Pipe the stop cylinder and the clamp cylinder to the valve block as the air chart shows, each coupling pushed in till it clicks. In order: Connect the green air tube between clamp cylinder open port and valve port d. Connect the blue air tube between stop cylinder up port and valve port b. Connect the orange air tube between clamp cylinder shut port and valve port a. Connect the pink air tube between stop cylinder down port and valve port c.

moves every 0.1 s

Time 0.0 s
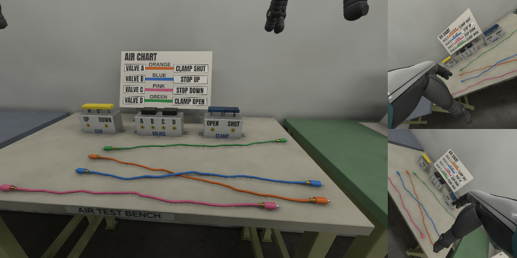C524 R532490310500600500478500598096t515488623i521606624m504606625e590491274 L447491289500600500522500402096t515512623i521394624m504394625e403488236 E487525

hold
R500497499e498500504 L500497499e500500504
R501490498e495498509 L501490498e501498510
R500482497501500500500e495489506 L501482497501500500500e503491508
R501475497e495481499 L501475497e505483502
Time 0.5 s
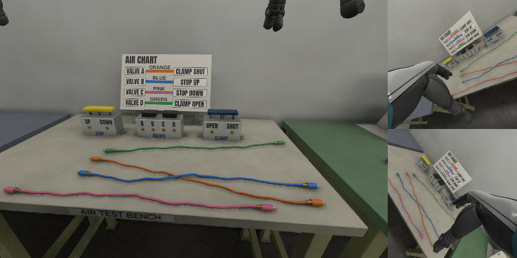C524 R532489311500600501478499598096t515488623i521606624m504606625e588494278 L446490291500600501522501402096t515512623i521394624m504394625e403491241 E487525

R501472498e495478496 L500473498e507479498
R500475500e495479496 L500475500e506479498
R499479501e497480497 L500479502e505480498
R499481501e498481497 L499480501e503481498
R500481501e498481497 L500481500e503482498
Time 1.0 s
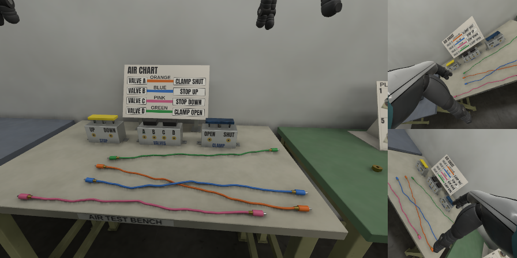C524 R531488317500600500478500598096t515488623i521606624m504606625e584494282 L445489296500600501522501402096t515512623i521394624m504394625e404492246 E487525

R500482502e498482498 L500482502e503483499
R499486503e500484499 L499486503499500500500e501484499
R499493503499500500500e502490500 L499494503e499490500
R500499502
L500501502
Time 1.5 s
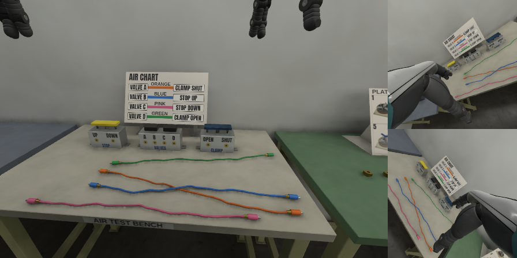C524 R530491321500600499478501598096t515488623i521606624m504606625e583495285 L444492301500600500522500402096t515512623i521394624m504394625e404493249 E487525

hold
hold
hold
B504502497
B513507491
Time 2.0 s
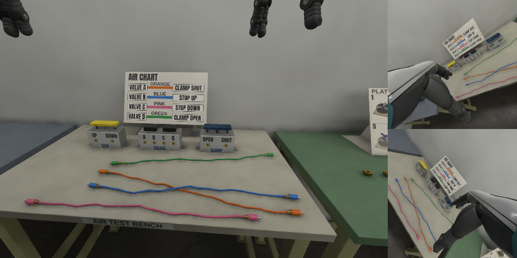C524 R530491321500600500478500598096t515488623i521606624m504606625e583495285 L444492301500600500522500402096t515512623i521394624m504394625e404493248 E487525

B524512484
B534517477
B542521471
B549524466
B554526463
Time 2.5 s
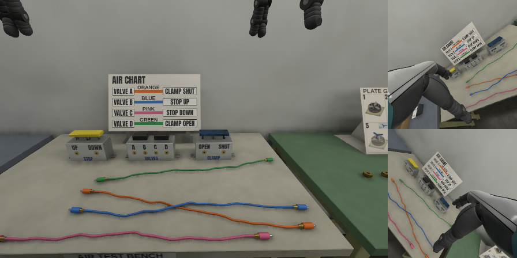C524 R530491321500600500478500598096t515488623i521606624m504606625e584495284 L444492301500600500522500402096t515512623i521394624m504394625e405493245 E487525

B557527460
B558527460
B557527461
B554526463
B548523466
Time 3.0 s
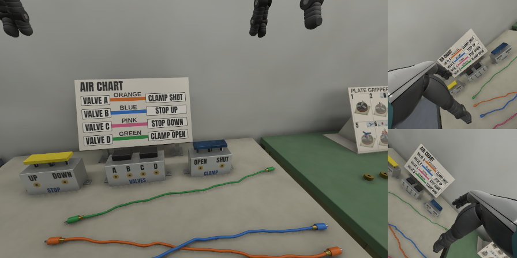C524 R530491321500600500478501598096t515488623i521606624m504606625e585495284 L444492301500600500522500402096t515512623i521394624m504394625e406493245 E487525

B541520471
B533516477
L501499498 B523512484
B512506491
hold
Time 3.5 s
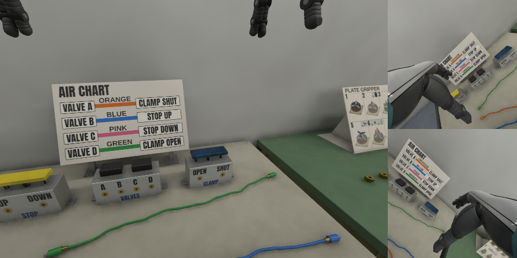C524 R530491321501600499478501598096t515488623i521606624m504606625e584495284 L444492300500600500522500402096t515512623i521394624m504394625e404493248 E487525

hold
hold
hold
hold
hold
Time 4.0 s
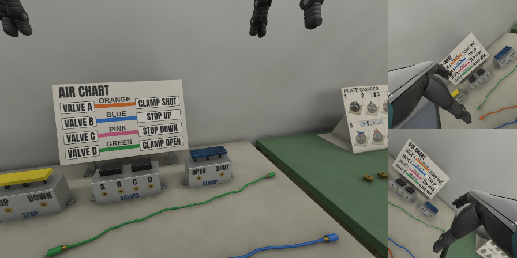C524 R530491321500600500478501598096t515488623i521606624m504606625e583495285 L444492300500600500522500402096t515512623i521394624m504394625e404493249 E487525

hold
E505507
E519529
E537556
E549574
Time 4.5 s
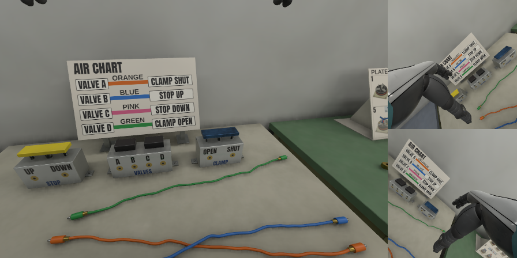C532 R539487318500600500487501599096t515488623i521606624m504606625e589492278 L451488306500600500513500401096t515512623i521394624m504394625e407489258 E492533

E546570
E531547
hold
hold
hold
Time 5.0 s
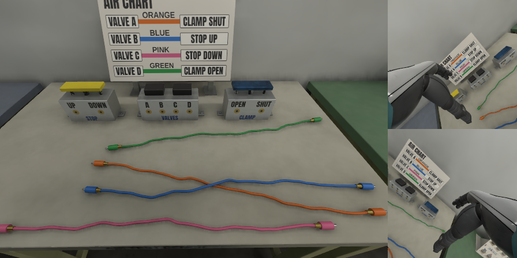C544 R551483314500600499501501600096t515488623i521606624m504606625e595487267 L463483314500600500499500400096t515512623i521394624m504394625e412484272 E500545

hold
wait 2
R508503508500499500500t500503501i500497501m500497500e505502498 L497503503500499500500t500497501i500503501m500503500
R517508517500498500500t500508501i500492501m500491500e511505496 L493508506500498500500t500492501i500508501m500509500e492502497
R525519523500497500500t500512501i500489501m500488500e518514499 L491518508500497500500t500489501i500511501m500512500e483504494
R527529525500497500500t500511500i500488500m500488500e523522503 L489528508500497500500t500489500i500512500m500512500e477507493
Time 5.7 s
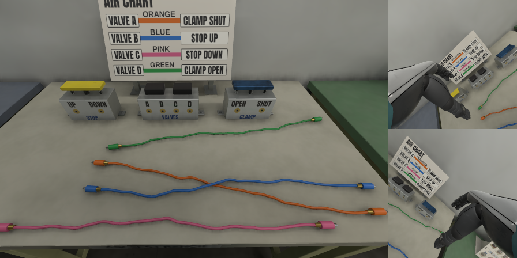C544 R557486320500600499498501600088t515496625i521597626m504598625e599489267 L460487316500600500502500400087t515505625i521402626m504402625e408485271 E500545

R527536525500497500500t500511500i500489500m500488500e525527503 L489536508500497500500t500489500i500511500m500512500e476513497
R526539525t500512500i500489500m500488500 L489539508t500488500i500511500m500512500e477518501
R526541524501498500500t500513500i500488500m500488500 L490541508500498500500t500487500i500512500m500512500e478520503
R525541523501498500500t500512500i500489500m500488500 L490541508500498499500t500488500i500511500m500512500
R524542521500498500500t500511500i500488500m500488500 L490542507500498500500t500489500i500512500m500512500
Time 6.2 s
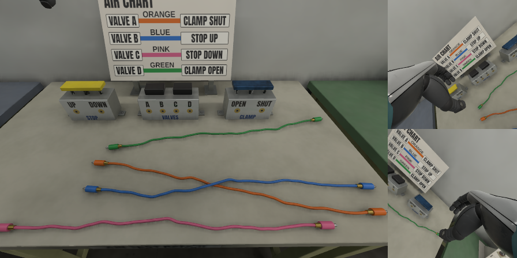C544 R571507333500600500494500600052t515513624i521580626m504580625e611504267 L455508320500600501506501400052t515487624i521420626m504420625e396494272 E500545

R523543521500498500500t500510500i500488500m500488500 L490543507499498500500t500490500i500512500m500512500
R523544521500498500500t500509500i500494500m500495500 L491543508499498500500t500491500i500506500m500505500
R522544520500498500500t500502500i500495500m500495500 L492543507500498500500t500496500i500505500m500505500
R522544519500498500500t500503500m500497500 L491544506500498500500t500497500e485519498
R521545518501498500500m500499500 L491544506t500501500m500501500
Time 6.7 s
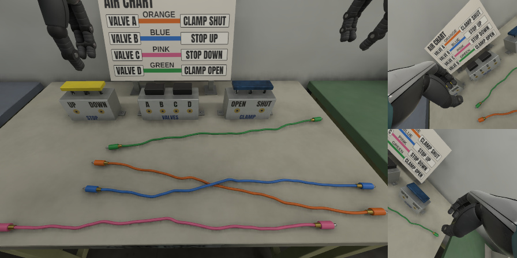C544 R583530344500600499490501599031t515523624i521568626m504569625e619518266 L450531324500600500510500400030t515477624i521432626m504431625e388506273 E500545

R521546518501498500500t501511498i500492498m500497499 L492545506500498500500t500493499i500505499m500502499
R521546517t500501500i500499500m500499500 L492546506t500498500i500501500m500501500
R521547516500498500500t500501500i500501500 L492546505500498500500t500495499i500503499m500502499
R519547515t499497501 L492546505500498500500t500501500i500498500m500500501
R517547513500498500500 L493547504500498500500
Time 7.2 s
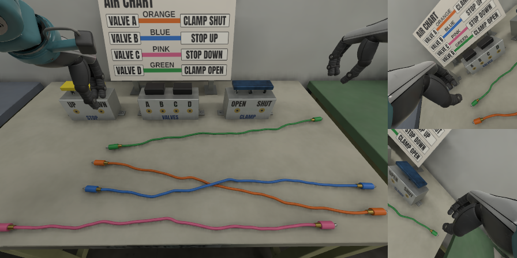C544 R594555352500600500486501599025t515527624i521567625m504567625e622529264 L446555327499600500513500401023t516472624i521435625m504433625e382517273 E500545

R516547511501498500500e504514496 L494547503500498499500
R512543506501498500500 L495543502500498499500
R509537502500498501500 L496537501500498500500
R504529501 L498528500m500500499
R501520501 L500520500
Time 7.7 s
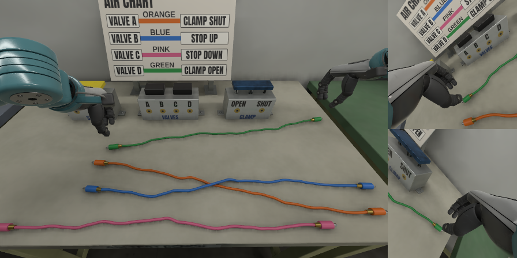C544 R599576355500600500483500599026t515526625i521567625m504567625e624536263 L444576328500600500516500401026t515474624i521433625m504433626e380527274 E500545

R500510500 L500511500
hold
hold
hold
R500509500502500499500t500503500i500499500m500499500 L500509500501500500500
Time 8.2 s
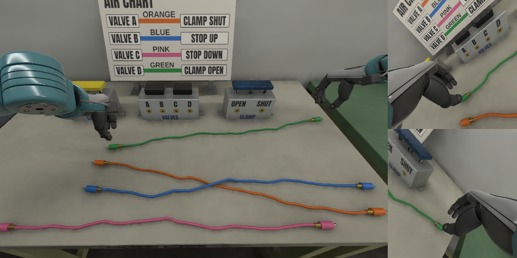C544 R599579356500600500483500599026t515526625i521567625m504567625e624536263 L444579328500600500516500401026t515474624i521433625m504433625e380528274 E500545

R500519500t501508498i500496499m500498499 L500518500502500500500t500492498i500504499m500502499
R500525500502500500500t500503500i500499500m500499500 L501524499502500500500t500499500i500501500m500501500
R500525500t501507498i500496499m500498499 L500525500t500494499i500503499m500501500
R500523500t501509498i500494499m500497499 L500523500t501486496i500509498m500505499e501507502
R500519501t500498500i500500501m500499500 L500519500t500501501i500500501m500501501
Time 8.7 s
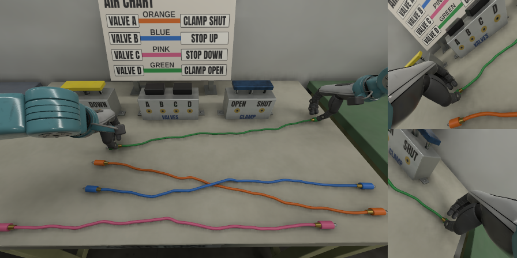C544 R599591356500600502483498598012t516536623i521561624m504564624e625540261 L444591328500600502516502401011t516463622i521439624m504436624e380533274 E500545

R500514500i500502501 L500513500t500498500i500501500m500501500
R500509500 L500510500t499509503i500495502m500499501
R500505500t499496501
hold
Lt500505501
Rt500497501 Lt500506501
Rt500500501i500497500m500498500 Lt500501501i500503500m500503500
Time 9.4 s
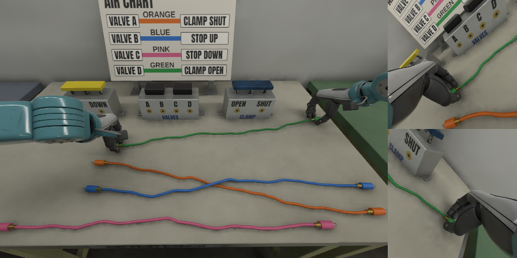C544 R599594356500600503483497598019t515530624i521565625m504564625e625542262 L444594328500600503516503401018t515468624i521436626m504435625e380535275 E500545

Rt500503501i500495500m500496501 Lt500498501i500506500m500505500
Rt500504500i500495500m500496500
Rt500505500i500494500m500495500 Lt500497501i500506500m500505500
Rt500506500i500494500m500494500 Lt500501500i500506500m500501500
Ri500494500 Lt500499500i500503500
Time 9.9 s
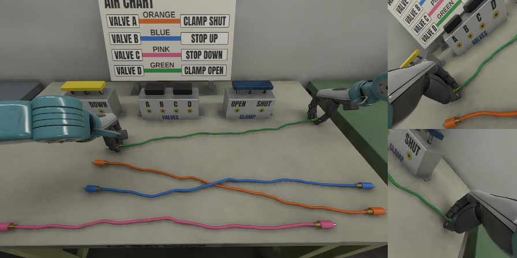C544 R599594356500600503483498598011t515532625i521558626m504559626e625542262 L444593328500600503516502401010t515466625i521442626m504440626e380535275 E500545

Rt500503499i500498499m500499499 Lt501493498i500505498m500502499
Rt501510497i500496498m500498498 Lt501486496i499507497m500505498
Rt501516494i499492496m500497497 Lt502481493i499510495m500506497
Rt502520493i499489496m500495498 Lt502482494
Li499511496m500506498
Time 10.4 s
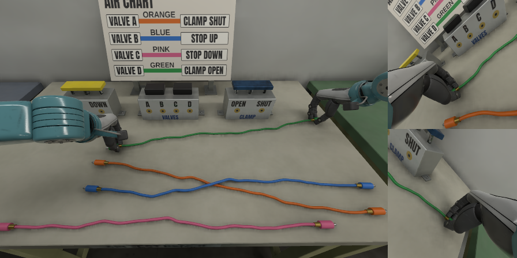C544 R599594356500600502483498598008t515534624i521556625m504559625e625542262 L444594328500600502516502401008t515465624i521443625m504441625e380535275 E500545

Rm500494498
Ri499488496
hold
hold
R497491499 L502491500
R492479497 L506479501
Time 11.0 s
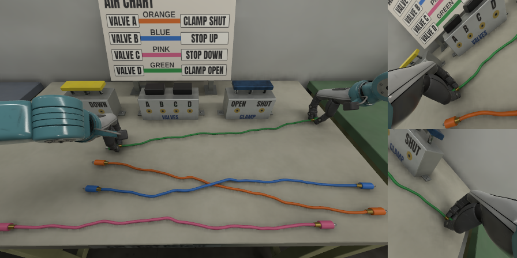C544 R599593355500600502483498598008t515534624i521556626m504558625e625541261 L444592328500600502516502401008t515465624i520443626m504441626e380534275 E500545

R481469488e504487493 L515469501
R472469477500498500500 L522469500500502501500
R466476472500493500500 L527476500500508501500
R464486472499489500500 L529486500500514500500e512489510
R467494476499486500500 L527494500500518500500
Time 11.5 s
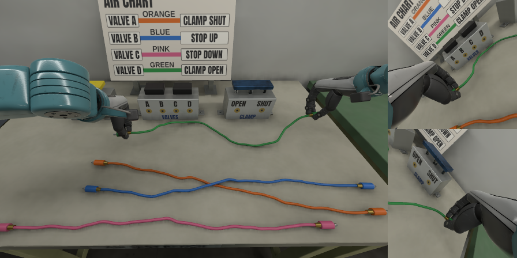C544 R585580345500600503474497597008t515534624i521556626m504558625e627537257 L456579328500600502506502400008t515465624i520443626m504441625e386528281 E500545

R470498480499484500500 L524498500500519500500
R472501484499484500500 L522500500500519500500
R472501487499484500500 L522500500500519500500
R471500491500484500500 L522500500500520500500
R471500494500484500500 L522500501500520499500
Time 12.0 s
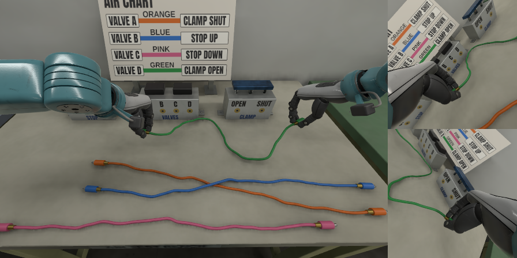C544 R569579337500600502448498585008t515534624i521556626m504558625e626537258 L468579328499600502471502404008t515465624i520443626m504441625e390528284 E500545

R472500498499484500500 L522500502499519499500
R472500501499484500500 L523500504499519500500e510499508
R472501502500485501500e489498519 L522500505500519500500e511497507
R473501503500485501500 L522500506500519500500
R474500504500484500500 L521500507500519500500
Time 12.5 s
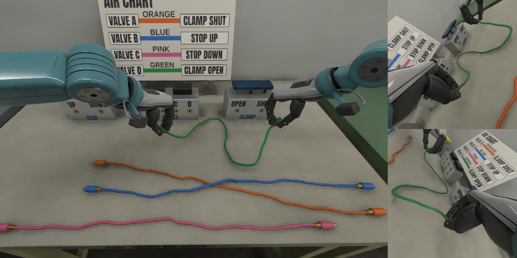C544 R554579337499600502426499567008t515534624i521556626m504558625e621537268 L480579330500600501439501420008t515465624i520443626m504441625e395528288 E500545

R475500505500484500500 L520500508500519499500
R476500505500485500500 L519500509500519499500
R477500505500485500500 L518500510500520500500
R479500506500484500500 L516500510500520500500
R481500507500484500500 L515500511500519500500
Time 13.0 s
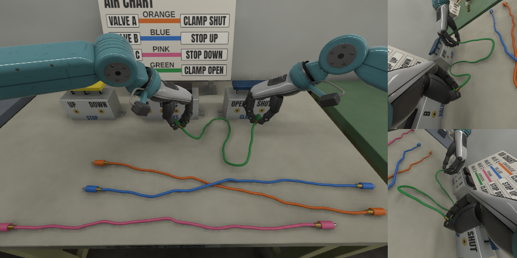C544 R542579339499600501409499542008t515534624i521556626m504558625e612538278 L490579335500600501415500447008t515465624i520443626m504441625e403530293 E500545

R483501506500485499500 L513501511500519500500
R485502506500485499500 L511501511500519500500
R488503506500484500500 L509503510500519500500
R491504506500484500500e482501514 L507505511501519500500
R495505506500485500500 L505506511501519500500
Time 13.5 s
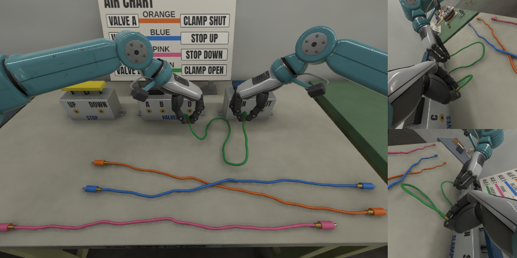C544 R535580342500600501402500517008t515534624i521556626m504558625e603540286 L495580340500600500403500475008t515465624i520443626m504441625e412536297 E500545

R497506506500485499500 L502506510500519500500
R499507506500487499500 L501507509500517500500
R499508506500489499500 L501507509500514500500
R500508506500492500500 L500508509500510500500
R500508505500495500500 L500508509501507500500
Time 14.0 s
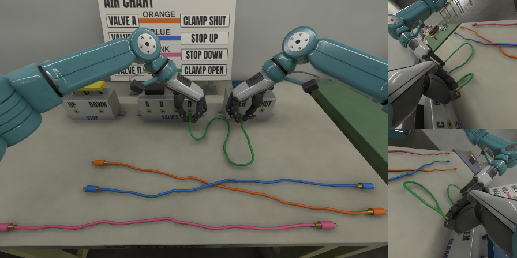C544 R534584346500600501400500492008t515534624i521556626m504558625e595542291 L496584345500600500400500506008t515465624i520443626m504441626e422541300 E500545

R500505503500497500500 L500506506
hold
L500500500500500501500
hold
hold
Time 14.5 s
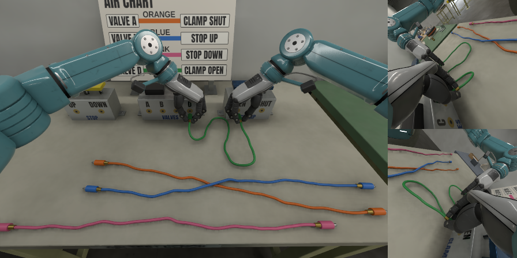C544 R534586347500600501401500489008t515534624i521556626m504558625e594543292 L496585347500600500400500510008t515465624i520443626m504441626e424542300 E500545

R500500502500502500500 L500500502500499500500
R500500503 L500500503
R501500504499502500500 L500500503500499500500
R500500504499502500500 L500500503
R500500504500502500500 L499500504500499500500
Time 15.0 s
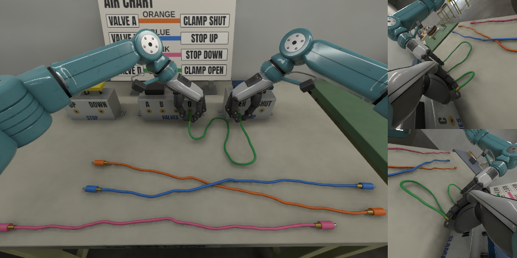C544 R534586348500600500400500492008t515534624i521556626m504558625e593542292 L496585348500600500400500508008t515465624i520443626m504441626e425541301 E500545

R500500504 L500500504
R500500505 L500500504
R500500506 L500500505
R500500507 L499501506
R501500507 L499501507
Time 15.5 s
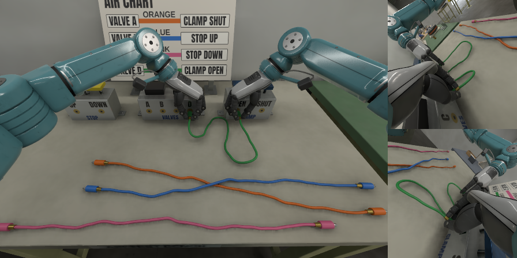C544 R534586351500600500400500493008t516535624i521556626m504558625e591542294 L496585350500600500400500508008t516465624i520443626m504441626e427542301 E500545

R501500506
L499501505500499500500
hold
hold
Rt501522492i499485494m501492497 L499501505t501479492i500515494m501508496
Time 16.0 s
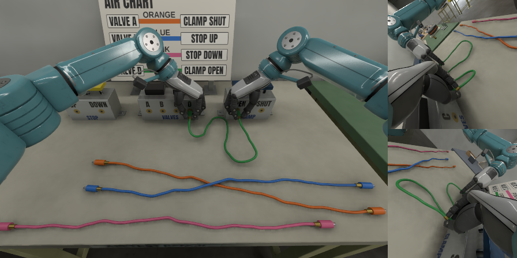C544 R534585351500600499400500493008t516535624i521556626m504559626e590542295 L496585351500600499400500508008t516465624i520443626m504441626e428542302 E500545

R502501506t503533485i498478489m501488494 L498501506t503468485i499522489m501512494
R503501508t504536482i498475487m501487493 L497501508t504465482i498525488m501513494
R503501509t504536481i497475487m501486493 L497501508t503465482
R503502510 L498501509t503465482i497524488
R503502511 L498502510t503465482m500514493
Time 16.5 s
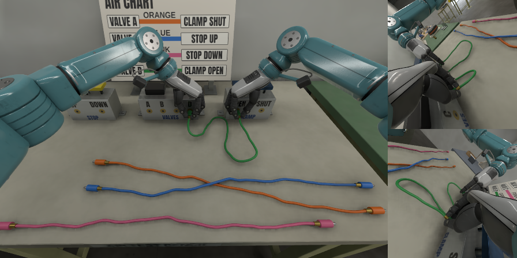C544 R534586353500600499400500492006t517537624i522557626m505559626e588543296 L495585352500600499400500508006t517463624i522443626m505441626e430542302 E500545

R503502511 L498502511
R503502512 L498502512
R503502513 L498502513
hold
hold
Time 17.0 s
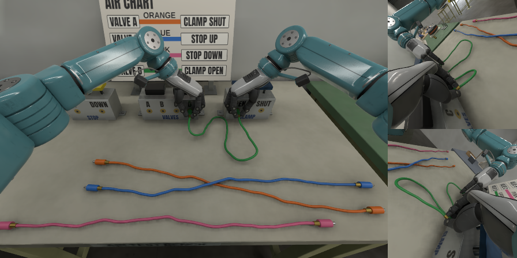C544 R534586354500600499400500492006t518537624i522558626m505559626e586543297 L495585354500600499400500509006t517463624i521443626m504441626e432542303 E500545

R502502507 L498501507
R502501504 L498501504e493496500
R502501501 L499501501e492496499
R501501500 L499501500
R501501499 L499501499
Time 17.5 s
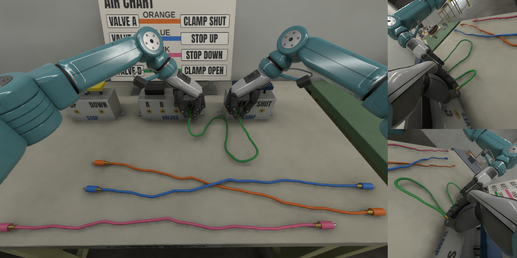C544 R534586352500600500400500493006t517537624i522557626m505559626e589542295 L495585352500600500400500508006t516463624i521443626m504441626e429541301 E500545

R501501499 L500501499
R501501499 Lt504465482i498526487
L500500499
hold
hold
Rt503531485i498477489m500487494 L500500499t503469485i497523489m501513494
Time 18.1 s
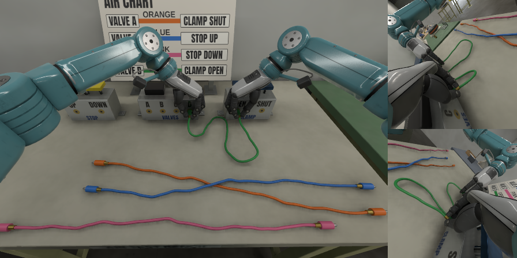C544 R534586352500600500400500493006t516537624i521557626m505559626e589542294 L495585352500600500400500507006t516463624i522443626m504441626e428541301 E500545

R501501500t501515494i499489495m499495497 L500500500t501484494i498510495m500505497
R500500500t499496500i500504499m499504499 Lt500503499i499495499m500495499
R500499500t499489500i500510499m499508499 L501499500t499510500i499490499m499492499
R500497500t499488501i499511500m500508500 L501497500t499512501i500489500m500492500
R500494499i499509500 L500494499t499511501m500495500
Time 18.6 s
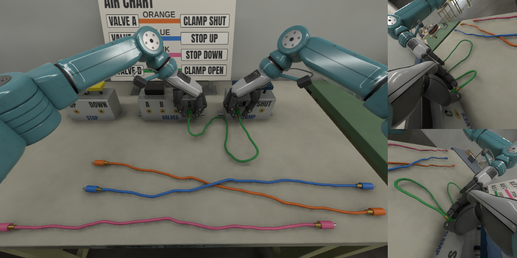C544 R534585352500600500400500493022t515529624i521565625m504566625e589542294 L495585352500600500400500507021t515471624i521435625m504434625e429540301 E500545

R500487496t500497500i500503500m500501500 L499487495t500504500i500497500m500499500
R500478491500501500500i500499500e510487496 L499479491i500501500
R503469482500505500500 L499470483500495500500t500498500
R507467475500510500500 L498467475500490500500
R513477475500515500500 L495477475500486500500e465483490
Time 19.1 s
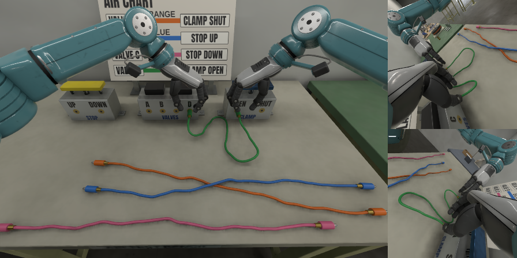C544 R536573345501600500400501501026t515526624i521567625m504567625e598536290 L495573345500600500400500500026t515474624i521433625m504432625e420535300 E500545

R518491479499518500500 L492491478500484500500e467487489
R523499484499520501500 L490499483499482499500e469492488
R526500486500520501500 L488500486499482499500e473492488
R530500488500519500500 L487500488499482499500
R533500490499519500500 L486500489499482500500
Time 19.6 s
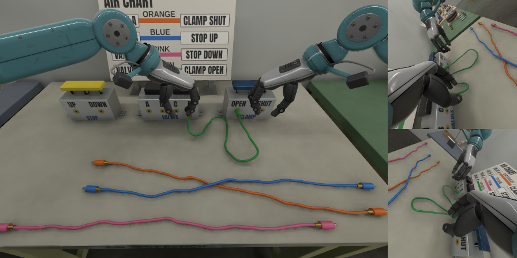C544 R548570336500600500406500535026t515526624i521567625m504567625e615535276 L489570336500600500405500469026t515474624i521433625m504432625e405529294 E500545

R536500491499520500500 L484500490499482500500
R539500490500520500500e523498467 L484500489500482500500
R541500488500519500500e522496464 L483500488500481500500
R542500487500519500500 L482500487500481500500
R542500487500519500500 L481500487499482500500
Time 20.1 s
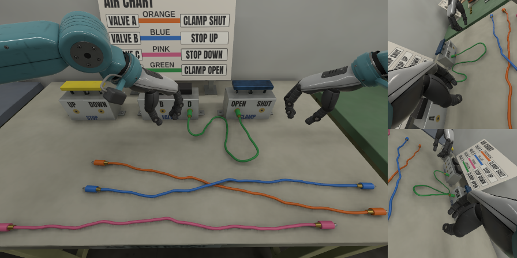C544 R569570330500600500425500566026t515526624i521567625m504567625e627534257 L480570330501600500421501439026t515474624i521433625m504432625e394525286 E500545

R542500488500519500500 L482500487499482500500
R542500488499520500500 L482500487500482500500
R543500487499520500500 L482500487500482500500e489494488
R542500487500519499500 L482500488499481501500e489493489
R540500488500519499500 L483500488499481501500e492493491
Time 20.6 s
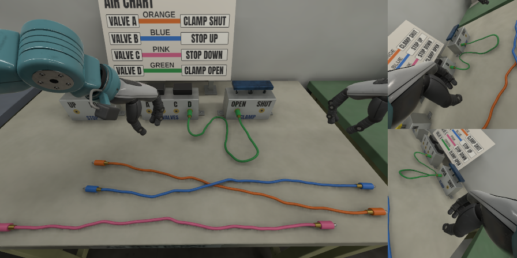C544 R589571324500600500450500587026t515526624i521567625m504567625e633536239 L472571324501600500442501418026t515474624i521433625m504432625e387522280 E500545

R537501490500520500500 L484501489499482500500
R535501491500520500500 L485501490500482500500
R532502491500519500500 L486502491500482501500
R529503492499519500500 L487504492500482501500
R526504494499517499500 L489505494499484500500
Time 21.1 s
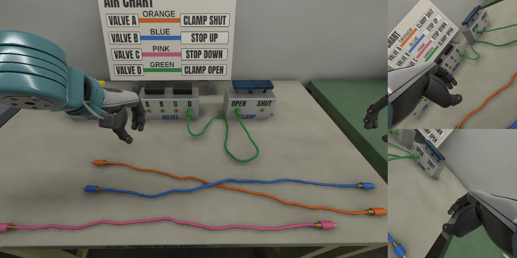C544 R609571319499600500487500599026t515526624i521567625m504567625e634537227 L463571318500600500476500403026t515474624i521433625m504432625e385521277 E500545

R522505496500514499500 L491506495499487500500
R516506498500511500500 L493507497500490500500
R512507499500508500500 L496506499500493501500
L498504499
R502501500 L499502500500499500500
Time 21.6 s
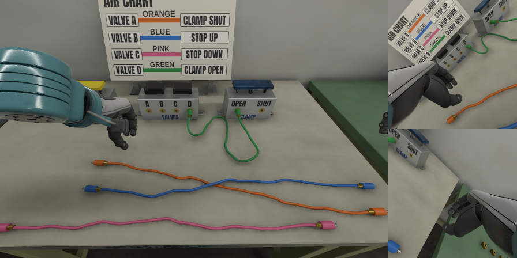C544 R617574317500600499505501600026t515526624i521567625m504567625e634537224 L460574317500600500492500400026t515474624i521433625m504432625e385521277 E500545

L499500500
R500500500
B499500500
B493506500
B482516500
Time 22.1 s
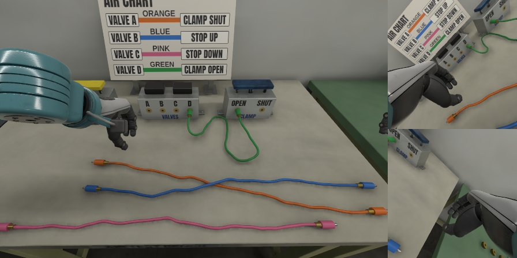C544 R617574317500600499505501600026t515526624i521567625m504567625e633537223 L459574317500600500492500400026t515474624i521433625m504432625e384521276 E500545

B470526501
B463532501
B463533500
B468529500
B477520500
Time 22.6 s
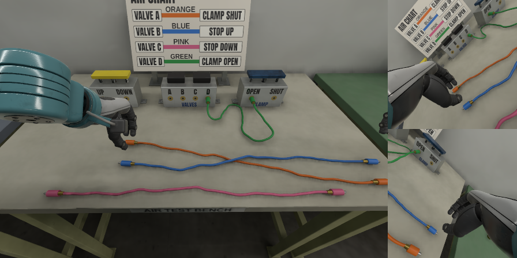C544 R617574317500600500505500600026t515526624i521567625m504567625e634537224 L459574317501600500492500400026t515474624i521433625m504432625e385521278 E500545

B490509500
hold
hold
hold
hold
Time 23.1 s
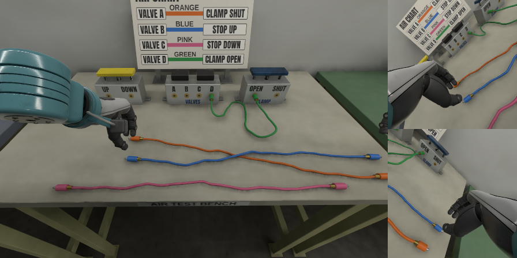C544 R617574317500600499505501600026t515526624i521567625m504567625e634537223 L459574317500600500492500400026t515474624i521433625m504432625e384521277 E500545

hold
hold
R500500500
hold
hold
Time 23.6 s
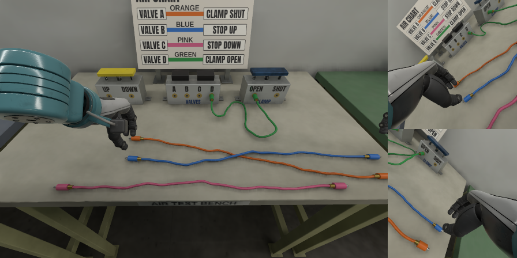C544 R617574317500600500505500600026t515526624i521567625m504567625e634537224 L459574317501600500492500400026t515474624i521433625m504432625e385521277 E500545

hold
R501511500501500500500t500503500i500498500m500497500 L502511500501500500500
R502523501502499500500t501506499i500495499m500498499 L503523500502500500500t501493498i500504499m500502499
R502532501502499500500t500500501i500498500m500498500 L502531500t500498500i500501500m500502500
R501533501t500503500i500497500m500499500 L501533500501500500500t501495499i500503500
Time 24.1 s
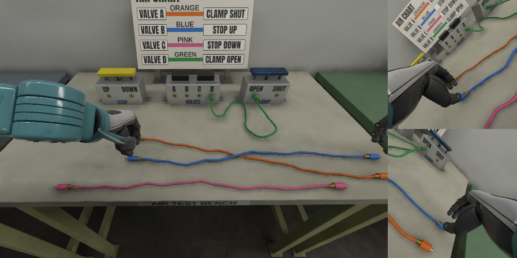C544 R618584318500600502504498600021t515529624i521564625m504565625e634538222 L460584317500600502492502400021t515470624i521435625m504434625e385526279 E500545

R500530500t501511497i500493498m500496499 L501530499t501487497i499508498m500504499
R500525500t500502500i500499500m500499500 L500525499t500499500i499500500m500500501e501511503
R500519500t500497501i500503501m500501501 L500518500t500493499i500504499m500503500
R500513500m500502501 L500513500t499508502i500496502m500499501
R500507499 L500507500t499507502
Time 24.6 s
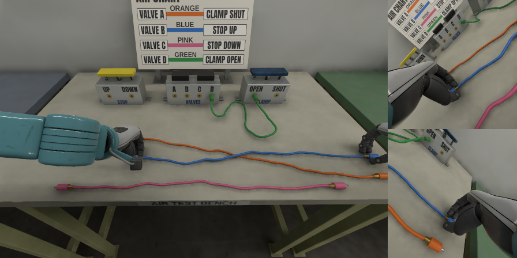C544 R618594318500600502504498600019t515530624i521564626m504565625e634538222 L460594317501600503492503400012t516465623i521438625m504436625e386532281 E500545

Ri500501500 Lt499509502i500497501
Lt499509502i500497500
L500504499t499510502i501497500
Rt500501501i500496500m500497500 Lt499504501i500502500m500503500
Rt500503501i500494500m500495500 Lt500500501i500504500m500505500
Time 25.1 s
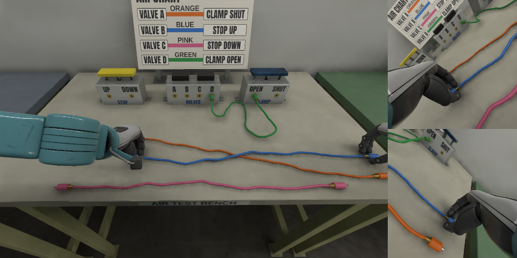C544 R618594318500600502504498600017t515531624i521563626m504564625e634538222 L460594317501600503492503400015t515466623i521436625m504437625e386532281 E500545

Rt500504500i500494500m500495500 Lt500499501m500505500
Rt500505500i500494500m500495500 Li500505500m500505500
R501504501t500506500i500494500m500495500 Lt500504501i500504500m500500499
Rt500501500i500493500m500499500 Li500505500m500499499
Rt500506498i500497499m500499499 Lt500499500i500502499m500502499
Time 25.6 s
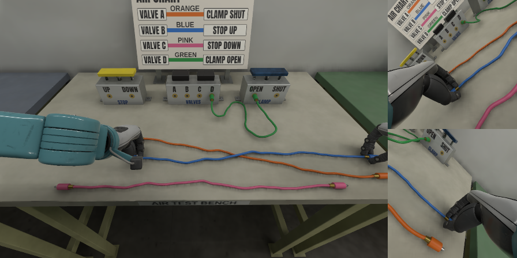C544 R618593318500600502504498600011t515532626i521556627m504559626e634538223 L461593317501600503492503400011t516466624i521441626m504438625e386532281 E500545

Rt501513496i500494497m500497498 Lt500492498i500505498m500505499
Rt502520493i499491495m500495497 Lt501485495i499508496m500507498
Rt502520493i499490495m501495498 Lt501485495i499510496
Ri499489496m501494498
Lm501506498
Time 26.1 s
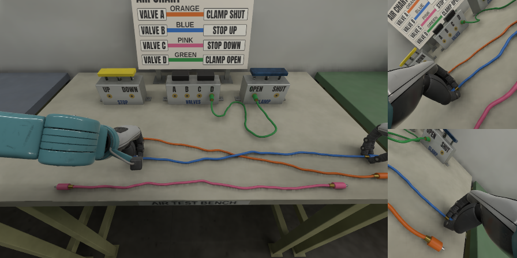C544 R618594318500600502504498600008t516534624i521556625m504558625e634538223 L461594317501600502492503400008t515464623i521442625m504440625e386532281 E500545

Ri499488496
hold
hold
R500494501 L500494501
R499483501 L500483501
R498469500 L502469500
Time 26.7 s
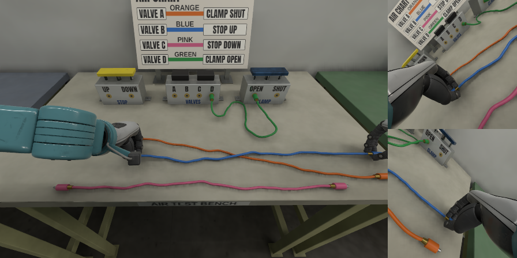C544 R617589318500600502504498600008t515534624i521556626m504558625e634538222 L460589317500600502492502400008t515464623i521442625m504440625e386530280 E500545

R496462499 L503463499
R496464500 L505464500e503476498
R495470500500500500500 L505470501e504480499
R496477500 L504477500
R497483500 L502483500
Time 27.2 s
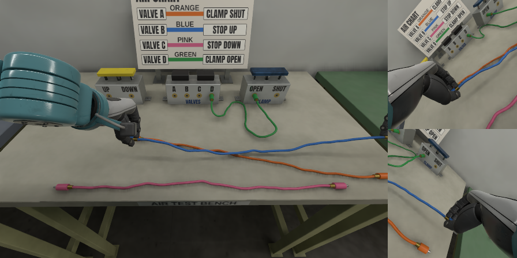C544 R615573318500600502504498600008t515534624i521556626m504558625e634537223 L463573317500600502492502400008t515464623i521442625m504440625e387521280 E500545

R499491501 L501491500
hold
R500500500
hold
B501501500
B508505500
B520513500
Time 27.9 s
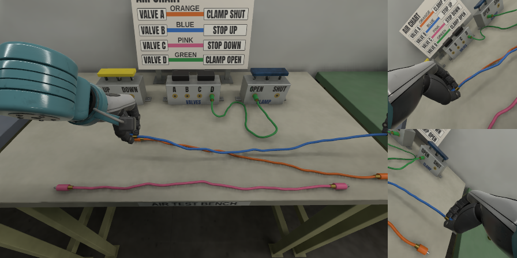C544 R615571318500600502504498600008t515534624i521556626m504558625e634537224 L463571317500600502492502400008t515464623i521442625m504440625e387520280 E500545

B533521499
B540526499
B539526500
B531521500
B518512500
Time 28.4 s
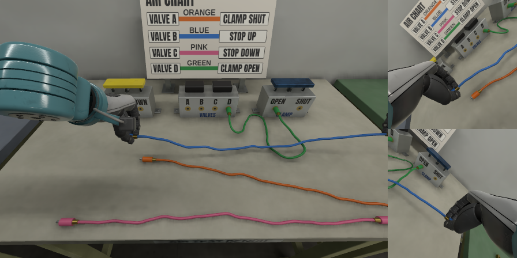C544 R615571317500600502504498600008t515534624i521556626m504558625e634537223 L463572316501600502492502400008t515464623i521442625m504440625e388520279 E500545

hold
L502498498
hold
hold
hold
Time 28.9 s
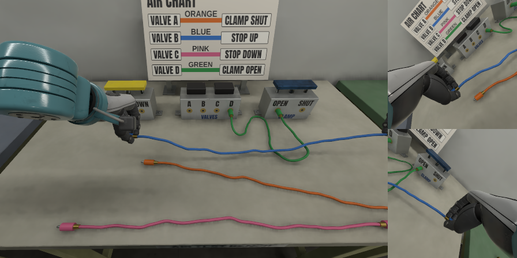C544 R615571318500600502504498600008t515534624i521556626m504558625e634537223 L463571317500600502492502400008t515464623i521442625m504440625e388520280 E500545

hold
hold
hold
hold
hold
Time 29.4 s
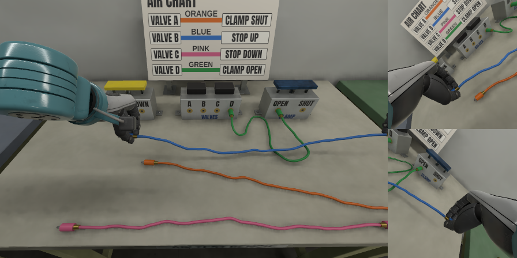C544 R615571318500600502504498600008t515534624i521556626m504558625e634537223 L463571317500600502492502400008t515464623i521442625m504440625e388520280 E500545

hold
hold
R495500503500496500500 L499500503500504500500
R489500506500491500500 L497500507500509500500
R480500509500486500500 L495500510500513500500
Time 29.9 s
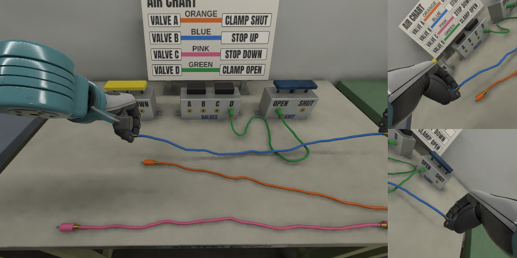C544 R613571319500600502498498600008t515534624i521556626m504558625e634537225 L462571318500600502486502401008t515464623i521442625m504440625e386521278 E500545

R473500511500483500500 L493500511500516500500
R467500512500481500500 L492500512500517500500
R462500513500480500500 L491500514500518500500
R458500514500481500500 L490500514500518500500
R454500514500481500500 L489500515500518500500
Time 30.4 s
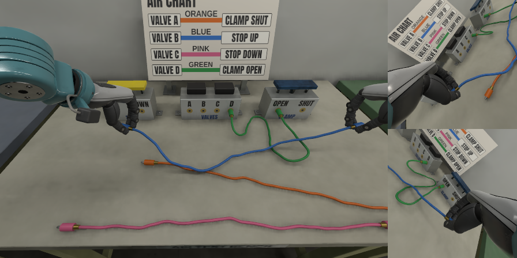C544 R595571325500600502465498594008t515534624i521556626m504558625e633537237 L458571325500600502456502410008t515464623i521442625m504440625e380525273 E500545

R450500514500481500500 L488500515500518500500
R448500515500481500500 L487500515500517500500
R447500514500481500500e486499540 L487500515500517500500
R446500513500482500500e483496540 L487500514500517500500
R446500512500482500500 L487500513500517500500
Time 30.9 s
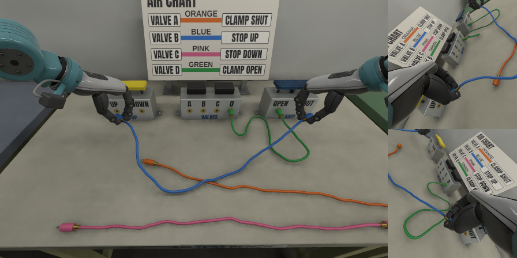C544 R571571332500600501438499578008t515534624i521556626m504558625e626536258 L452571332501600501433501426008t515464623i521442625m504440625e377528270 E500545

R446500511500482500500 L487500512500517500500e501502502
R446500511500482500500 L487500511500517500500
R446499510500482500500 L487499510501517500500
R446500508500481500500 L487500509500517501500
R447500507500481501500 L488500508500518501500
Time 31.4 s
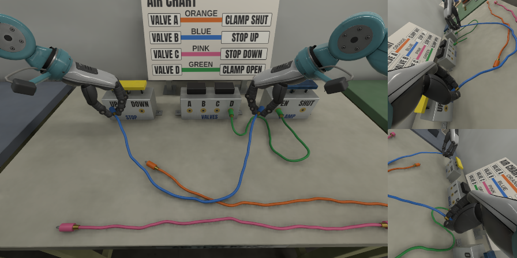C544 R539571338500600501413500550008t515534624i521556626m504558625e612537279 L445571338501600501412501453008t515464623i521442625m504440625e379530272 E500545

R451500507500481501500e464499530 L489500507500518501500
R454500506500481500500 L489501506500518500500
R458502506500481500500 L491502506500518500500
R462505506500481500500 L491505506500518500500
R468509507501482500500 L493509507500518501500
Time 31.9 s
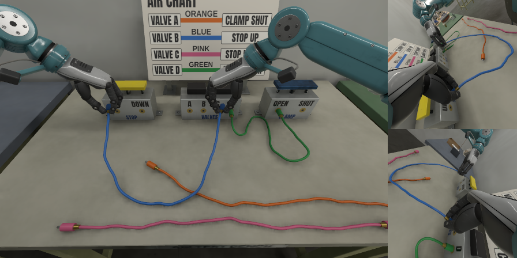C544 R516572342500600500401500517008t515534624i521556626m504558625e591538293 L439572342501600500401501484008t515464623i521442625m504440625e383533278 E500545

R473513507501482500500 L494514507500517501500
R481520507500484500500 L496519508500515501500
R488524507500487500500 L497524508500512500500e514507514
R494523506500492500500 L498523507500508500500
R498518505 L499518505
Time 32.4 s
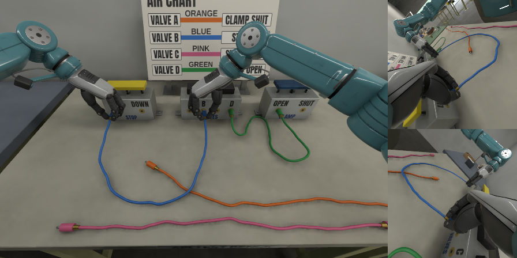C544 R506582345499600500400499491008t515534624i521556626m504558625e577543298 L437582345501600500400501509008t515464623i521442625m504440625e390537285 E500545

R500511503501499500500 L500510502500501501500
L500504501
R501500500500500500500
L500500500
R500500501
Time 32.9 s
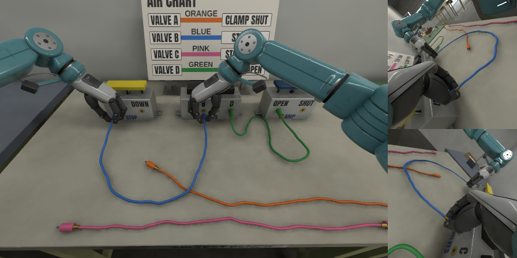C544 R506585346500600500401500490008t515534624i521556626m504558625e576545298 L437585346500600500400500510008t515464623i521442625m504440625e391538286 E500545

R500500503500501499500 L499500502
R500499504499503499500 L498500504501499500500
R500499505 L499500505
R499500505 L500499505
R499500506 L500499505
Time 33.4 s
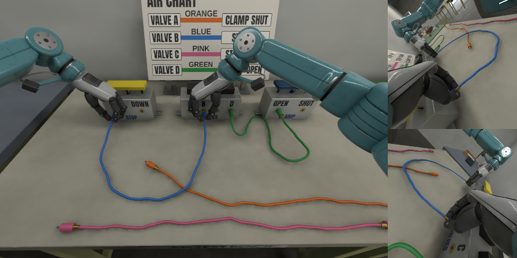C544 R506585348500600499400500493008t515534624i521556626m504558625e574544299 L437585348500600501400500509008t515464623i521442625m504440625e392538286 E500545

R500500506 L500500506
R501500506 L500500506
R501500507 L499500506
L499500506
R501500505
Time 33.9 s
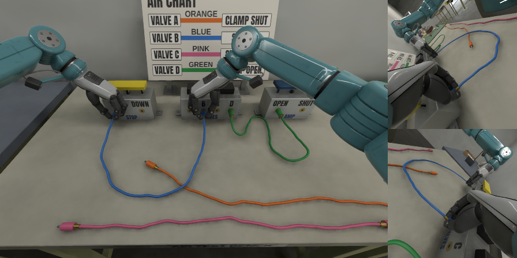C544 R506585350500600499400500492008t516534624i521556626m505558625e571544300 L437585350500600500400500509008t516464624i521442625m505440625e395538289 E500545

hold
hold
R502501505t502527489i499482492m500490496 Lt502477490i499516494m500510496
R503501507t503536483i498476488m500487494 L498501506t503468484i499521490m500513494
R503501508t503537482 L498501508t503468484i499522490
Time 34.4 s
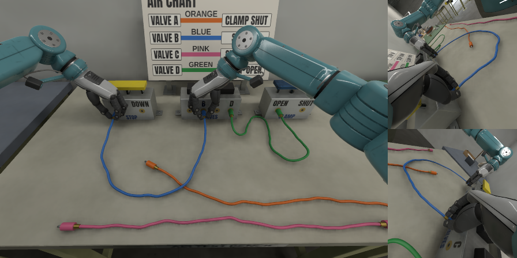C544 R506585351500600499400500492007t517535624i524556626m504558626e571544300 L437585351500600500400500509007t517463623i521442625m504440625e395538289 E500545

R503501509t503537481m500486493 L497501509t503468484
R503502510i496475487 L497501510i499523489m501514494
R503502511i497474487 L498501511
R503502512 L498501511t503468483i499524489m501515493
R503502513 L498501512
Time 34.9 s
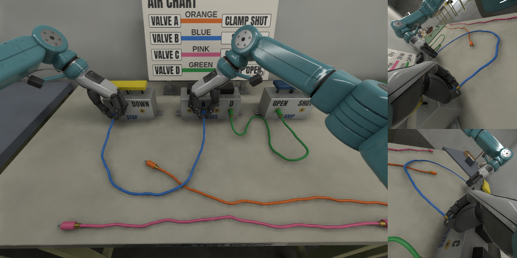C544 R506585353500600498400500491006t517537624i522557626m503558626e569544301 L436585352500600499401500510006t518462623i523442625m505439626e398539291 E500545

R504502513
L498501509
hold
hold
R503501507 L498501506
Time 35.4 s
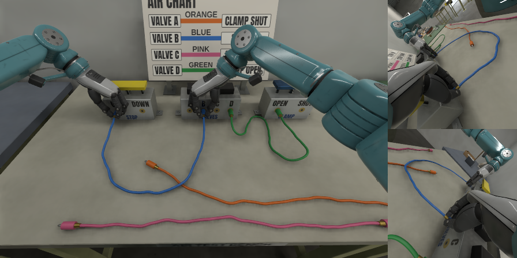C544 R506585353500600498400500491006t517537624i522557626m503558626e568544301 L436585353500600499401500510006t518461623i520441625m505439626e399539292 E500545

R503501504e508496499 L499501503
R502501501 L499501501
R502501499 L500501499
R502501499 L500501499
R501500499 L500500498
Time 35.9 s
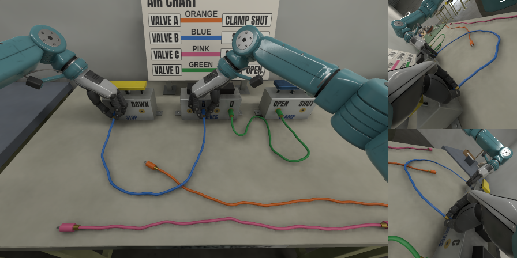C544 R507585351500600499400500492006t516537624i521557626m502559626e571543300 L437585351500600500400500509006t516462623i519441625m505440626e396538289 E500545

R501500499
hold
hold
Rt504533484i498476489m502487494 L500500500t503471486i501522490m500514494
R501500500t502516494i499490495m501495497 Lt501487495i501511496m499506497
Rt500497499i500505499m500505499 L500500500t500505500i501496499m499496499
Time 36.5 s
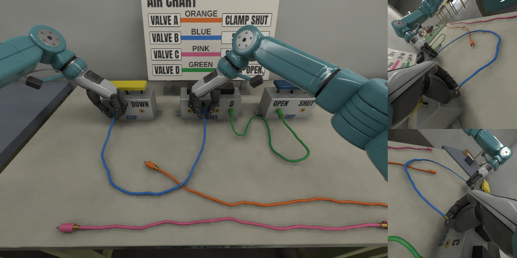C544 R507585351500600499400500493007t516536624i521557626m502560626e571543300 L436585351500600501400500509007t516463623i520441625m504439626e395538289 E500545

R501499500t500490500i500511499m500508499 L500499500t499512501i501491500m500493499
R501497500t500489500i500511499m501508499 L500497500t499513501i502490500m500493499
R500494499i500509500m502506500 L500494499m500495500
R500488495t500496500i500503500m502502500 L500487496t500503500i500498500m500498500
R501479491500501500500t500500501i500500501 L500479491500499500500
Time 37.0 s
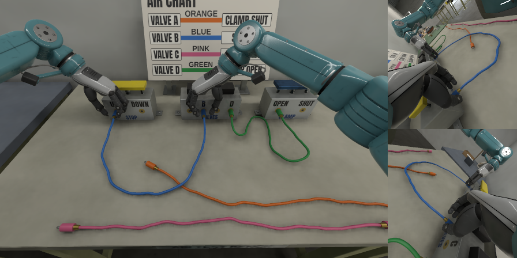C544 R507581350500600499400500493028t515525624i521569625m504568625e572542299 L437581350500600501400500509028t515475624i521432625m504432625e395537288 E500545

R505469483500505500500t500501500 L501470482500496500500m500501500e482484487
R509467475500510500500t500501500i500499500 L503467476500493500500
R519477472500515500500 L506477475499490500500
R528491474500518500500e549493480 L509491478499488499500
R536499476499519500500e550495475 L511499482499486499500
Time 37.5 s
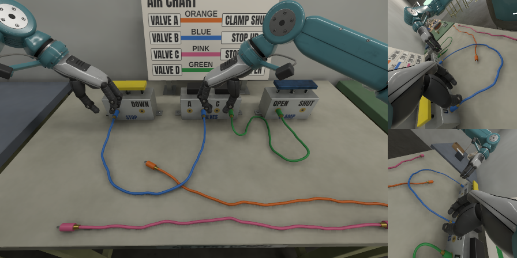C544 R516570338501600500401501517026t515526624i521568625m505568625e591537293 L439570339500600500400500492026t515474624i521432625m504433625e384532279 E500545

R540500475499519500500e550497470 L512500484500486499500
R545501475499519500500e549499465 L514500486500487499500
R548500475500519500500e547499460 L515500487500487500500
R550500475500518500500e543499456 L515499488500488500500
R550500474499517500500e539500453 L515500487500488500500
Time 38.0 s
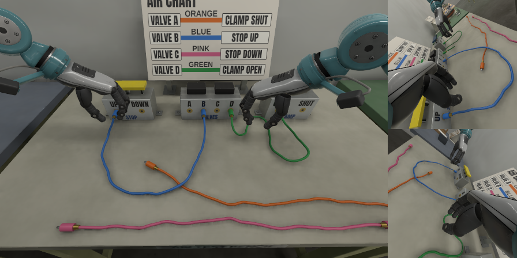C544 R538570326501600500412500547026t515526624i521568625m505568625e616535274 L446570332500600500404500471026t515474624i521432625m504433625e378530272 E500545

R549500473499516500500e534500450 L515500487500489500500
R549500473499515500500 L515500487500489499500
R549499473499515500500 L515499487499489499500
R549500473499515500500 L515501487499490500500
R549500473500514499500 L515500487500490500500
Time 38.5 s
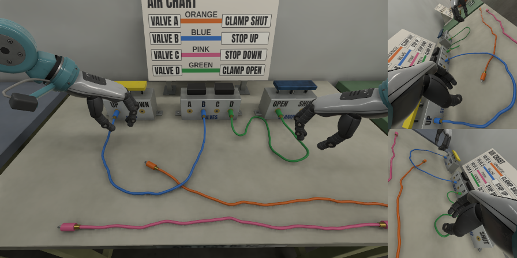C544 R567570310500600500430500572026t515526624i521568625m505568625e631536245 L455571325500600500413500451026t515474624i521432625m504433625e377529270 E500545

R550500473500514499500 L515500487500490500500
R549500473500515500500e505502442 L515500486500489500500
R549500473499515500500e500504442 L515500487500489500500
R549500473499516500500e495504445 L515500487500489500500
R550500473499516499500e492503446 L515499487500489500500
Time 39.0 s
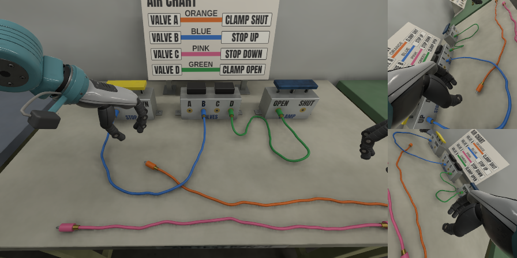C544 R593570295500600500453500588026t515526624i521568625m505568625e633537213 L463570317500600500425500434026t515474624i521432625m504433625e378526271 E500545

R550501473500517499500e488504450 L515501487499488500500
R550502475500518500500 L515503488499487500500
R547506477499519500500 L514506489500487500500
R543508480499519499500 L514508490500487499500e512493511
R538510484500517499500 L512510491500488499500
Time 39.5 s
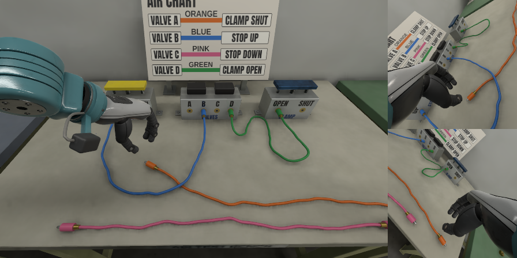C544 R617572283500600500485500599026t515526624i521568625m505568625e626538191 L470573312500600500442500419026t515474624i521432625m504433625e383522276 E500545

R533512488500514500500 L510512494500490500500
R524513493500510500500 L507513497500493500500
R515513497500506499500 L505513498499496500500
R507508499500503499500 L502508499499498500500
L500503500
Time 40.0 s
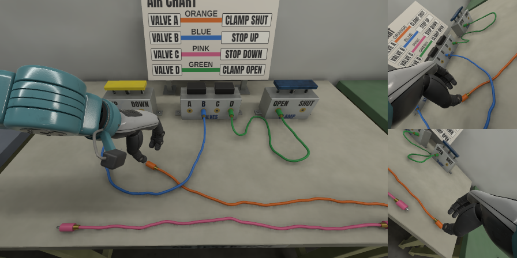C544 R627578280500600500498500600026t515526624i521568625m505568625e622538185 L473578310500600499450500413026t515474624i521432625m504433625e387523280 E500545

hold
L500500500
R499501501500501500500t500502500i500498500m500498500 L500502500t500499500i500501500m500502500
R497507503501505500500t500503500m499500500e500503501 L500509500502500500500t500497500m500501500
R496515505502508500500t501512497i499492498m500497499 L500518500t501487497i500508498m500504499
R496522504502508500500t500501500i500499500m500500501 L500524500502500499500t500498500i500502500m500501500
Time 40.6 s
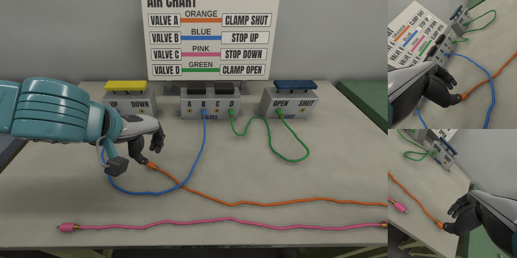C544 R626581282500600501504499600021t516530624i521565625m504567625e622539185 L473582310500600501450501413021t515470624i521434625m504435625e387525281 E500545

R497527502501505500500t500509498i500494499m500497500 L500526500t501492498i500505499m500503499
R499525501t499495502i500503502m500500501 L500523500t500505502i500497502m500499501
R500521501t500502500i500499500m500498500 L500520500t500498500i500501500m500501500e503509503
R500516500t499494501i500503500m500500501 L500514500t501490497i500506498m500504499
R500512500i500502500 L500510500t500503500i500499500m500499500
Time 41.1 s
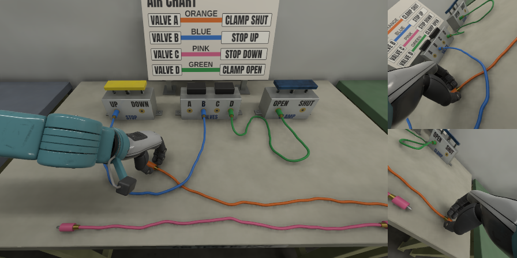C544 R625592282500600502509498600016t515533624i521563625m504565625e622539185 L473592310501600502450502413016t515467624i521436625m504436625e387532282 E500545

L500505500t500506501m500498501
Lt499509502
Rt500497501m500500499 Lt499509503i500496501
Rt500497501 Lt499510503m500498501
Lt499510503i501497501
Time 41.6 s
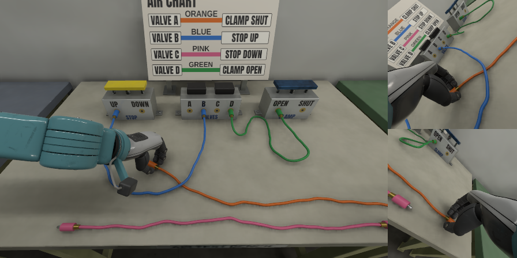C544 R625593282501600502509498600019t515531624i521565625m504565625e623539186 L473593311502600503450503414017t516467623i521434625m504435625e388532282 E500545

Rt500499501i500497500m500497500 Lt499504502i500502500m500503500
Rt500502501i500495500m500496500 Lt499499501i500505500m500506500
Rt500503501i500495500m500496500 Lt499498501i500506500
R500504500t500503500i500495500m500495500 Lt500498501i500506500m500506500
R500504500t500505500i500495500m500496500 Lt500503500i500506499m500500499
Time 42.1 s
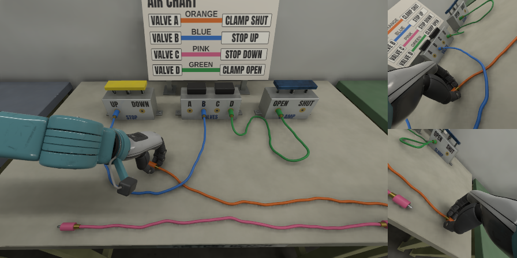C544 R625593282501600502509498600013t515532625i521560626m504561625e623539186 L473593311502600502450503414011t515465624i521439626m504439626e388532283 E500545

Rt500505500i500495500m500498500 Li500506500
Rt500501500i500494500m500501500 Lt500496499i500503499m500503499
Rt501506498i500496498m500498499 Lt500490498i500505498m500506499
Rt501513495i500493496m500495498 Lt501482495i499509496m500508498
Rt502519493i499490495m500494497 Li499510496
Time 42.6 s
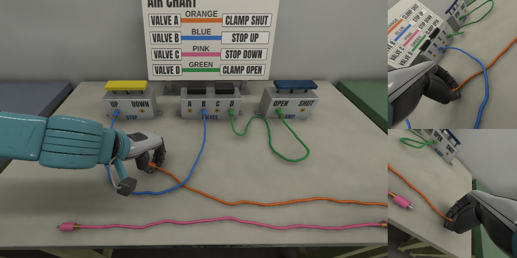C544 R625593282501600502509498600010t515533624i521556625m504559625e623539186 L473593310502600502450503414008t516464624i521442625m504440626e388532283 E500545

Rt502518494m500495498 Lt501483494i499510496m501507497
hold
hold
hold
R500493501e499503498 L501494501
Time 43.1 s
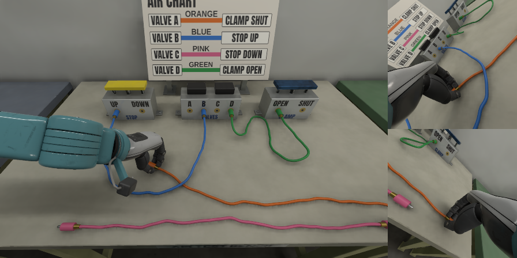C544 R625593282501600502509498600008t515534624i521556625m504559625e623539186 L473593310501600502450502414008t515464624i521442625m504440626e388532283 E500545

R498482501e499502498 L502483501
R496472500e499499498 L504472501
R495470499e500497499 L505470499
R495475500e501498502 L505475500
R496482501 L504482500
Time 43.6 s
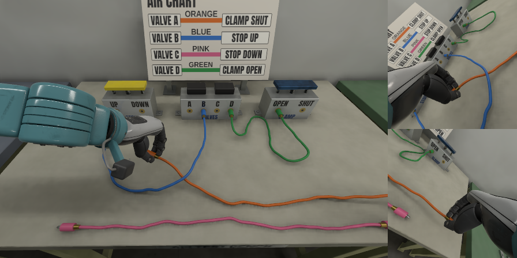C544 R623581282501600502509498600008t515535624i521557625m504559625e622539185 L475581310501600502450503413008t515464624i521442625m504440626e389525282 E500545

R497491500 L502491500
R499497500 L501497500
hold
hold
hold
B500499500
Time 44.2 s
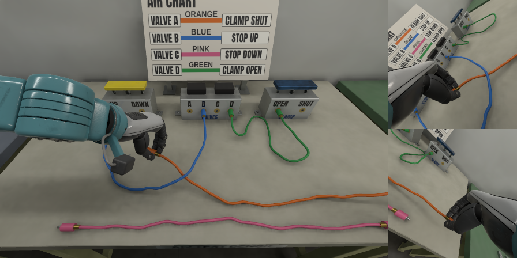C544 R623579282501600502509498600008t515535624i521557625m504559625e622538185 L476579310501600502450502413008t515464624i521442625m504440626e389523282 E500545

B504492500
B509481500
R502502501500501501500 B513474500
B511477500
hold
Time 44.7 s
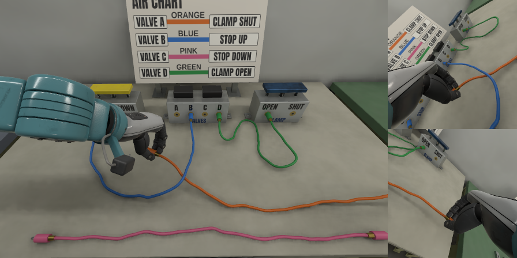C544 R622580282500600502510498600008t515535624i521557625m504559625e621538184 L475579310501600502450502413008t515464624i521442625m504440626e388523281 E500545

hold
hold
hold
hold
hold
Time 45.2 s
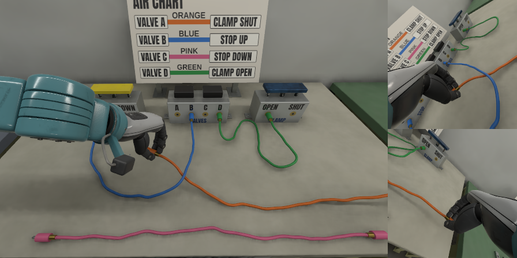C544 R622579282500600502510498600008t515535624i521557625m504559625e622538185 L475579310501600502450502413008t515464624i521442625m504440626e389523282 E500545

hold
hold
R500500501500499500500
R498500507500496500500 L500500503500503500500
R496500515500491500500 L501500507500506500500
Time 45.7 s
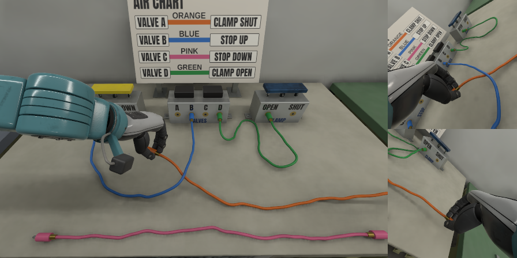C544 R622579284500600502506498600008t515535624i521557625m504559625e623538186 L476579311501600502447503415008t515464624i521442625m504440626e389523282 E500545

R492500522500486500500 L502500511500509500500
R489500526500483500500 L503500513500511500500
R487500529500481500500 L503500514500512500500
R485500531500481500500 L503500514500512500500
R483500533500481499500 L504500515500512500500
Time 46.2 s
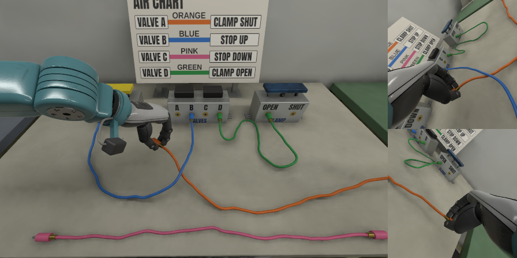C544 R615579299499600502473498596008t515535624i521557625m504559625e630538202 L477579318501600502431502428008t515464624i521442625m504440626e389525282 E500545

R481500534500481499500 L504500516500512500500
R480500535500481500500 L504500516500513500500
R479500535500481500500 L505500516500513500500
R478500534500481500500 L506499516500512500500
R477500534500481500500 L506499516500512500500
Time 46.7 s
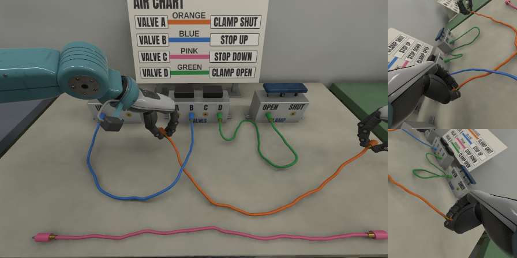C544 R605579317499600501442499581008t515535624i521557625m504559625e634537226 L480579326501600501416501445008t515464624i521442625m504440626e392526285 E500545

R477500532501481500500 L505500515500512500500e508503507
R477500530501481499500 L505501514500513500500e510503508
R477500527500481499500 L505500512500513500500
R477499524500481500500e489496539 L505500511500512500500
R478500520500481500500 L505500510500512500500
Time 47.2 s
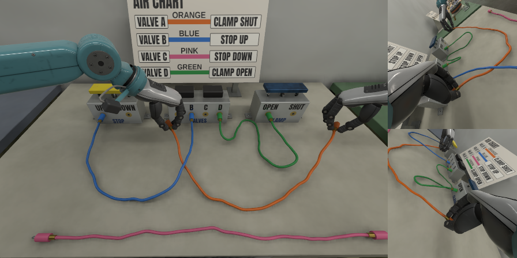C544 R592579332499600501417499556008t515535624i521557625m504559625e630537249 L483579333501600500406501465008t515464624i521442625m504440626e397528289 E500545

R479499516500481500500 L505500509500512500500
R480501512500481500500 L505500507500513500500
R481501509500481499500 L505500506500513500500
R483501507500481499500 L504500506500512501500
R484501506500481500500 L504501506500512501500
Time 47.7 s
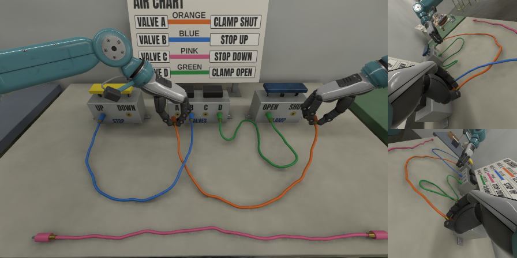C544 R583579337500600501403500523008t515535624i521557625m504559625e623537265 L485579337500600500401500488008t515464624i521442625m504440626e403532293 E500545

R486503506500481500500 L503504507500512500500
R488505506500482500500 L503506507500512500500
R491507507500484499500 L502508507500511500500
R494509507500486499500 L501508507500509500500
R497511507499490500500 L500510507500506501500
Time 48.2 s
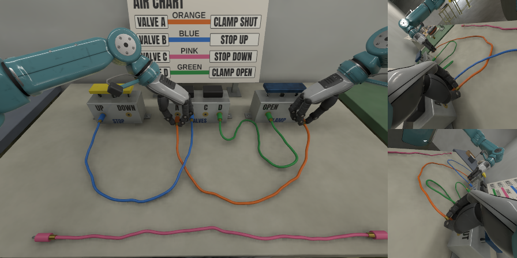C544 R578583341500600500400500494008t515535624i521557625m504559625e615538276 L486583341500600500400500507008t516464624i521442625m504440626e410537297 E500545

R499511506499494500500 L500511506500504501500
R500507504500497499500
L500502501
R500500500
hold
hold
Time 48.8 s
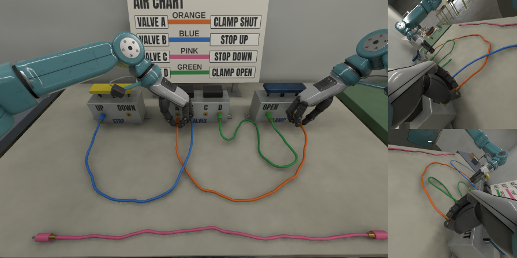C544 R578585342500600500401501490008t515535624i521557625m504559625e612540279 L486585342500600500400500510008t516464624i521442625m504440626e413539297 E500545

R500500502500501501500 L500500502e500496499
R500500503500502501500 L499500503501499499500
R500500504500503500500 L499500504
R500500504501503500500 L499500504500499500500
R500500505 L500499504
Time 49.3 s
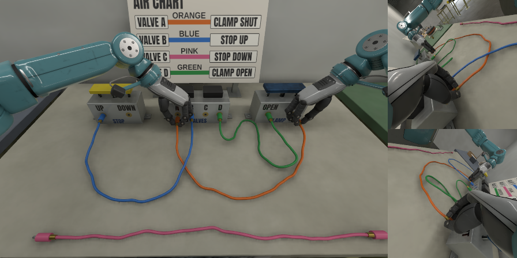C544 R577585344500600501400500493008t515535624i521557625m504559625e611540279 L486585343500600500400500509008t516464624i521442625m504440626e413538297 E500545

R500500504500501500500 L500499504
R500500505 L499500505
R500500506 L499501506
R500500506 L500500506
R501500507 L500500507
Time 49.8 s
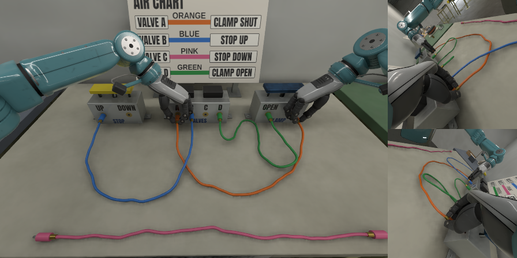C544 R577585346500600500400500494008t515535624i521557625m504559625e609540282 L486585346500600500400500509008t516464624i521442625m504440626e415538299 E500545

R501500507
L499501505
hold
hold
Rt501519493i499486495m501492497 Lt500480492i499513495m500508496
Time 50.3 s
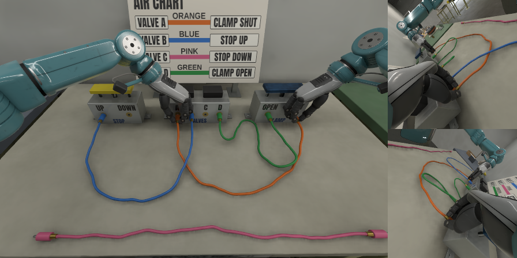C544 R577585347500600500400500494008t516536624i521557625m504559625e608540283 L486585347500600500400500509007t517464624i521442625m504440626e416538299 E500545

R502501506t503530486i498479490m501488495 L498501506t502469485i499521491m500512494
R502501507t504533483i498476488m501487494 L497501508t503466482i498523489m500514493
R502501508t503534482m500486493 L497501508
R501501508i493478489 L498501507t501465482i491520491
R501501510i496476489 L497501509i493521490
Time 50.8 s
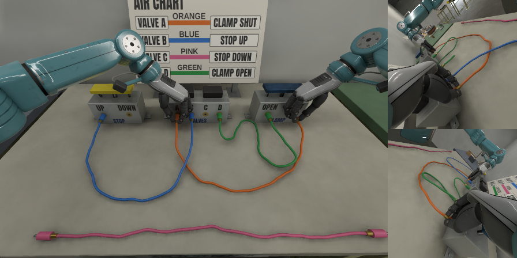C544 R578585348500600500400500493006t517537623i524557626m504560626e606540285 L485585348500600500400500509006t519462624i525442625m503440625e417539300 E500545

R501501511i496475488 L498501510i495523489m502514494
R502501512 L498501511
R502501510 L498501512
hold
R501501510
hold
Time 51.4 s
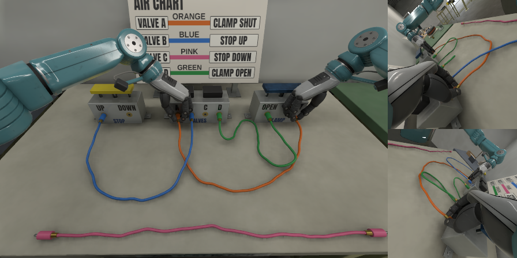C544 R578585350500600499400500493006t517538623i522559626m504560626e604540287 L486585349500600499401501510005t520460623i521439626m504440626e418539301 E500545

hold
L495502512t501467482i498528487m500516493
L495502513t501466481m500516492
L495502514m501516492
L495502514i496529486m502516492
L495502513
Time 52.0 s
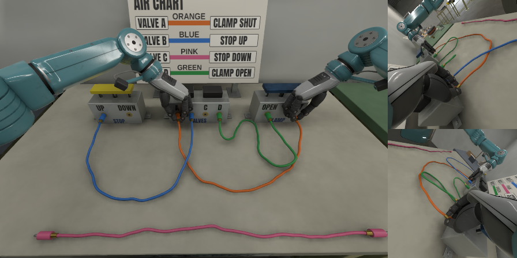C544 R578585350500600499400500493006t517538623i522559626m504560626e604540287 L486585350501600499401501510005t521459623i524439626m503440626e419539301 E500545

L495502512
hold
hold
R501501507 L496502509
R501501504e506496495 L496502505
R500501502 L497502502
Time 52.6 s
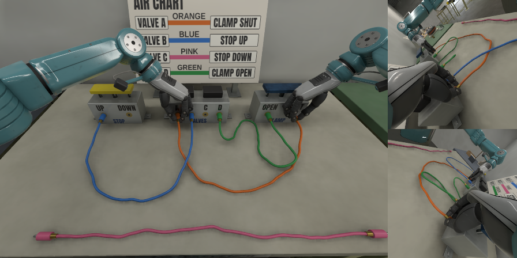C544 R578585349500600500400500493006t517538623i522558626m504560626e605540285 L486585349501600500400501510005t521460623i523439626m503440626e418539300 E500545

R500500500 L497501500
R500500499 L497501500
R500500499 L498501499
hold
R500500499
Rt504530486i498476489m501486494
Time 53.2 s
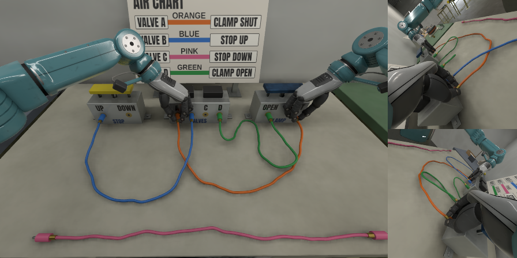C544 R578585347500600501400500494006t515538623i521558626m503560626e608539283 L486585348501600501400501509005t519460623i523440626m503440626e416539299 E500545

Rt503524490i499480492m501488495
Ri498480491 Lt501467482
R500500499t502518493i497487494m501493496 L498501500t499476489i497520491m502511494
R500500500t500503498i499500498m501501498 L498501501t497497498i498505497m502501498
Rt501491501i502509500m501507500 L498500501t496512501i499494499m501494499
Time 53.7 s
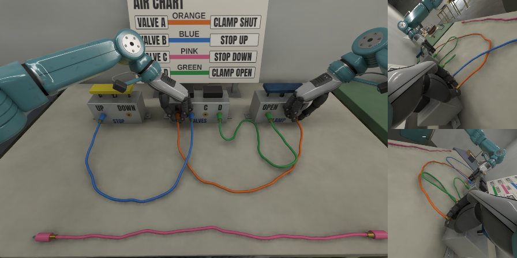C544 R578585348500600501400500494008t514536624i520558625m504560625e607539283 L486585348500600500400500509006t518461623i521439626m503439626e417539299 E500545

R500499501t501489501i501510500m501507500 L498499502500499500500t497514501i500493499m501493499
R500497500t500489501i500510500m500507500 L499497501t497515501i500493500m500494500
R500495499t500495500i500504500m500503500 L500495499t499507500i499495500m500497500
R500488496t500499500 L500488495t500502500i500499500
R500479491500501500500m500499500 L499479491500499500500t500499500m500501500
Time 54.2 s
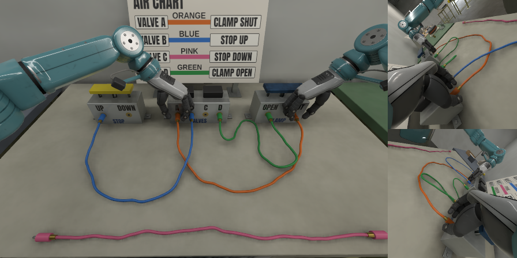C544 R578583347500600501400500494028t515526624i521568625m504568625e608538282 L485583347500600500400500508028t515475624i521431625m504432625e416538298 E500545

R500469482500505500500i500499500 L498470482500495500500e481480493
R500466475500509500500 L496467474500490500500i500501500e472477488
R501476475500514501500 L491477473500486500500e468481484
R501490479500517501500 L487491477499483500500
R501499484499519501500 L483499483499481500500
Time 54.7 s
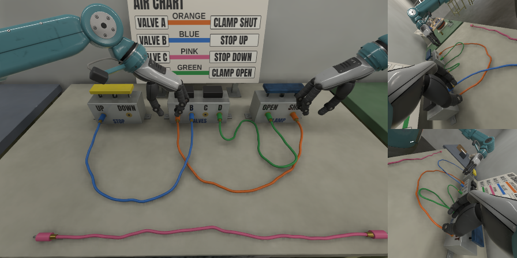C544 R578570337500600501401500513026t515526624i521567625m504567625e620534269 L482571336500600501401500488026t515474624i521432625m504433625e402529292 E500545

R501501487499519501500 L480501487499480500500
R502500490500519500500 L478500490500481499500
R502500491500519500500 L475500491500481500500
R502500492499519501500 L473500491499481500500
R502500491500519501500 L472500490499480500500e476493476
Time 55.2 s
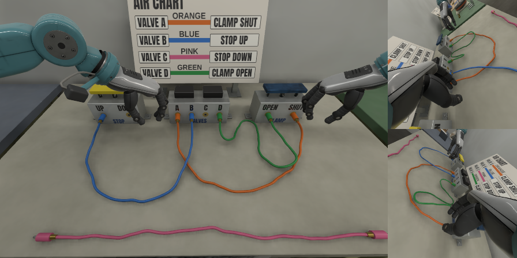C544 R579571331500600501410500544026t515526624i521567625m504567625e627535257 L471571331500600501410500457026t515474624i521433625m504433625e387526281 E500545

R502500490500519500500e509497479 L470500490500480500500e478493475
R502500490500519500500 L469499490500481500500
R502499490500519500500 L468499489499481500500
R502500489500519500500 L468501489499481500500
R502500489500519501500 L468500489500481501500
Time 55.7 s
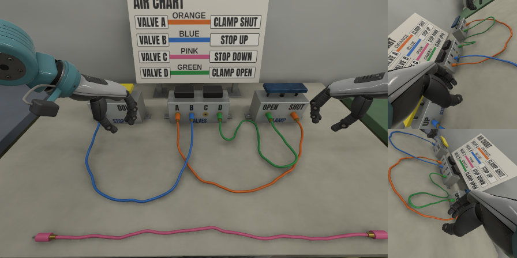C544 R580570325500600501433500575026t515526624i521567625m504567625e631534246 L453571325501600500433501426026t515474624i521433625m504433625e376525267 E500545

R502500489500519501500 L468500489500481501500
R502500490499519500500 L469500489499481500500
R502500491499519500500 L470500490499481500500
R502500491500519500500 L472500491500480501500
R502501491500519500500 L474501492500480501500
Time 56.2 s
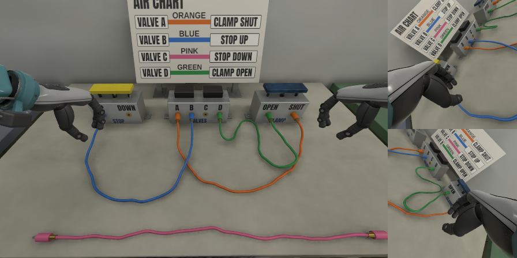C544 R581570320500600500463500593026t515526624i521567625m504567625e633535240 L437570320500600500463500407026t515474624i521433625m504433625e368528254 E500545

R502502493500519500500 L476503493500481500500
R501504494500518500500 L478504494500482500500
R501505495500516500500 L481505495499483501500
R501506496499514500500 L484505496499486501500
R501507498499511500500 L488506497500490500500
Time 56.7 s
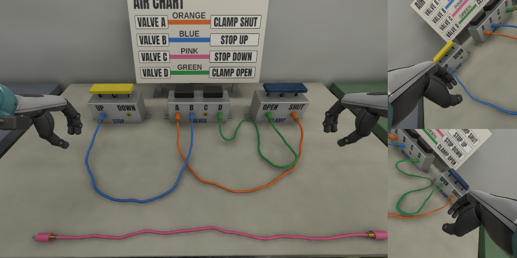C544 R582572317500600500493500600026t515526624i521567625m504567625e633535239 L426572317500600500494500400026t515474624i521433625m504433625e366531248 E500545

R500506499500507500500 L491506498500493500500
R500504499500503500500 L495504500
hold
hold
hold
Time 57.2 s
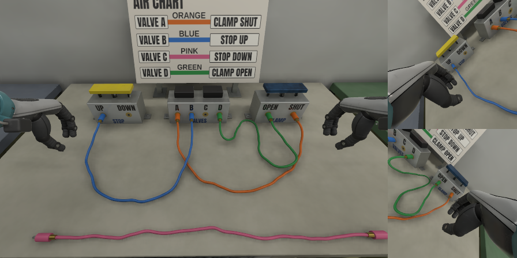C544 R582574316500600500500500600026t515526624i521567625m504567625e633536239 L423574316500600500500500400026t515474624i521433625m504433625e365532246 E500545

L500500499500499500500 B499500500
B492499500
B479498500
B464496500
R500498497 B452495500
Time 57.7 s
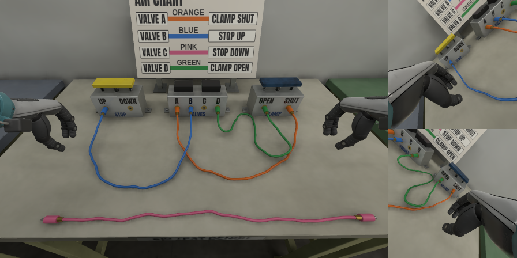C544 R582574316500600500500500600026t515526624i521567625m504567625e632536242 L423574316500600500501500400026t515474624i521433625m504433625e365532249 E500545

B445494500
B442494500
B444494500
B450495500
B460496500
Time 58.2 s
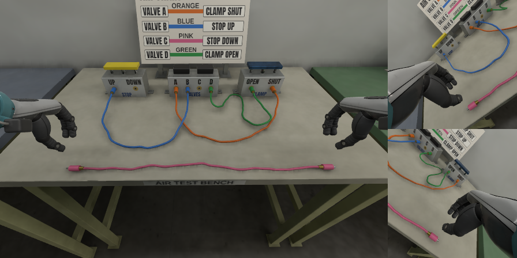C544 R582574317500600500500500600026t515526624i521567625m504567625e632536242 L423574316500600500501500400026t515474624i521433625m504433625e365532249 E500545

L500501502 B473497500
B488499500
hold
hold
hold
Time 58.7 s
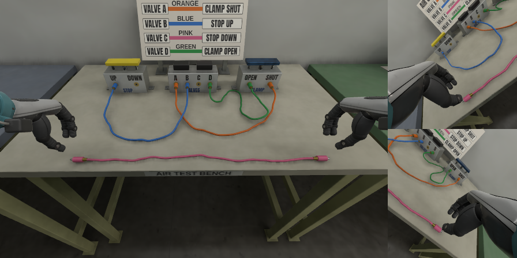C544 R582574316500600500500500600026t515526624i521567625m504567625e633536239 L423574316500600500501500400026t515474624i521433625m504433625e365532246 E500545

hold
hold
hold
R500512500501500500500t500502500i500499500m500499500 L501511501501501500500t500499500i500501500m500502500
R501523499502500500500t500503499 L502523501502501500500t500497500m500501500
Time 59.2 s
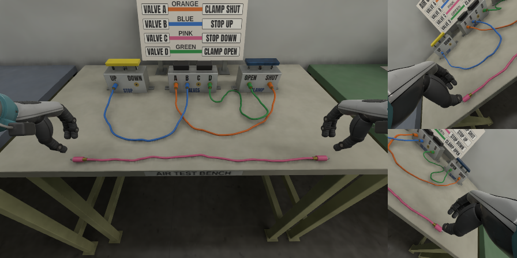C544 R582577317500600501500499600025t515527624i521567625m504567625e633536239 L423577316500600501500501400025t515474624i521433625m504434625e365532246 E500545

R501531500t501511498i500494499m500497499 L501531501502501500500t501489498i500506499m500504499
R500532500501500500500t500501500i500499500m499500500 L501533500t500499500i500501500m500501500
R500530500t500507498i500496499m500498499 L500530500t501492498i500505499m500504499
R500525499t499496501i500501501m500500501 L500525500t499504501i500499501m500499501
R500519500 L500518500
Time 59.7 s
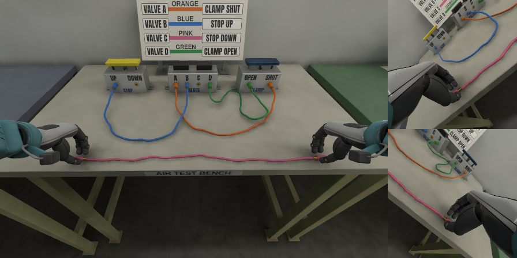C544 R582592316500600502500498600017t515532623i521564625m504565625e633539238 L424592317500600502500502400016t516468624i521436625m504436625e365536246 E500545

R500513500m500500501 L500513500
L500507500
R500504500
hold
Rt500498501
Rt501501501i500496500m500497500 Lt500499501i500504500m500504500
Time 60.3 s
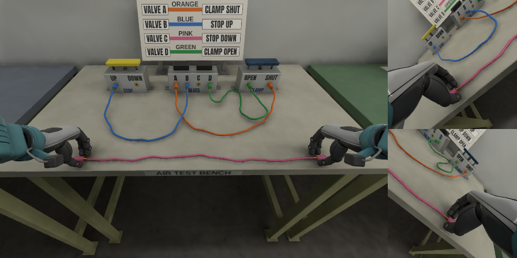C544 R582594317500600502500498600020t515530624i521565626m504565626e633539238 L424593317500600502500502400020t515470624i521435626m504435626e365537247 E500545

Rt500504501i500494500m500494500 Lt500496501i500506500m500506500
Ri500494500 Li500506500
Rt500506500i500493500m500494500 Lt500495500i500506500m500506500
Rt500507500i500494500m500494500 Lt501493499i500506499m500506499
Rt501503499i500493499m500499499 Lt501497499i500506499m500501499
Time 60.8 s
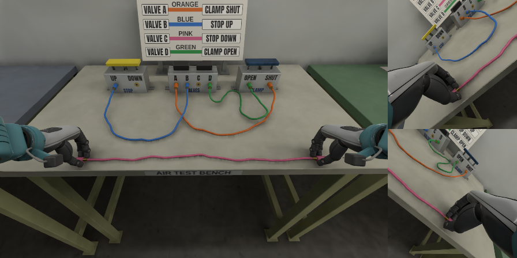C544 R582593317500600502500498600011t514532626i521557626m504558626e633539239 L424593317500600502500502400011t515468625i521443626m504442626e365537247 E500545

Rt501507498i500496499m500498499 Li500504500m500502499
Rt502514496i499493497m500496498 Lt501490497i499504498m500504498
Rt502520493i499490495m500494497 Lt502484495i499507497m500506498
Rt502522492i499490495 Lt502479493i499510495m501507497
Rt502522493i499489496m501494498
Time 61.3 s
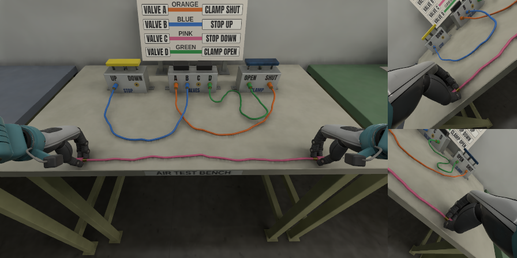C544 R582594317500600502500498600008t515533625i521555625m504557625e633539239 L424593317500600502500502400009t515468625i521445625m504443625e365537247 E500545

Li499510496
Rm501493497 L499505501
Ri499488495m500493497
hold
R501503501 L499503501
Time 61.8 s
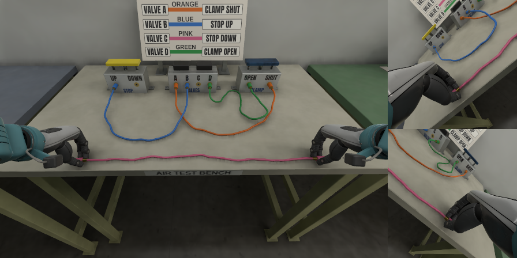C544 R582593317500600502500498600008t515534625i522555626m504558626e633539239 L424593317500600502500502400008t515467624i521445625m505443625e365537247 E500545

R501494501 L500495501
R500483501 L500484501
R498470500 L502470501
R496463499 L504463499
R495464500 L504464500
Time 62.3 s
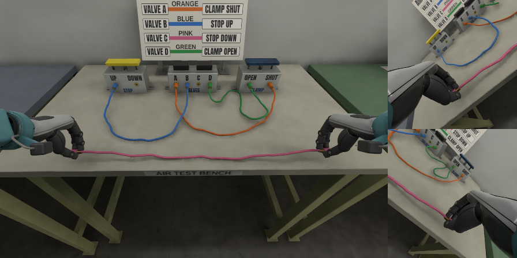C544 R582585316500600502500498600008t515534625i522555626m504558626e633538238 L424585317500600503500503400008t515467624i521445625m505443625e365535247 E500545

R495470500 L504469501
R497477500e500497504 L504477501e502489504
R498484500e500495505 L503483500
R499492500 L501491500
hold
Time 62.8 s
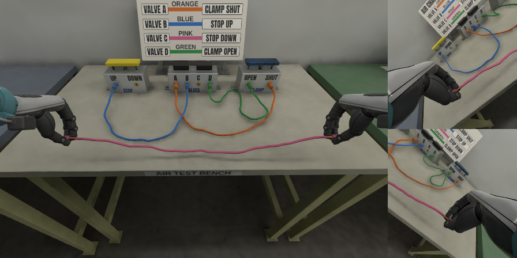C544 R580572317500600502500498600008t515534625i522555626m504558626e632535241 L426572317500600502500502400008t515467624i521445625m505443625e366531248 E500545

hold
hold
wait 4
B504500500
B515500500
L500501502 B530499500
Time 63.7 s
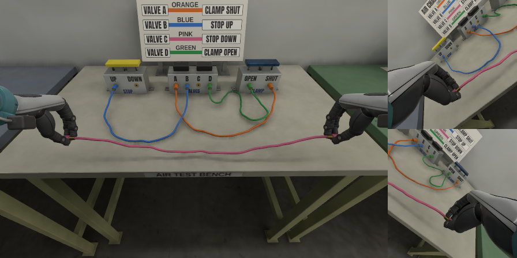C544 R580571317500600503500497600008t515534625i522555626m504558626e632535242 L426571317500600503500503400008t515467624i521445625m505443625e366531249 E500545

B543499501
B552499501
B556499501
B555498501
B549498500
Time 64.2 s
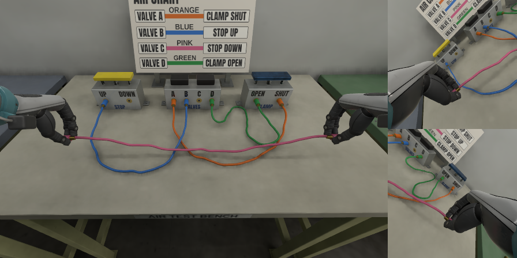C544 R580572316500600502500498600008t515534625i522555626m504558626e632535240 L426572317500600502500502400008t515467624i521445625m505443625e366531248 E500545

B539499500
B525500500
B510500500
hold
hold
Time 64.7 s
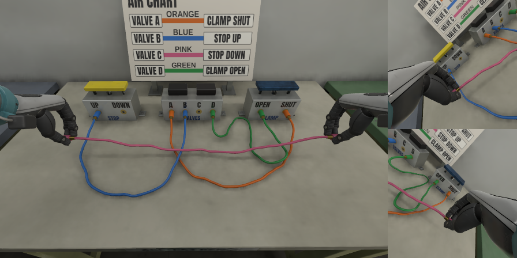C544 R580572317500600502500498600008t515534625i522555626m504558626e632535241 L426572317500600502500502400008t515467624i521445625m505443625e366531249 E500545

hold
hold
hold
hold
hold
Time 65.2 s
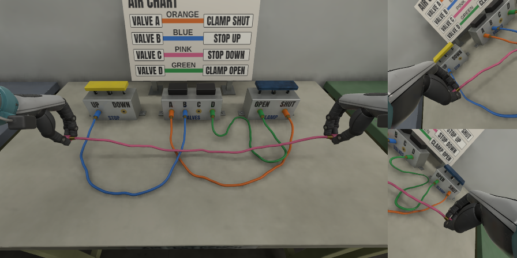C544 R580572317500600502500498600008t515534625i522555626m504558626e632535241 L426572317500600502500502400008t515467624i521445625m505443625e366531249 E500545

hold
R497500503500496500500 L501500503500504500500
R493500506500491500500 L502500506500509500500
R486500509500486500500 L502500509500514500500
R481499511500484500500 L503499511500516500500
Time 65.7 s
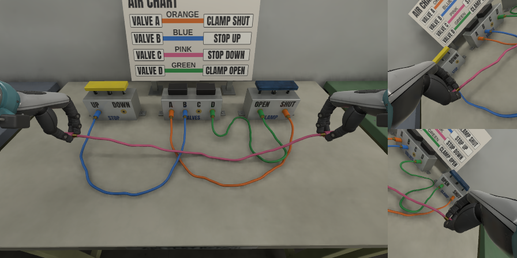C544 R576572319500600502485498599008t515534625i522555626m504558626e632535243 L427572320500600502485502401008t515467624i521445625m505443625e366531249 E500545

R477499512500482500500 L505499513500518500500
R474500514500482500500 L506500513500519500500
R470500515500482500500 L506500514500519500500
R467500514500481500500 L506500514500518500500
R465500514500481500500 L507500515500518500500
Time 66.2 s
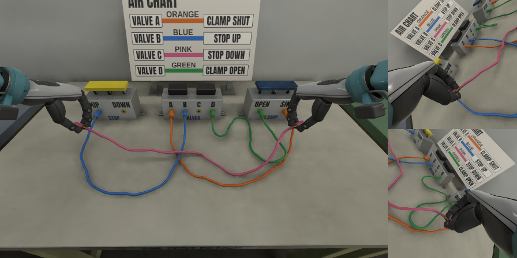C544 R560572327500600501453499588008t515534625i522555626m504558626e627534256 L430572327500600502453501412008t515467624i521445625m505443625e367531253 E500545

R464500515500482500500 L508500515500518500500
R462500515500482500500e481496532 L509500515500519500500
R460500514500482500500e478494532 L508500514500519500500
R460500513500482500500 L508500513501518500500
R460500512500481501500 L508500512501518500500
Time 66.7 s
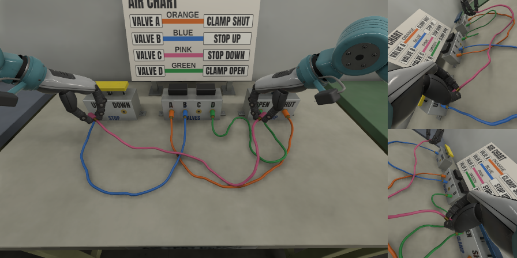C544 R540572334500600501426500568008t514534625i522555626m504558626e617533273 L435572334501600502426502432008t515467624i521445625m505443625e371530261 E500545

R460500511500481501500 L509500511500519500500
R461500511500482500500 L509500511500519500500e512496519
R462500509500482500500 L508500509500518500500e512497518
R463500508501482500500 L507500508500518501500
R465500507501482500500 L507500507500519501500
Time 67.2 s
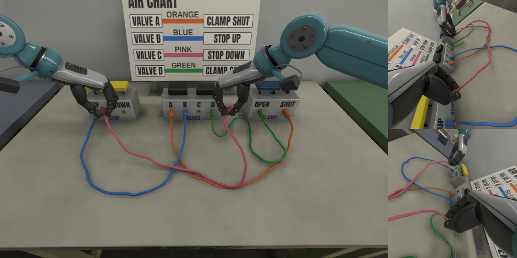C544 R521572339500600500409500542008t514534625i522555626m504558626e601534288 L439572339501600501409501458008t515467624i521445625m505443625e377530271 E500545

R468500506500482500500 L507500506500519500500
R471502506500482500500 L506502506500518500500
R474505506500482500500 L506505506500518500500
R478510507500482500500 L505510507500518501500
R482515507500483500500 L504515507500518501500
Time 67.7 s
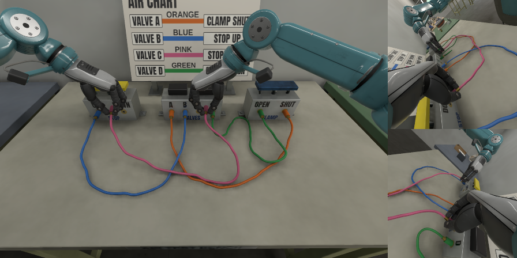C544 R506575343500600500400500506008t514534625i522555626m504558626e584538297 L442575343500600501400500494008t515467624i521445625m505443625e385532280 E500545

R487520507501485500500 L502520507500516501500
R492523507501487500500e479510506 L502523507500513500500
R496522506500492500500e486507503 L501522507500507500500
R499518505500497500500 L500518505500503501500
R500510503 L500510502
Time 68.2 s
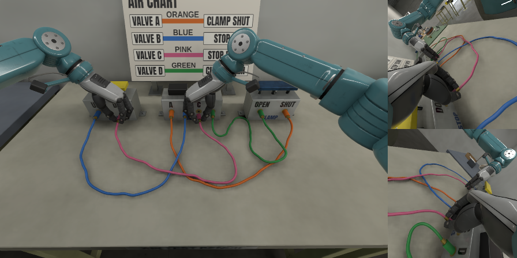C544 R503585346500600500400500490008t514534625i522555626m504558626e574543299 L443585346500600500401500510008t515467624i521445625m505443625e392537286 E500545

hold
L500500500
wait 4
L500499499
hold
hold
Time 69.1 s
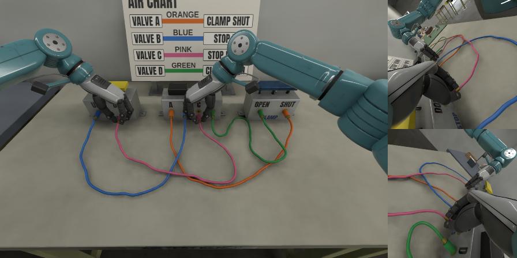C544 R503585346500600500400500490008t514534625i522555626m504558626e574543299 L443585346499600500400499510008t515467624i521445625m505443625e392538286 E500545

hold
R500500501500502499500 L500500502
R500500503500504499500 L500500503499501499500
R500500504500505500500 L500500504
R499500504499506500500 L500500504
R499500503 L501500504
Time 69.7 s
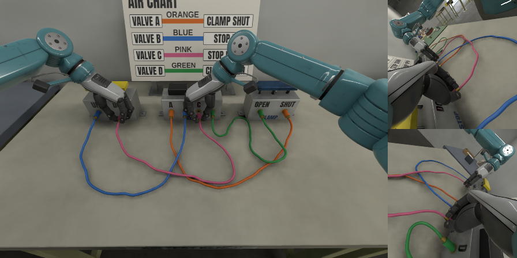C544 R503585347500600500400500496008t514534625i522555626m504558626e574543299 L443585347500600499401501511008t515467624i521445625m505443625e394538288 E500545

R500500503500502500500 L500500504
R500500504 L500500505
R500500506 L499500506e505496504
R500500506 L499500506
R501500507 L499500507
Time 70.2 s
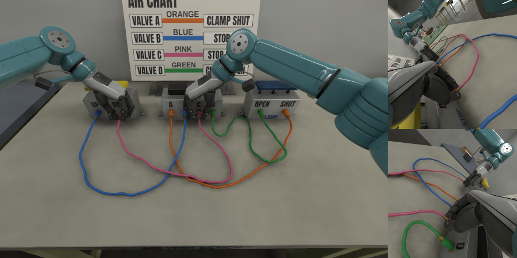C544 R502585349501600499400501499008t514534625i522555626m504558626e572543300 L443585349500600499401500511007t515466624i521445625m505443625e397537290 E500545

hold
hold
R501501504
hold
Rt502524491i498485494m500491496 Lt502478492i499514494m500508496
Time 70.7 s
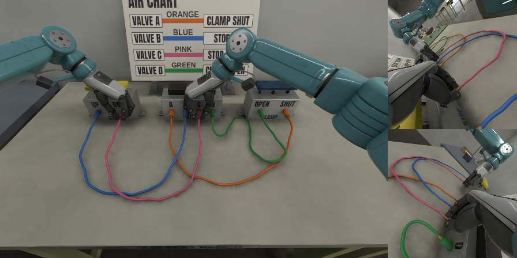C544 R502585350500600499400500499008t515534625i522555626m504558626e571543300 L443585350500600499401500511007t516466624i521444625m505443626e397537290 E500545

R502501506t504534484i497478490m501487494 L499501506t503467485i499521490m500512494
R503501508t505538481i497475488m501486493 L498501508t504464482i499523488m500513493
R503501509i497475487m501485493 L498501509t504464482i499524488m500514493
R502501509i497474487 L497501509
R502502511t504537481 L497501510
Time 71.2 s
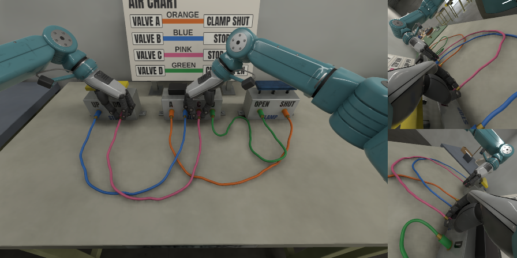C544 R502585351500600499400500498007t516536625i522556626m505559626e570543301 L442585351500600499401501512006t517464624i521444626m504443626e399537292 E500545

R503502512 L498501511
R503502513 L498501512
R504501513 L498502513
R503501511
hold
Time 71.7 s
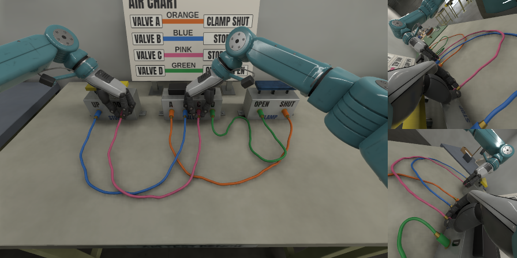C544 R502585353500600499400500498006t516536624i522557626m505559627e568543301 L442585353500600499401501512006t517464624i521444626m504442626e401538293 E500545

hold
R503502507 L498501506
R502502504 L499501503
R502501501 L499501501
R502501499 L500501499
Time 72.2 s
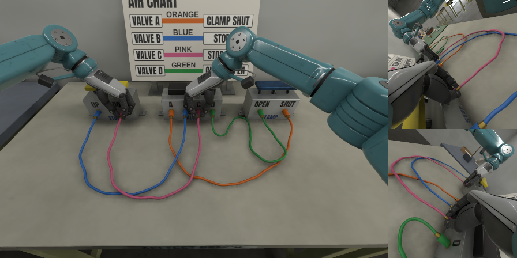C544 R503585352500600499400500498006t515536624i521556626m505559627e570543300 L442585352500600499401501511006t517464624i521444626m504442626e399537291 E500545

R501501499 L500500498
R501501498 L500500498
hold
Lt504464482i498525488m501515493
hold
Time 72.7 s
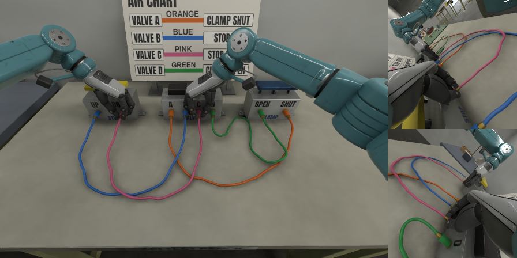C544 R503585351500600500400500499006t514536624i521556626m505559627e571543300 L442585351500600500401500511006t516464624i521444626m503443626e398537290 E500545

hold
R500500499t505533484i498476488m500486493 L500501499t504467484i498522489m503513493
R500500500t503517493i499490495m499495496 L500500500t502482493i499509495m502505496
Rt502498499i500507499m499505498 Lt500502499i500493499m501494499
R500499500t501490500i500513500m500508499 L500499500t500509500i500488500m500490499
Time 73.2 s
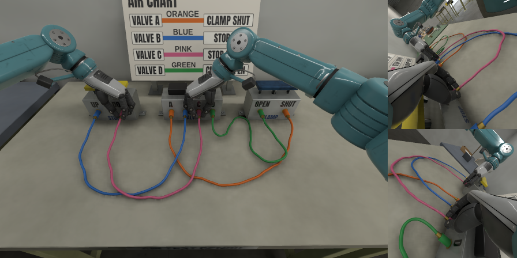C544 R503585351501600500400501499009t514536624i521558626m504561626e571543300 L442585351500600500401500511008t515465624i521443625m503441625e398537290 E500545

R500497500t501489500i500512499m500508499 L500497499t500510500i500488500m501490500
R500494499t500490501i500508500m500505500 L500494499t500509501
R500489497t500496500i500502500 L500489497t500503500i500498500m501498500
R500482494t500500501i500499500m500499500e506488499 L500482494
R500472485t500501500m500499500 L500472486t500499500m500501500
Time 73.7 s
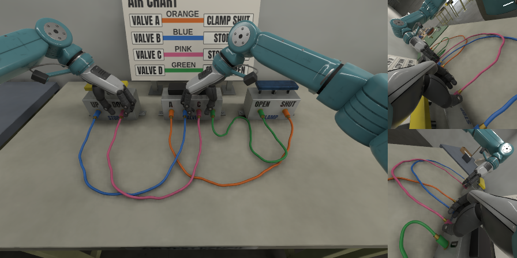C544 R503580350501600500400501499028t515525624i521568625m504568625e572540300 L442580350500600500401500511027t515474624i521432625m504432625e397535289 E500545

R500464477 L500465477
R500463470 L500464469e477483480
R500467467 L500468466e478484480
R500476467 L500476467e480488480
R500485470 L500484470
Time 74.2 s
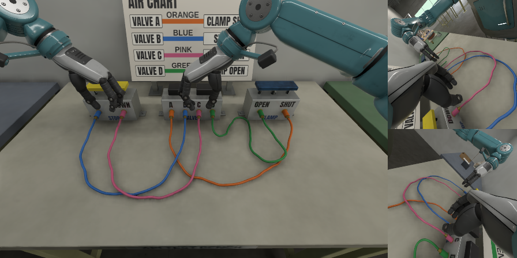C544 R503564335501600500400501499026t515526624i521568625m504567625e582532297 L442564335500600500401500511026t515474624i521432625m504433625e386528280 E500545

R500492476 L500492476
R500497482 L500498482
R500500491 L501500491
L500500497
hold
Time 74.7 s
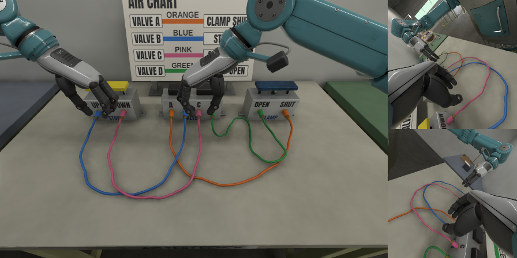C544 R503562327501600500400501499026t515526624i521568625m504567625e586531295 L442562327500600500401500511026t515474624i521432625m504433625e381528275 E500545

R500500500
hold
hold
hold
hold
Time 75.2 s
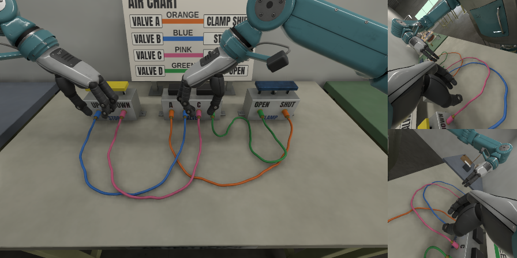C544 R503562327501600500400501499026t515526624i521568625m504567625e586531295 L442562327500600500401500511026t515474624i521432625m504433625e381528275 E500545

hold
hold
hold
hold
hold
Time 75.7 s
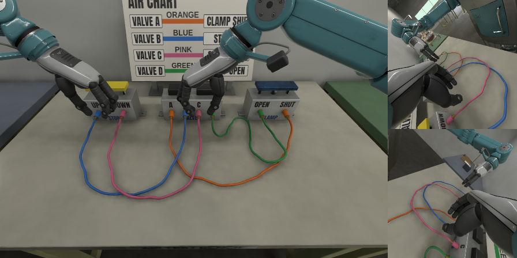C544 R503562327501600500400501499026t515526624i521568625m504567625e586531295 L442562327500600500401500511026t515474624i521432625m504433625e381528275 E500545

done
